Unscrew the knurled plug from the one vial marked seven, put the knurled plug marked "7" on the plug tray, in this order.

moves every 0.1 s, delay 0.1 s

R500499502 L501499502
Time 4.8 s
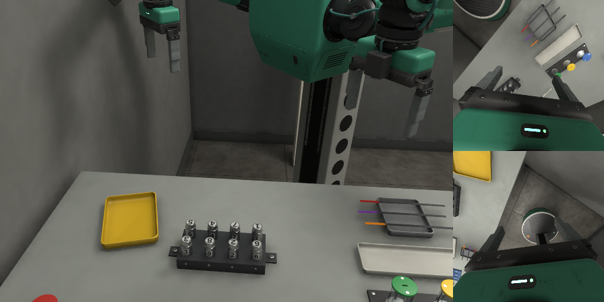C532 R467582477499600501445499583110e443535568 L568581404500600499555499417110e654531440

hold
L501500500500502500500
L501501499500504501500
L501503497500507501500
L501505496501510502500
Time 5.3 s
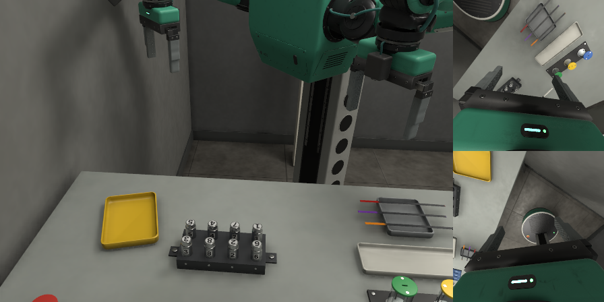C532 R467582477499600501445499583110e443535568 L568582403499600500551500414110e654533439

L501507494501512502500e500518492
L501510493501515503500e501521492
L500512493501518503500e500524491
L499513492501521503500e499526490
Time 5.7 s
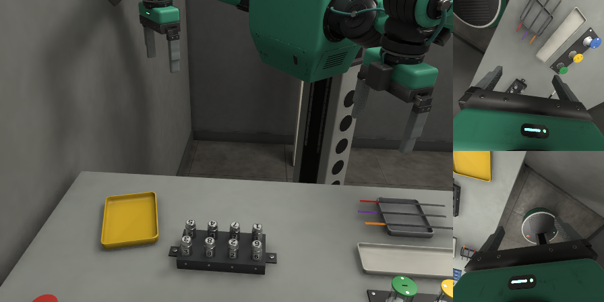C532 R467582477499600501445499583110e443535567 L568586399495600502531503405110e655540437

L497515491501524503500e496528488
L495517491501526504500e495529488
L493519491501528504500e493532487
L489520491500531505500e490533486
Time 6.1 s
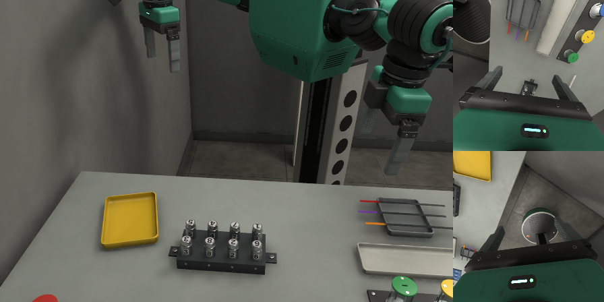C532 R467582477499600501445499583110e443535568 L566593395492599506495506400110e653551432

L486521492499533505500e487534485
L482521493499535505500e482533484
L478520494498537505500
L475520495498538505500
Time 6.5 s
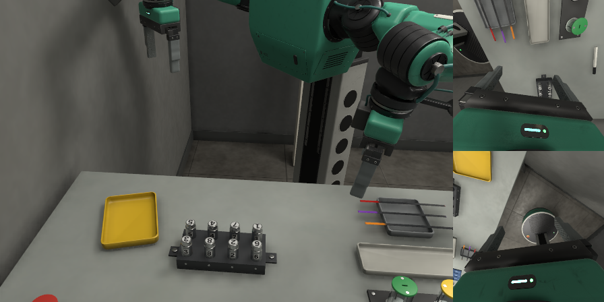C532 R467582477499600501445499583110e443534568 L559602391489599511447503415110e647564426

Re501501498 L473518496497539505500e472528484
L470516498496540505500e469525484
L467513499496541504500e468520485
L466512501496540503500e464517485
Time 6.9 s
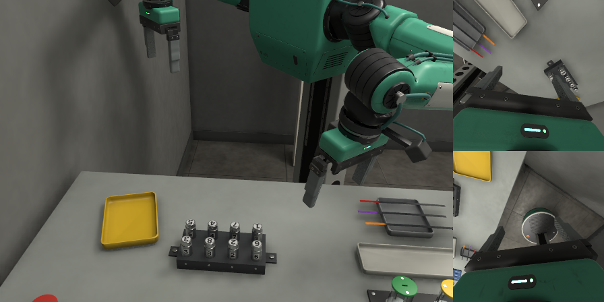C532 R467582477499600501445499583110e443534568 L546610390490599513410496457110e635574420

L464509501495540504500e465514487
L465506502495539504500e464511488
L466503502495538503500e463508489
L466501503494536502500e463505490
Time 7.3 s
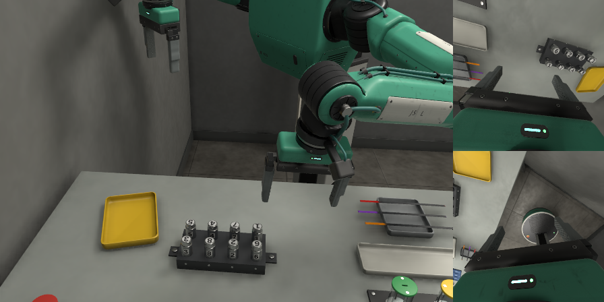C532 R467582477499600501445499583110e443534568 L532613390493599512401491513110e621578416

L467499504494534501500e466502492
L469497505495533500500e467498493
L473495504495530500500e468497494
L475495504495527500500e473498496
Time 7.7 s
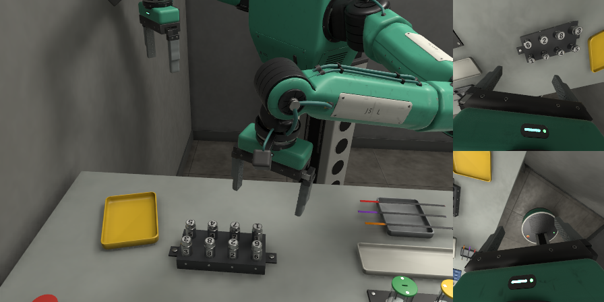C532 R467582477499600501445499583110e444534568 L518613391497600507419493558110e607578413

L478494503495523500500e475499497
L481493504496520500500e476496497
L484494504497517499500e480495498
L488495503497513499500
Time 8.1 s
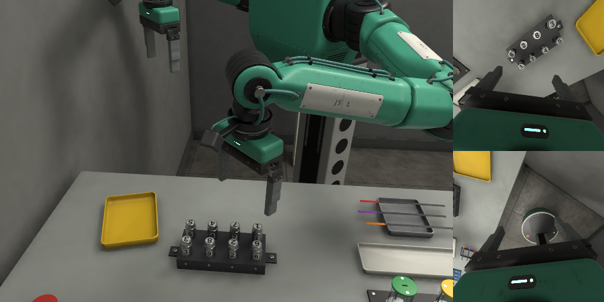C532 R467582477499600501445499583110e444534568 L510611392499600502440498580110e599576412

L491496502498510500500
L495497502499506500500
hold
hold
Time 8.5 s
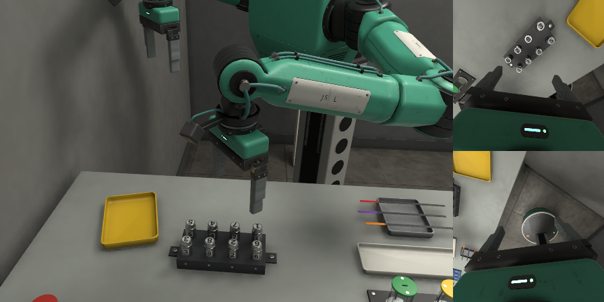C532 R467582477499600501445499583110e444534568 L507610392500600500448500585110e596576412

hold
hold
L500498502
L500497503
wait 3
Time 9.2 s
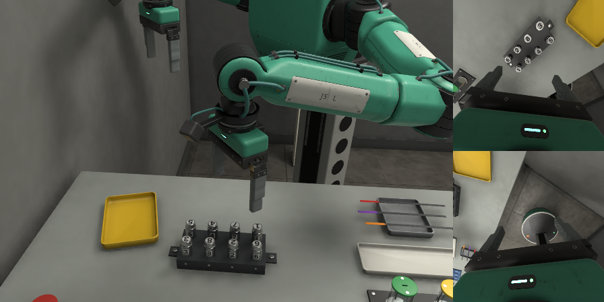C532 R467582477499600501445499583110e444534568 L507610393500600500448500585110e596576412

L501507501499502500460
L501516501499504500460
L501524501500505500460
L500527500500505500460
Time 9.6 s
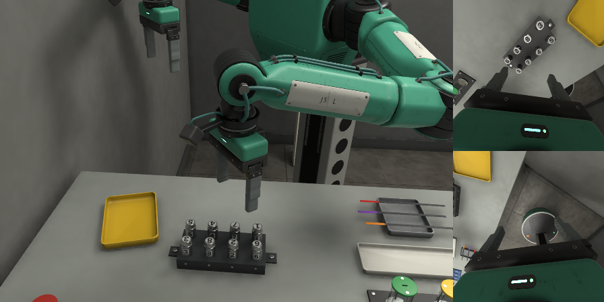C532 R467582477499600501445499583110e444534568 L507614393500600500451500587070e597578412

L500528500500505500468
L500526500500505500500
L500522501500504500500
L500517501499504500500
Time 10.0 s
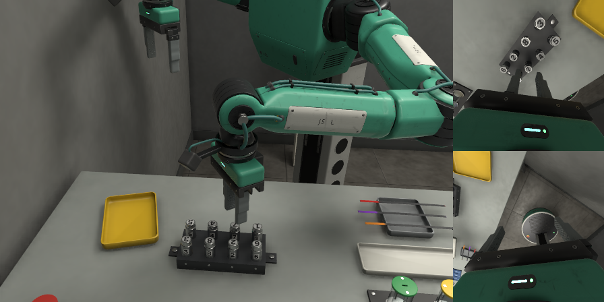C532 R467582477499600501445499583110e444534568 L507626392500600500457500590032e597581412

L501512501
L501507502500502500500
L500503502
hold
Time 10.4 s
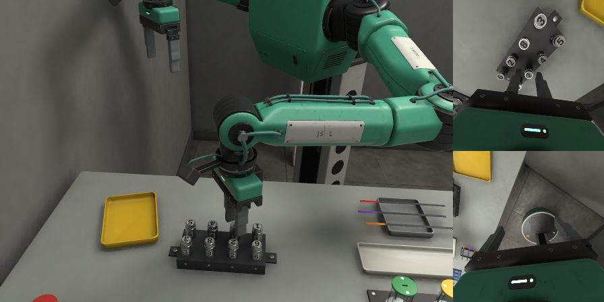C532 R467582477499600501445499583110e444534568 L507631392500600500460500592032e598583413

L500499501
hold
L501498501499500500468
hold
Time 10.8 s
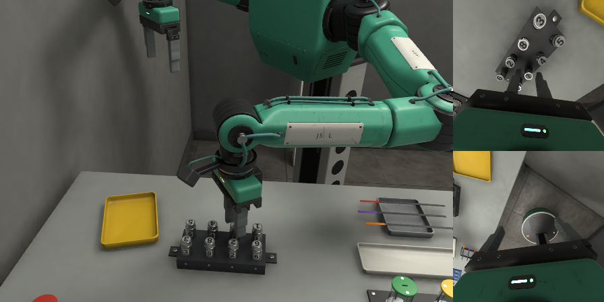C532 R467582477499600501445499583110e444534568 L507631392500600500460501592020e598583413

hold
hold
L500499501500498500500
L500499501500488500500e499498500
L500499501500476500500
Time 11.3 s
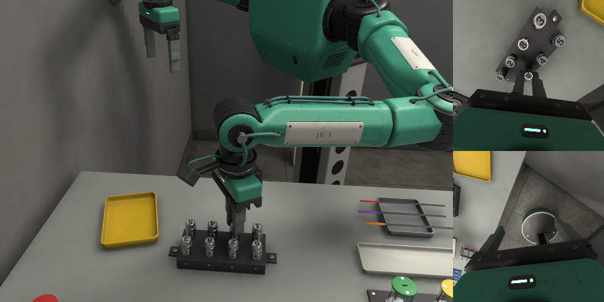C532 R467582477499600501445499583110e444534568 L507631392500600500458501591016e598582413

L500498501500461500500
L500498500499449500500
L500498500499444500500
L500498500499443500500
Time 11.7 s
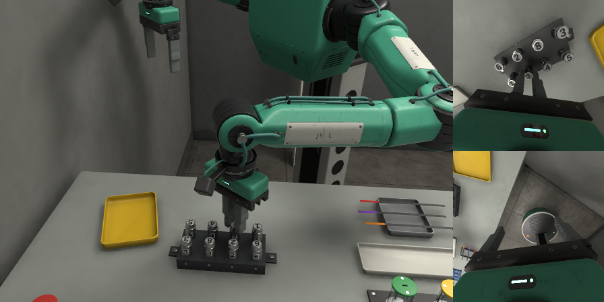C532 R467582477499600501445499583110e444534568 L507631392500600500414500552016e598584413

L500498500499443500500e498501500
L500498500499443500500
L501498500499443500500
L501498500499443500500
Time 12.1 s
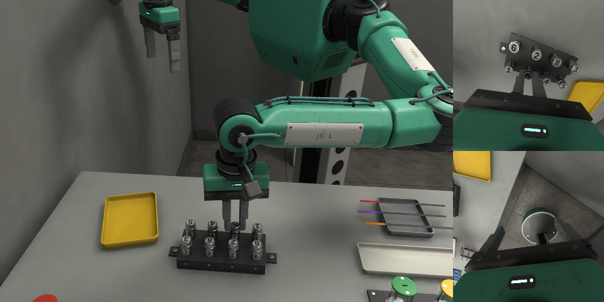C532 R467582477499600501445499583110e444534567 L507631392500600500404500473016e598584413

L501498500499443499500
L501498500499443499500e496501500
L501498500499443500500
L501498501499442500500
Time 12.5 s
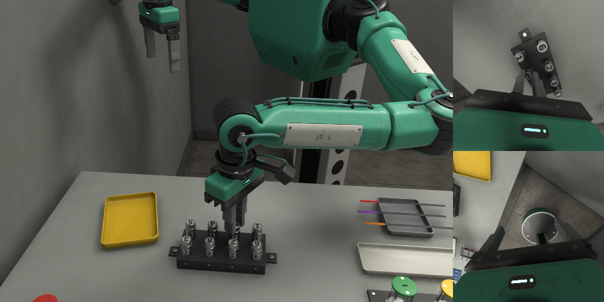C532 R467582477499600501445499583110e444534567 L507631392500600500454500411016e598585413

L501498501499443500500
L501498501500443500500
L501498501500443500500
L501498501500444499500e496500500
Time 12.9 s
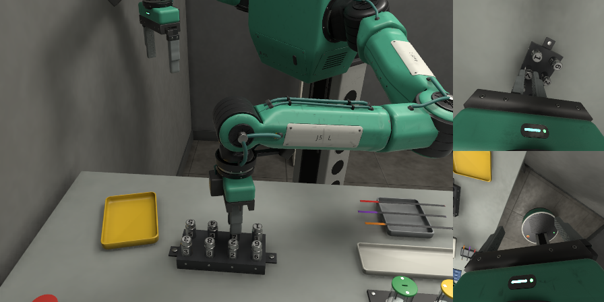C532 R467582477499600501445499583110e444534568 L507631392500600500534500406016e597587413

L501498501500444500500
L501498501499443500500
L501498501499443500500
L501498501500443500500
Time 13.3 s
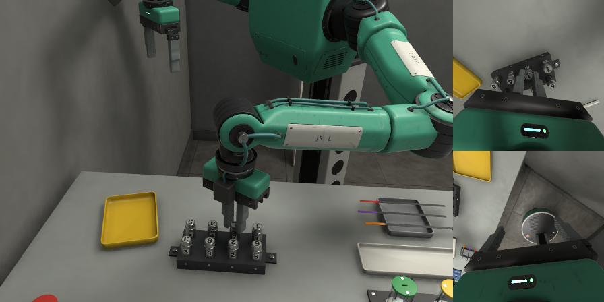C532 R467582477499600501445499583110e444534568 L507631392500600500592500460016e597588414

L501498501500442500500
L501498501500443500500
L500498501499443500500e496504501
L500497501499443500500
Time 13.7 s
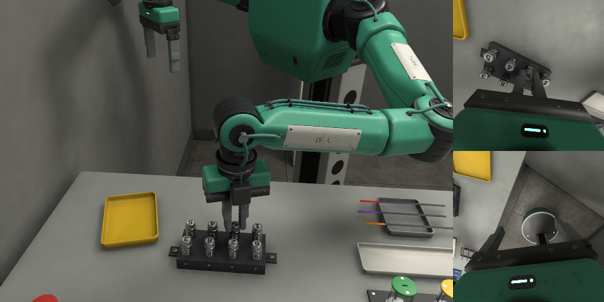C532 R467582477499600501445499583110e444534568 L507631392500600500592500540016e597590414

L500497501499443500500
L500496501500444500500e497504501
L500496501500450500500e496501500
L500496501499458500500
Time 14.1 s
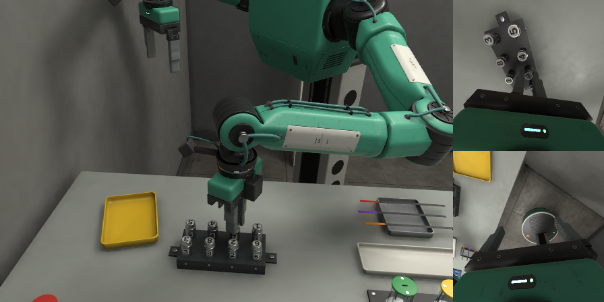C532 R467582477499600501445499583110e444534568 L507631392500600500534500594016e596592414

L500496501499475500500
hold
hold
hold
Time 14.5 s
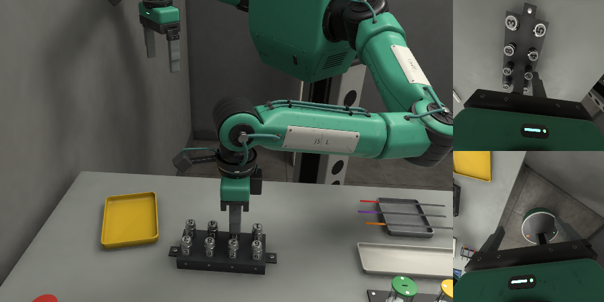C532 R467582477499600501445499583110e444534568 L507631392500600500504500600016e596592415

L500497501500500500510
L500498501500502500500
L500499501499511500500
L500500502499524500500
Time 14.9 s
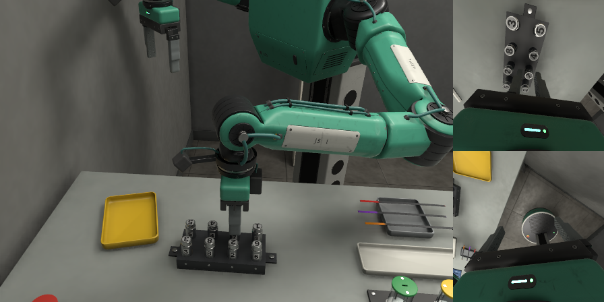C532 R467582477499600501445499583110e444534568 L507631392500600500510500599026e596592415

L500499502500540500500
L500498501501552500500
L501499501500558500500
L501499502500560500500e499493498
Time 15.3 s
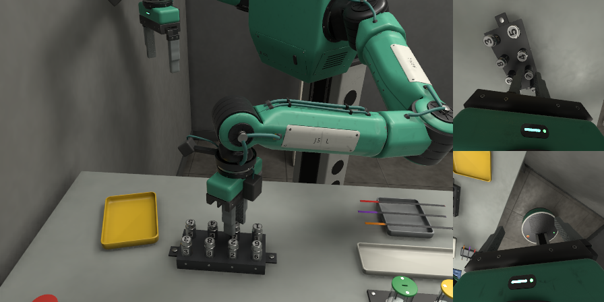C532 R467582477499600501445499583110e444534568 L507631392500600499570500571026e596591414

L500499502500561500500
L500498501500560500500
L500499501501560500500
L501498501501561500500
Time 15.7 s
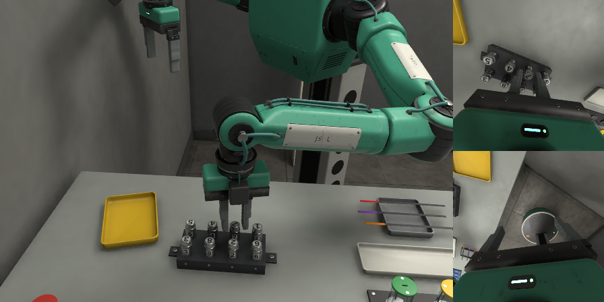C532 R467582477499600501445499583110e444534568 L507631392500600500600500491026e597589414

L500498501500560500500
L500498501500560500500e499494499
L500499502500561500500
L501499501500561500500
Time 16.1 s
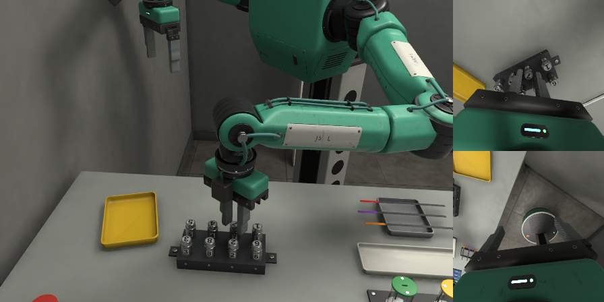C532 R467582477499600501445499583110e444534568 L507631392500600500558500419026e597587413

L501499502500561500500
L501498501500560500500
L500498502500560500500e498495499
L500499501500560500500
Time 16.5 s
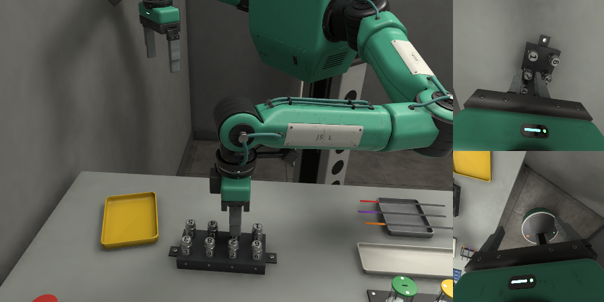C532 R467582477499600501445499583110e444534568 L507631392500600500476500403026e597586413

L500498501500561500500
L500499501500561500500
L500499502500560500500
L501499502500560500500
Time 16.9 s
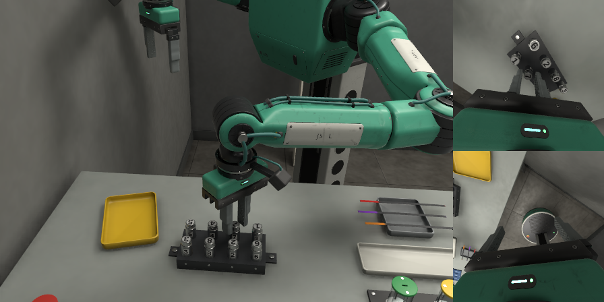C532 R467582477499600501445499583110e444534568 L507631392500600500410500456026e597585413

L501498502500557500500e499495499
L501498501500551500500
L500498501500531500500
L500499501500513500500
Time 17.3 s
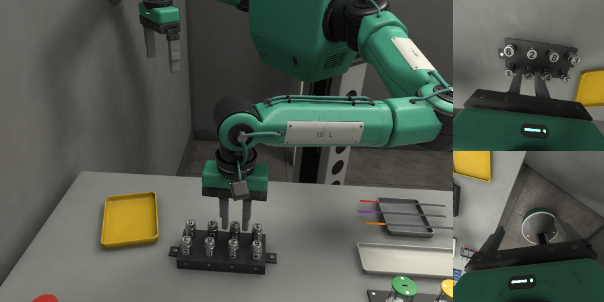C532 R467582477499600501445499583110e444534568 L507631392501600500403501522026e598583413

hold
hold
L500498501499499500474
hold
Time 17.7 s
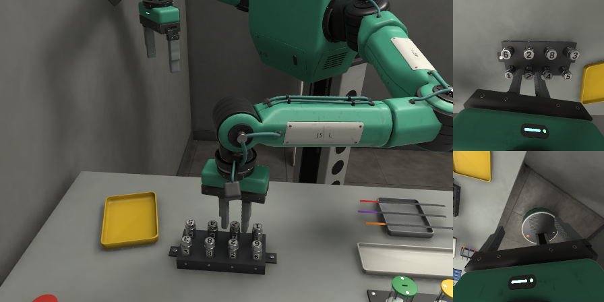C532 R467582477499600501445499583110e444534568 L507631392501600499403501524023e597583413

hold
L501499502
L501499502500498501500
L501499502500487500500
L501499502500473500500
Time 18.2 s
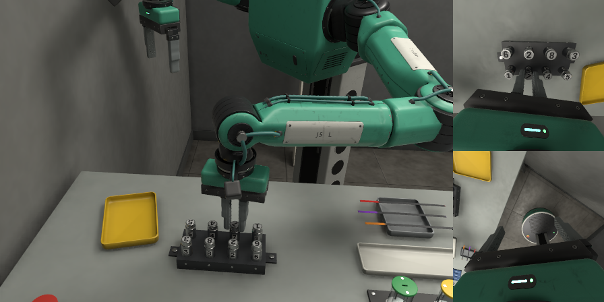C532 R467582477499600501445499583110e444534568 L507631392500600499402500521017e598583413

L501498502500459500500
L500498502500450500500
L500498502500446500500e496501500
L500498502500445500500
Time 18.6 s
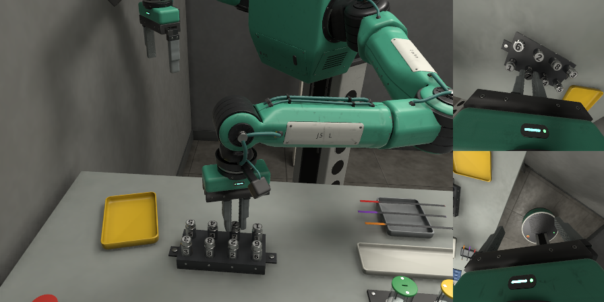C532 R467582477499600501445499583110e444534568 L507631392500600499408500461017e598584413

L500498502500445500500
L500498502500445500500
L500498502499445500500
L500498502499445500500
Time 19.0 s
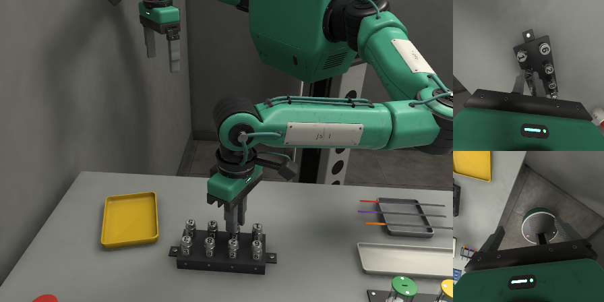C532 R467582477499600501445499583110e444534568 L507631392500600500463500407017e597586413

L500498502500444500500e496501500
L499498501500444501500
L499498501499444501500
L499498501499445500500
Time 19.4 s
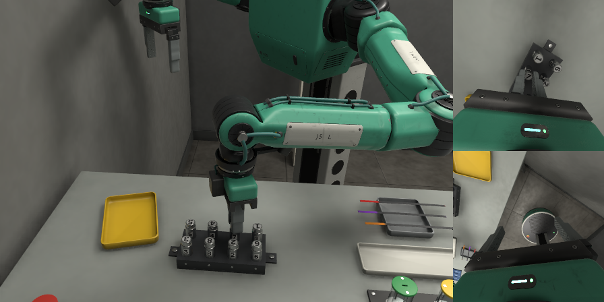C532 R467582477499600501445499583110e444534568 L507630392500600500541500409017e597587413

L500498501499445500500
L500498501499444501500
L500498501499444501500e498501500
L500498501499444500500
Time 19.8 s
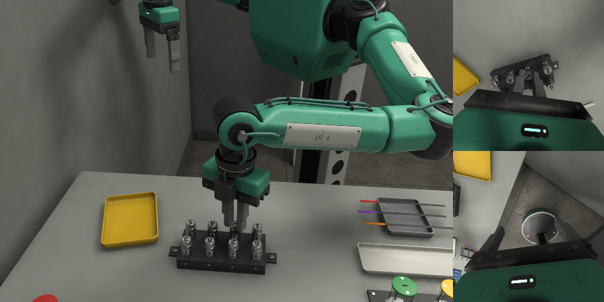C532 R467582477499600501445499583110e444534568 L507630392500600500594500466017e597588414

L500498501500445500500
L500498501499445500500
L500498501499445500500
L500498501499445501500
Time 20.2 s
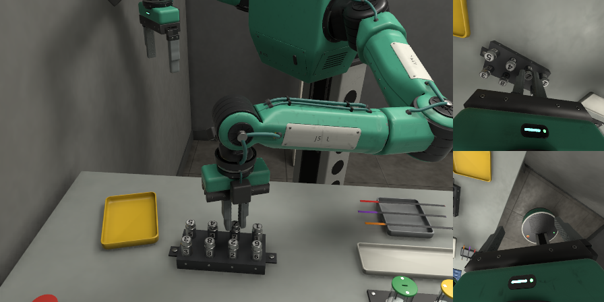C532 R467582477499600501445499583110e444534568 L507630392501600500590500543017e596590414

L500497501499444501500
L501497501499445500500e498503501
L501496501500451500500
L501496501500459500500
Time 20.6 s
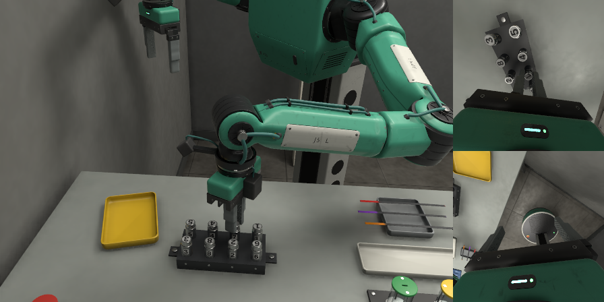C532 R467582477499600501445499583110e444534568 L507630392500600500534500594017e596592414

L501496501499475500500
hold
hold
L501496501500500500500
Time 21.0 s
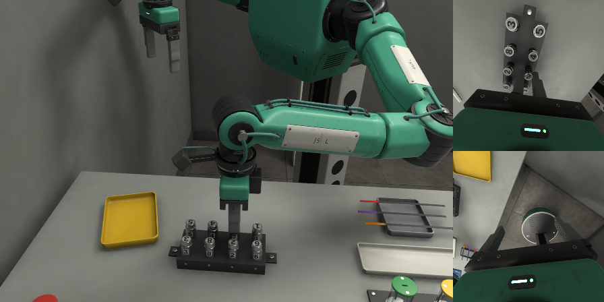C532 R467582477499600501445499583110e444534568 L507630392500600500505500600017e596592415

L501496501500500500510
L501497501
L501499502500502500500
L500501502500511500500
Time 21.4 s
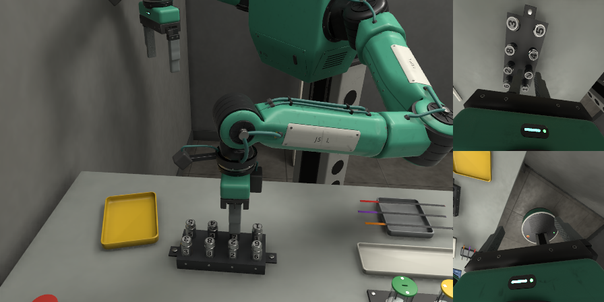C532 R467582477499600501445499583110e444534568 L507630392500600500505500600027e596592415

L500501501500523500500
L500499501500539500500
L501499502500552500500e499493498
L501499502500558500500
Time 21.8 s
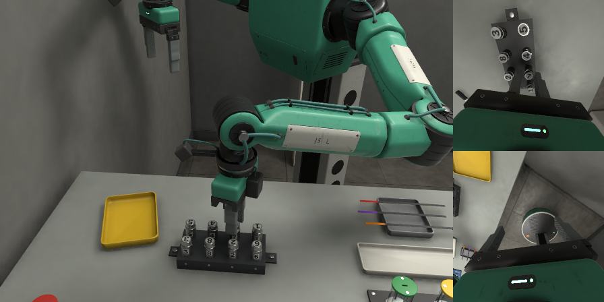C532 R467582477499600501445499583110e444534568 L507630392500600500554500584027e596591414

L500499501500560500500
L500498501500561500500
L500499502500560500500
L501499502500561500500
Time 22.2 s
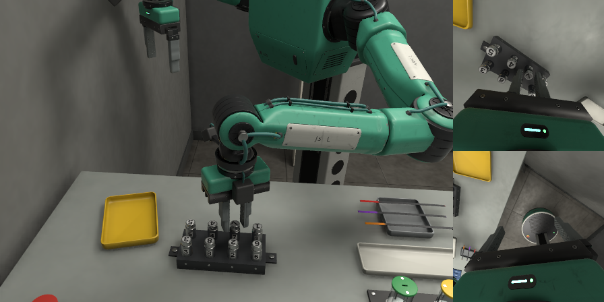C532 R467582477499600501445499583110e444534568 L507630392500600500599500513027e597589414

L500498502500561500500e499495499
L500498501500560500500
L500498501500561500500
L501499501500561500500
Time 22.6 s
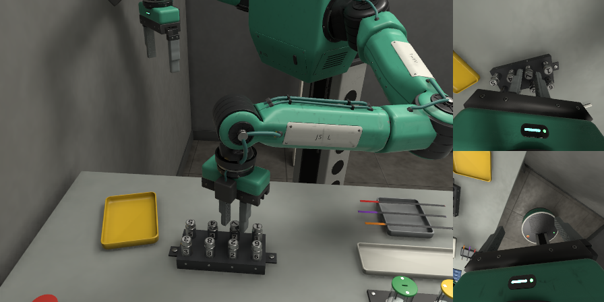C532 R467582477499600501445499583110e444534568 L507630392500600500574500433027e597587414

L501499501500560500500e498496499
L501499501500560500500
L500498501500560500500
L500499502500560500500
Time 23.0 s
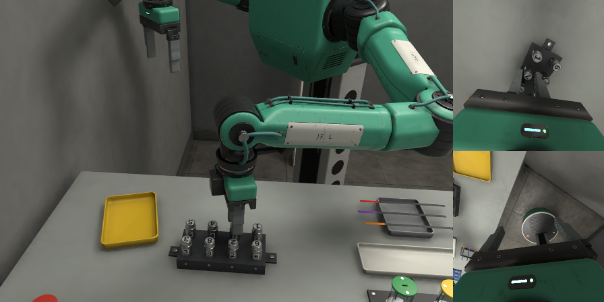C532 R467582477499600501445499583110e444534568 L507630392500600500496500400027e597586413

L500498502500560500500e497495499
L500498502500560500500
L500498501500561500500
L501499501500560500500
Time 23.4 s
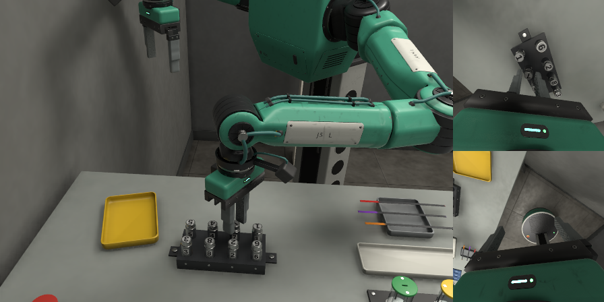C532 R467582477499600501445499583110e443534568 L507630392500600500421500438027e597584413

L501499501500560500500
L500499502500557500500e497496499
L500499502500550500500
L500498501500531500500
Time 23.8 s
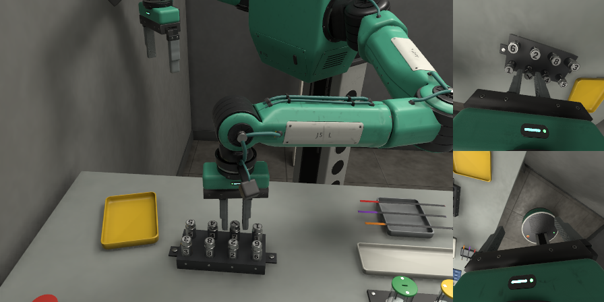C532 R467582477499600501445499583110e444534568 L507630392500600500401500514027e597583413

hold
hold
hold
L501498502499500501473
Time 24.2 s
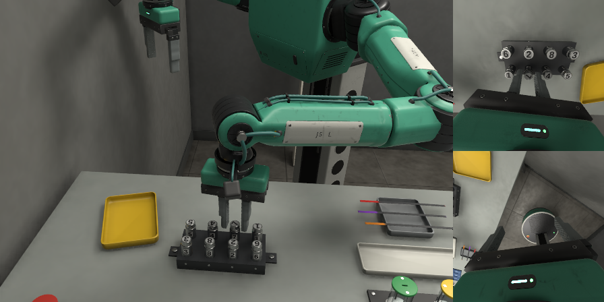C532 R467582477499600501445499583110e444534568 L507630392501600500403501524027e597583413

hold
L501498501500500500500
hold
L500498501500492500500
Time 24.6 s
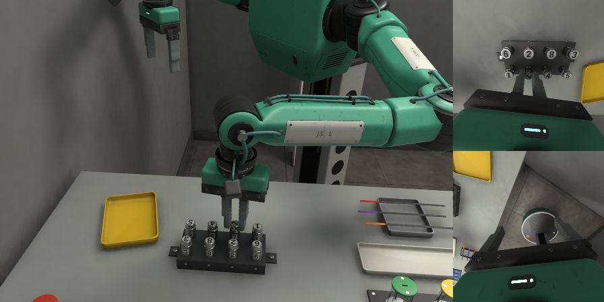C532 R467582477499600501445499583110e444534568 L507630392500600500403500525016e598583413

L501498501500480500500
L501498501500466500500
L501498501499454500500
L501498501499447500500
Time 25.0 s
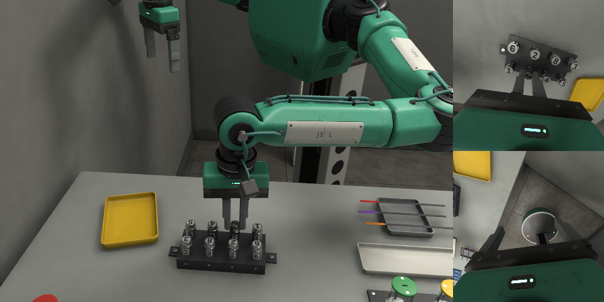C532 R467582477499600501445499583110e444534568 L507630392500600500402500480016e598584413

L501498501500446500500e496501500
L501498501500445500500
L501498501500444500500
L501498501500445500500
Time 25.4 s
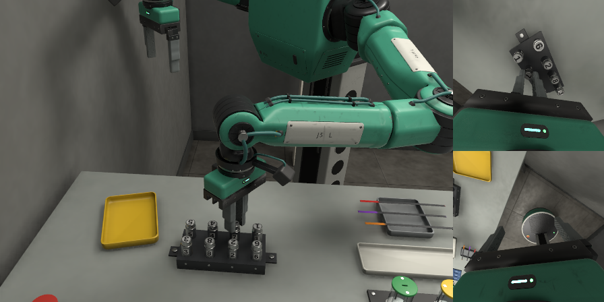C532 R467582477499600501445499583110e444534568 L507630392500600500445500416016e598585413

L501498501499445500500
L501498501499445500500e496502500
L501498501500445500500
L501498501500444500500
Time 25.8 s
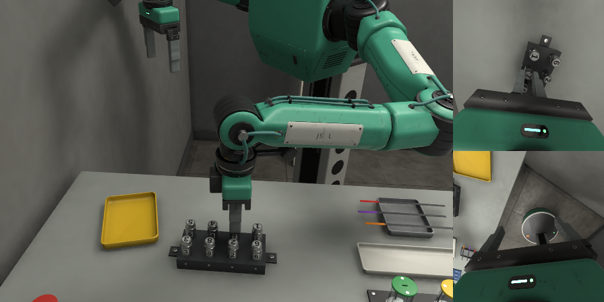C532 R467582477499600501445499583110e444534568 L507630392500600500521500402016e598586413

L501498502500444500500
L501498502500445500500e496502500
L501498502500444499500
L501498502500444500500
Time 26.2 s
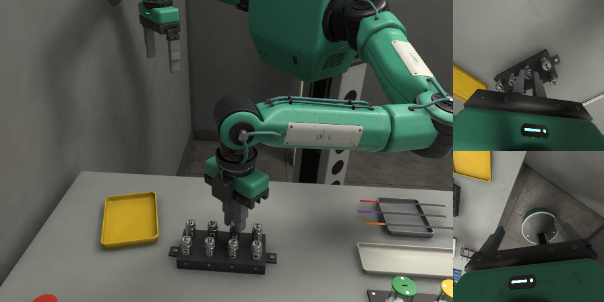C532 R467582477499600501445499583110e444534568 L507630392500600500585500448016e597587413

L501498501499445500500
L501498501499444500500
L501498501500445500500e495502500
L500498502500445500500
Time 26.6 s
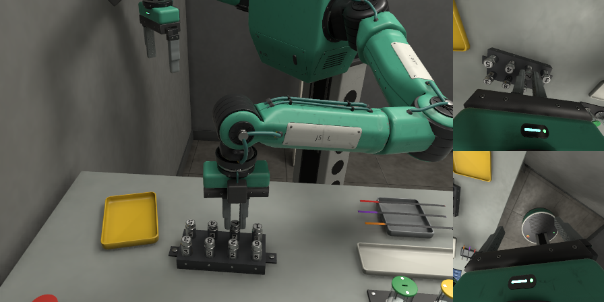C532 R467582477499600501445499583110e443534568 L507630392500600500597500524016e597589414

L500497502500445500500
L500497502500444500500
L500497502499445500500
L500496502499448500500
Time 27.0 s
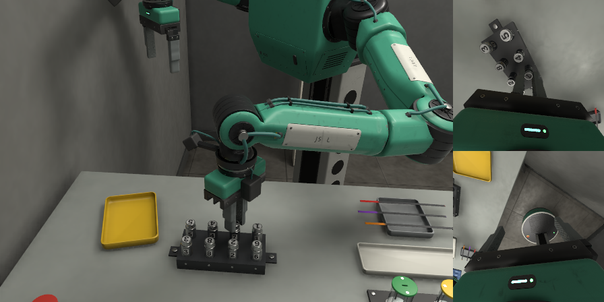C532 R467582477499600501445499583110e444534568 L507630392500600500551500586016e596591414

R501499502 L500496502500453500500e496501500
L500495502500466500500
hold
L500496501500496500500
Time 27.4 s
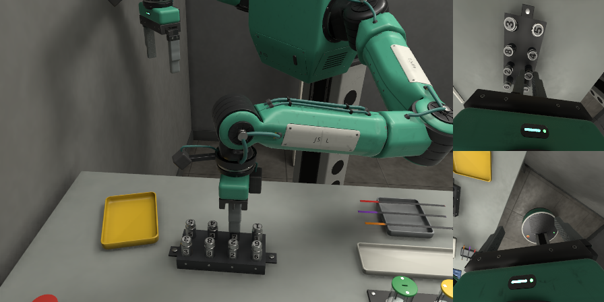C532 R467582477499600501445499583110e444534568 L507630392501600500505500600016e596591414

hold
hold
L500497502499500501510
L500498502499502501500
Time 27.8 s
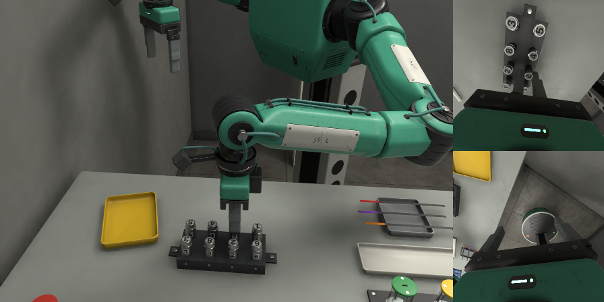C532 R467582477499600501445499583110e444534568 L507630392500600499504501600027e596591414

L501500501500511500500
L501501501500523499500
L500500501500540500500
L500499502500553500500
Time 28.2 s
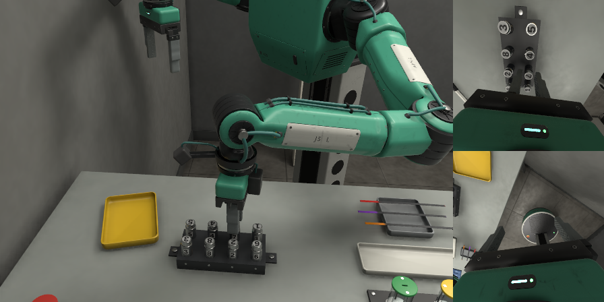C532 R467582477499600501445499583110e444534567 L507630392500600499535501593026e596591414

L501498501500559500500
L501498501500560500500e498493498
L501499501500561500500
L501499501500561499500
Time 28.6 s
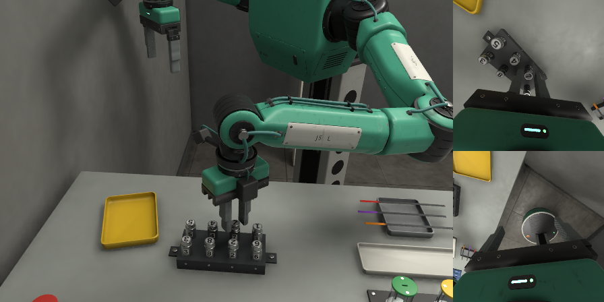C532 R467582477499600501445499583110e444534567 L507630392500600499594501534026e597589414

L500499502500560499500
L500498502500560500500
L500498502501561500500
L501498501500560500500e499495499
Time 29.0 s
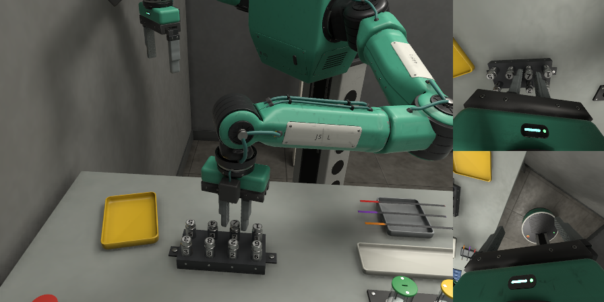C532 R467582477499600501445499583110e444534567 L507630392500600500587500450026e597588414

L500499501500560500500
L501499501500561500500
L500499502500561500500
L500499501500561500500e498495499
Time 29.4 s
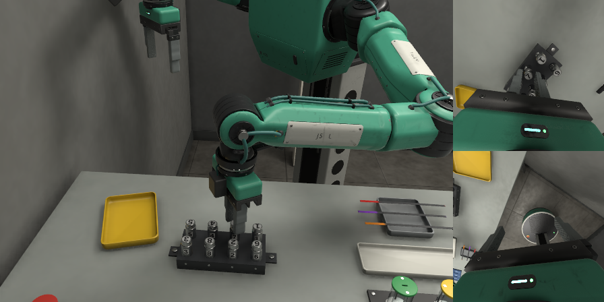C532 R467582477499600501445499583110e444534567 L507630392500600500518500402026e597586413

L500498501500560500500
L501498501500560500500
L501499502500560500500
L500499502500560500500
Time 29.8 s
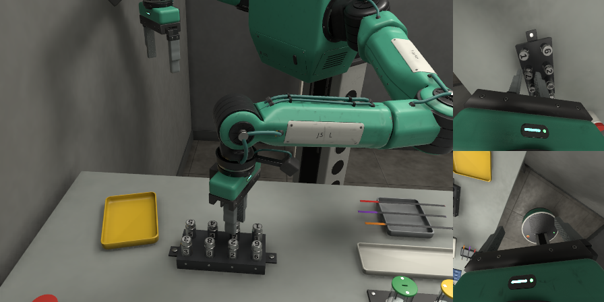C532 R467582477499600501445499583110e444534567 L507630392500600500436500423026e598585413

L500498501500560500500
L500498501500561500500e498495499
L501498502500557500500
L501498502499549500500
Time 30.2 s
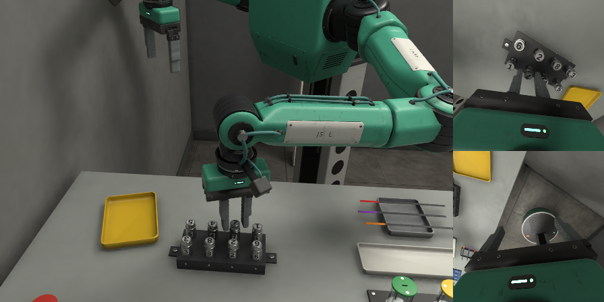C532 R467582477499600501445499583110e444535567 L507630392500600500400500497026e598583413

L501499501499531500500
L500499501500512500500
hold
hold
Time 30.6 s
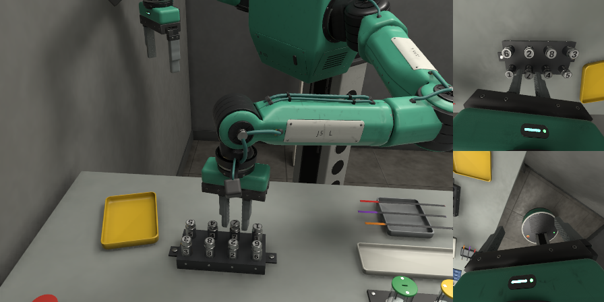C532 R467582477499600501445499583110e444534567 L507630392500600500403500525026e598583413

L500498501500500500473
hold
hold
hold
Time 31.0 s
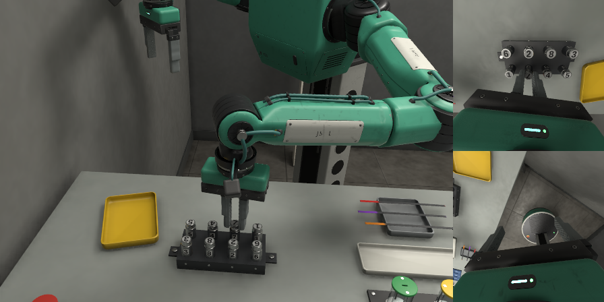C532 R467582477499600501445499583110e444534567 L507630392500600500403500525017e597583413

L501499501499497500500
L500499501499486500500
L500499501500473500500
L500499501500460500500
L500499501499450500500e497500500
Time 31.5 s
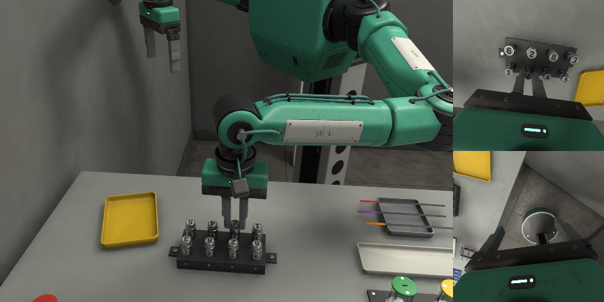C532 R467582477499600501445499583110e444534567 L507630392500600500400500498017e597584413

L500498501499446500500
L500498501499445501500
L500498501499445501500
L500498501500444500500
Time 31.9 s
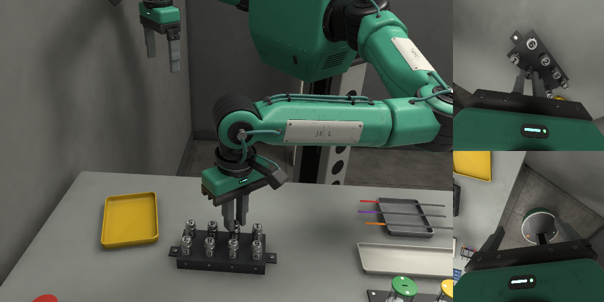C532 R467582477499600501445499583110e444534567 L507630392500600499430500429017e597584413

L500498501500445500500
L500498501499445500500
L500498501499444500500e497501500
L500498501499444500500
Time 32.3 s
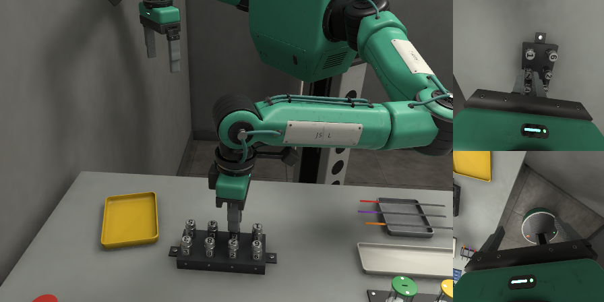C532 R467582477499600501445499583110e444534567 L507630392500600500501500400017e597586413

L500498501499444500500
L500498501499445500500
L500498501499444501500
L500498501499445501500e498501500
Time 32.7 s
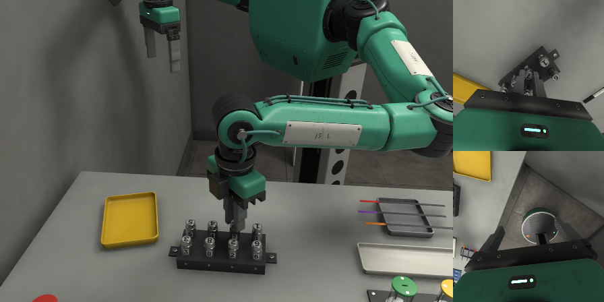C532 R467582477499600501445499583110e444534567 L507630392501600500573499431017e597587413

L500498501499444500500
L500498501500445500500
L500498501500444500500
L500498501499445500500
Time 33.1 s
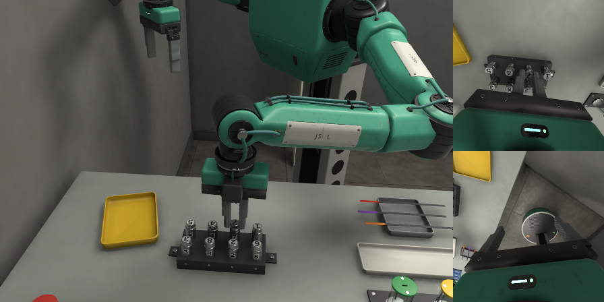C532 R467582477499600501445499583110e444534567 L507630392500600500600500504017e596589414

L500498501499445500500
L500498501499445500500e497504501
L500497501499444501500
L500497501499446501500
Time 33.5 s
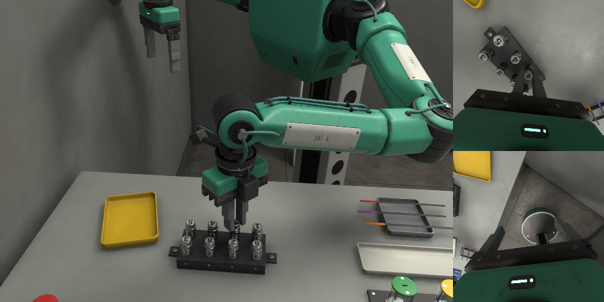C532 R467582477499600501445499583110e444534567 L507630392501600500566500575017e596590414

L500496501499451500500
L500496501499459500500e496501500
L500496501499476500500
hold
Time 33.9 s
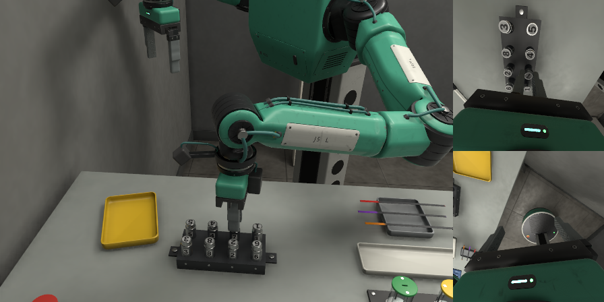C532 R467582477499600501445499583110e444534567 L507629392501600500508500600017e596591414

L500496501500498501500
hold
hold
L500497501499501500510
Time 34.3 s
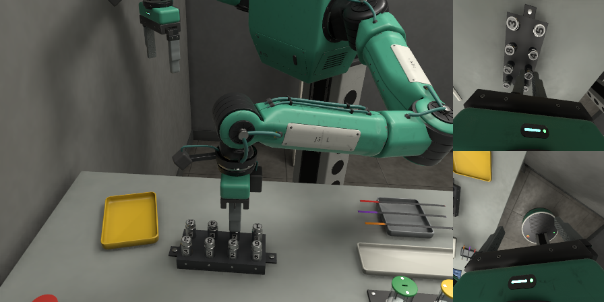C532 R467582477499600501445499583110e444534568 L507629392500600500504500600017e596591414

L500498501499502500500
L500500502500511500500
L500501502500523500500
L500500501500540500500
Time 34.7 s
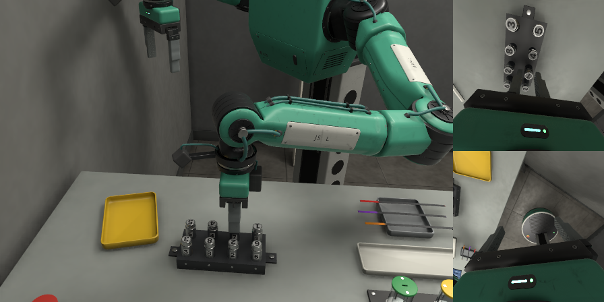C532 R467582477499600501445499583110e444534568 L507629392500600500515500599027e596591414

L501498501500552500500
L501498502500559500500
L500499502500560500500e499495499
L500499501500560500500
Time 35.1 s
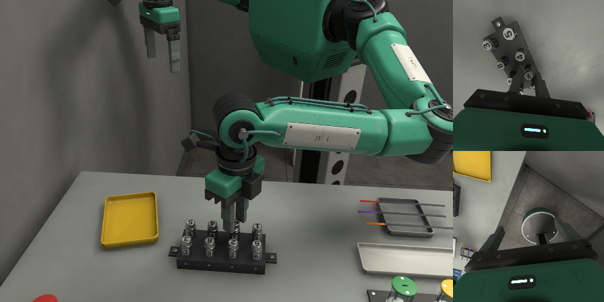C532 R467582477499600501445499583110e444534567 L507630392500600499578500562027e596590414

L501498501500560500500
L501499501500562500500
L500498501500561499500e498495499
L500498501500561499500
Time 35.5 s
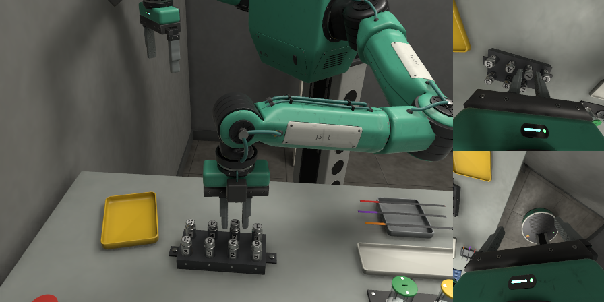C532 R467582477499600501445499583110e444534567 L507630392500600499598500480027e597588414

L500498501500560500500
L501499502500560500500
L501499502500561500500e498496499
L500499502500561500500
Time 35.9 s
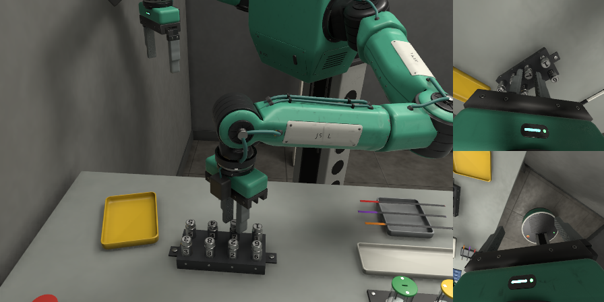C532 R467582477499600501445499583110e444534567 L507630392500600499549499413027e597586413

L500498501500561500500
L500498501500560500500
L500498501500560500500e497495499
L500499501500560500500
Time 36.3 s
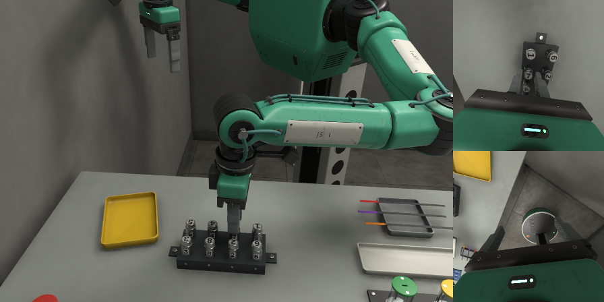C532 R467582477499600501445499583110e444534567 L507629392500600500465500406027e597585413

L501499501500561500500
L501499502500560499500
L501498502500560500500
L500499502500557500500
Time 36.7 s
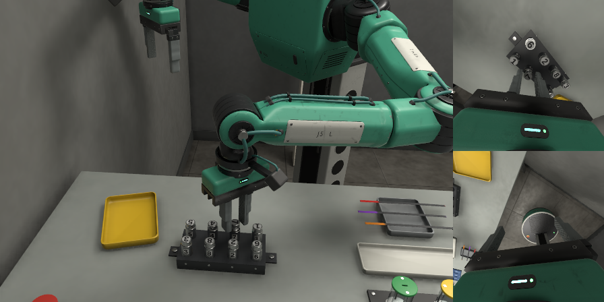C532 R467582477499600501445499583110e444534567 L507630392500600500406500467027e597584413

L500499501500550500500e497496499
L500498501500531500500
hold
hold
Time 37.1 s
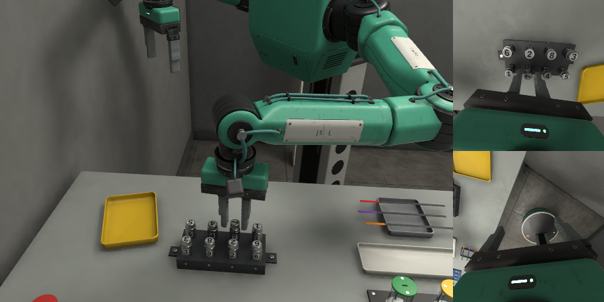C532 R467582477499600501445499583110e444534568 L507630392500600500403500524027e597582413

hold
L500499502499500500473
hold
L500499501500500500500
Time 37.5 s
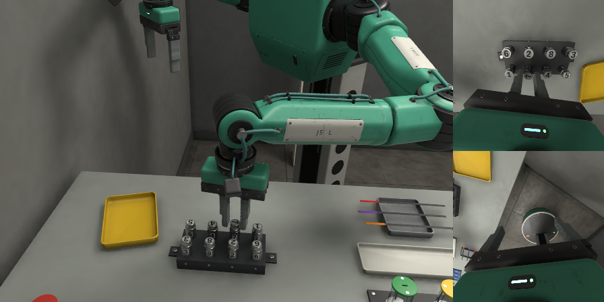C532 R467582477499600501445499583110e444534567 L507630392500600499403501524017e597582413

hold
L500499501500498500500
L500499501500487500500
L501499502500473500500
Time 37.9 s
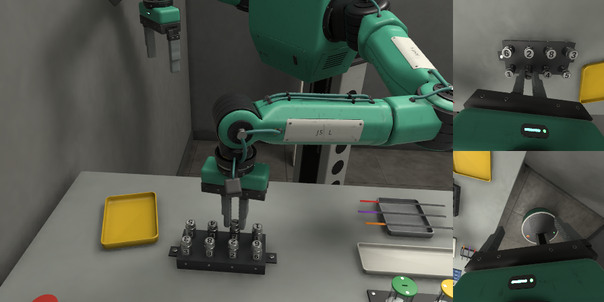C532 R467582477499600501445499583110e444534567 L507630392500600500402500518016e597583413

L501499502499459500500
L501498502499450500500
L500498502500446500500
L500498502500445500500e497500500
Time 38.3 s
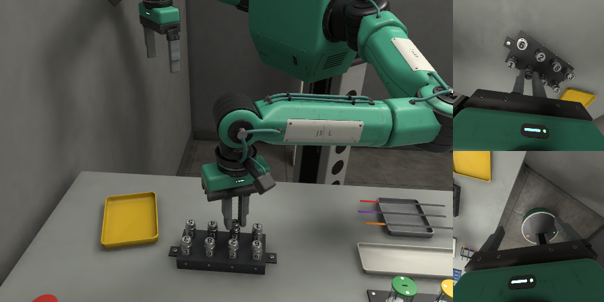C532 R467583477499600501445499583110e444534567 L507629392500600500412500453016e597584413

L500498502500445500500
L500498502500445500500
L500498502499445500500
L500498502499445500500
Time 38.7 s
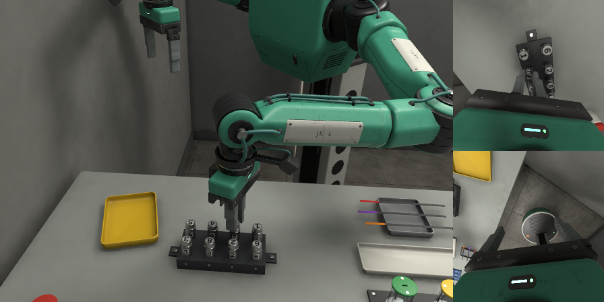C532 R467582477499600501445499583110e444534568 L507629392500600500473500404016e597585413

L500498502500445501500
L500498502500444501500
L500498502499444500500e496501500
L500498501500445500500
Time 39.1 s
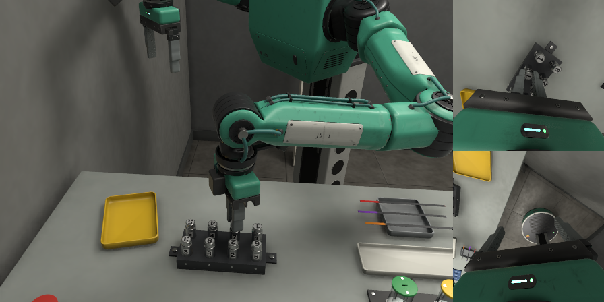C532 R467582477499600501445499583110e444534568 L507629392500600499549499413016e597586413

L500498501500445500500
L500498501499445500500
L500498502499445500500
L500498502499444500500
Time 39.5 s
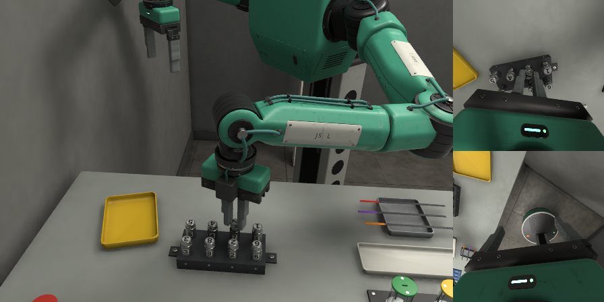C532 R467582477499600501445499583110e444534568 L507629392501600500596499474016e597588414

L500498502500444501500e498501500
L500498502500445501500
L500498502499445500500
L500498501499445500500
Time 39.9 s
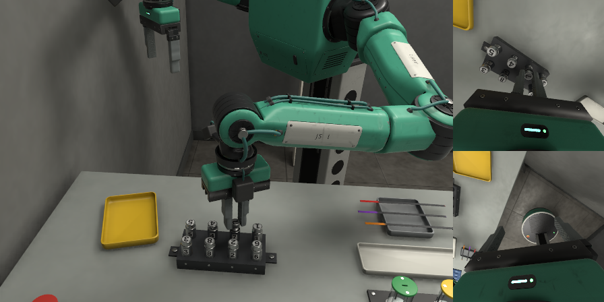C532 R467582477499600501445499583110e444534568 L507629392500600500586500551016e596589414

L500497502500445500500
L500497502500446501500
L500496502499451501500
L500496502499459500500e497501500
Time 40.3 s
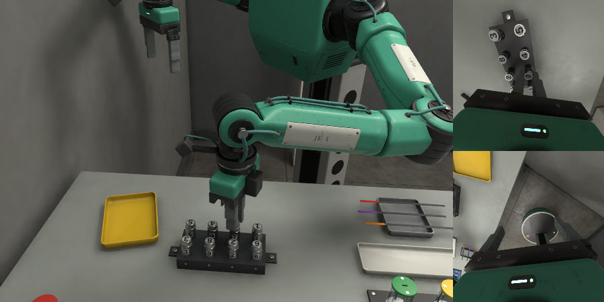C532 R467582477499600501445499583110e444534568 L507629392500600500527500596016e596591414

L500495502500476500500
L501496501500491500500
R500499501
hold
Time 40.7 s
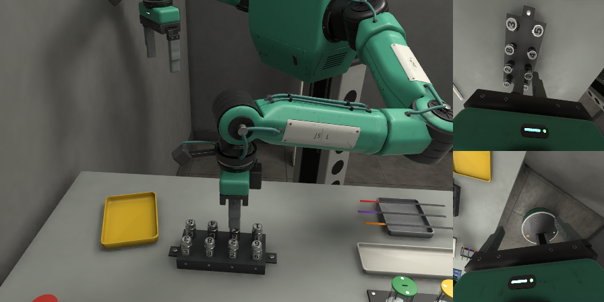C532 R467582477499600501445499583110e444534568 L507628392500600499505501600016e596591414

L500498501500500500500
hold
L500497502
L500491502500502500500
L497483502500504500500
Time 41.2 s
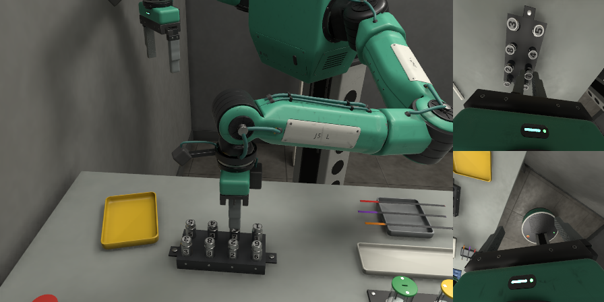C532 R467582477499600501445499583110e444535567 L507627392500600500505500600016e596590414

L487477506500507500500
L474477510500509500500
L460484514499512500500
L450493517499513500500
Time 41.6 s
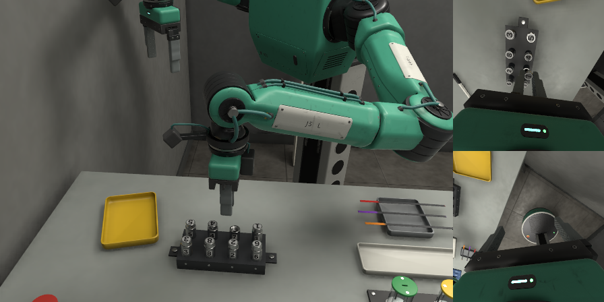C532 R467582477499600501445499583110e444535568 L500619394500600500516500599016e585589414

L444499520500514500500
L444500520500514500500
L445499519499514501500e447495514
L446501519499514501500e448491516
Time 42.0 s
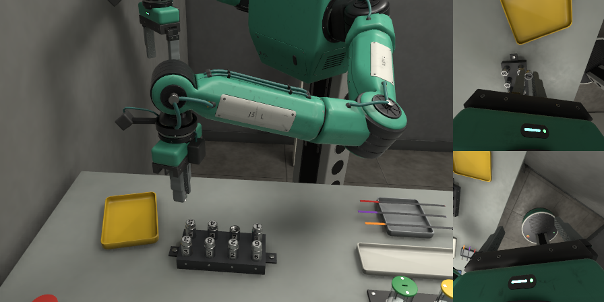C532 R467582477499600501445499583110e444534567 L477619402501600500536499593016e563588419

L447507519500514501500
L452516517500514500500
L467527512499513501500
L483532507499510501500
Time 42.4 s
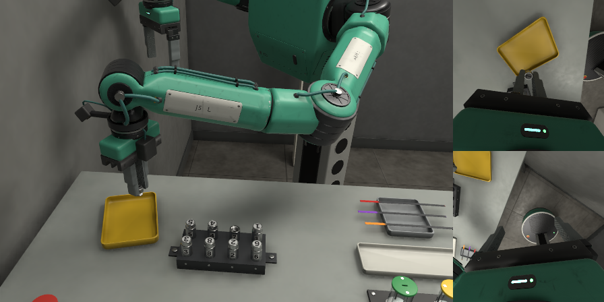C532 R467582477499600501445499583110e444534567 L456624409501600501554499584016e545587427

L496530502500507501500
L500520501500505501500
L501509501
L500502502500501500500
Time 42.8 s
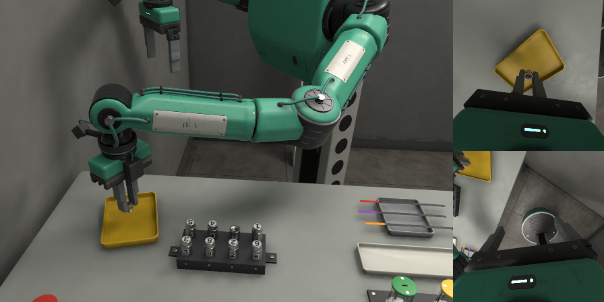C532 R467582477499600501445499583110e444534567 L454635410500600500562500579016e545591428

hold
hold
L501499501
L501501501
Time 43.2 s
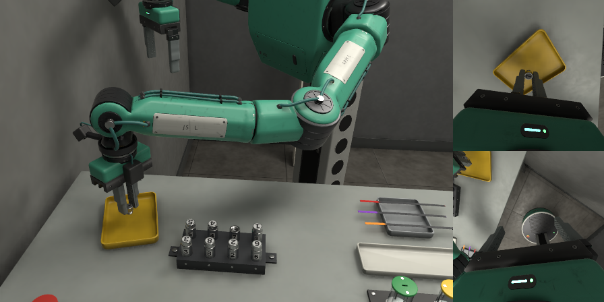C532 R467582477499600501445499583110e444534567 L453635410500600500562500578016e544591428

L501503501
L500505502
L500505502
L501505502
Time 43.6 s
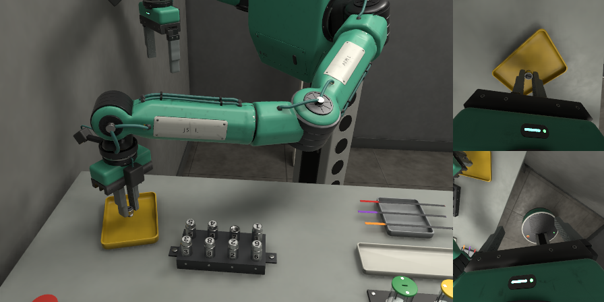C532 R467582477499600501445499583110e444534567 L453637410500600500562500579016e544592428

L501504501
L501504501
L500504501
L500504502
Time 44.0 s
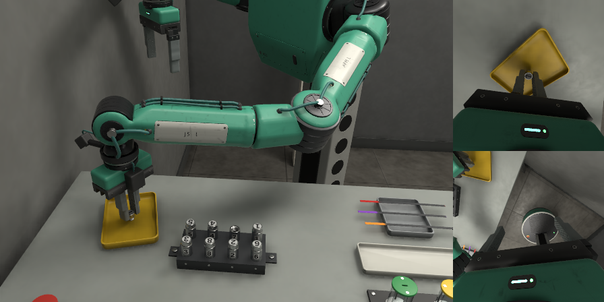C532 R467582477499600501445499583110e444534567 L454640410500600500562500579016e545594429

L500504502
L500505502
L501499501
hold
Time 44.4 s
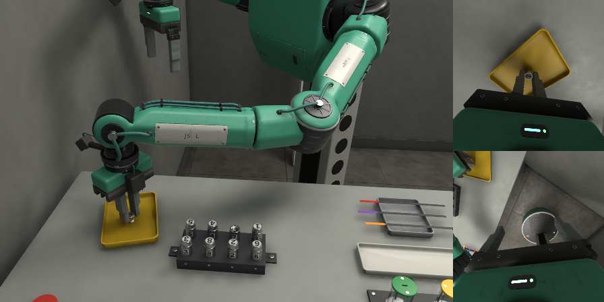C532 R467582477499600501445499583110e444534567 L454641410500600500562500579016e545594429

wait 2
L500499502
hold
L500499502500500500528
L500498502
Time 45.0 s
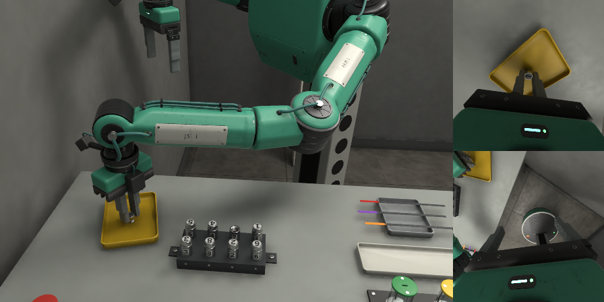C532 R467582477499600501445499583110e444534567 L454641410500600500562500579017e545594429

hold
L501496501
L501495501
L501487501
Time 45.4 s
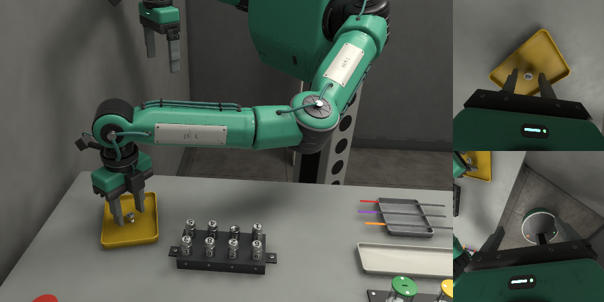C532 R467582477499600501445499583110e444534567 L454640410500600500562500579044e545594429

L500478501
L500464501
L501455502
L501451502
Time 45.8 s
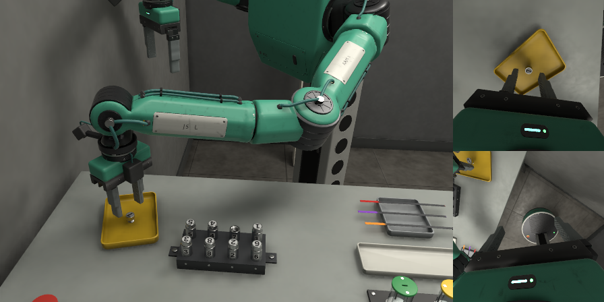C532 R467582477499600501445499583110e444534567 L454630410500600500562500579044e544589428

L501455501
L500467501e493482501
L500477502e494486501
L501489502e496492501
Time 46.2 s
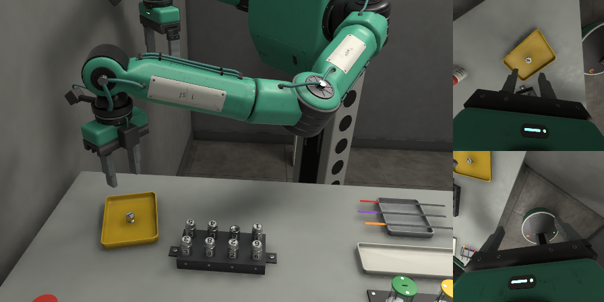C532 R467582477499600501445499583110e444534567 L454614410500600500562500578044e542581427

L500495501
hold
L500499502
hold
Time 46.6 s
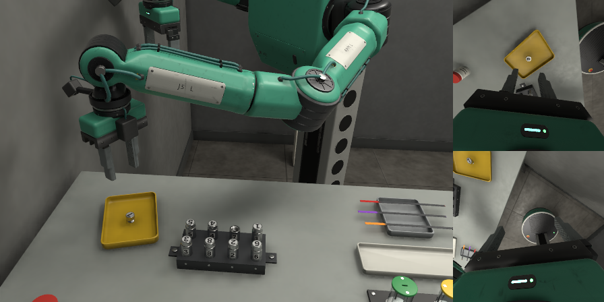C532 R467582477499600501445499583110e444534567 L453612410500600500562500579044e542581427

hold
hold
hold
hold
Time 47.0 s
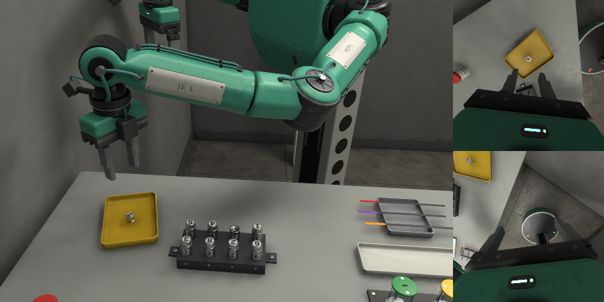C532 R467582477499600501445499583110e444534567 L453612410500600500562500579044e542581427

hold
hold
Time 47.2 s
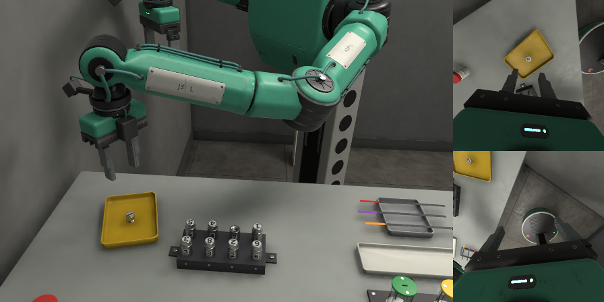C532 R467582477499600501445499583110e444534567 L453612410500600500562500579044e542581427

hold
hold
hold
hold
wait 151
done
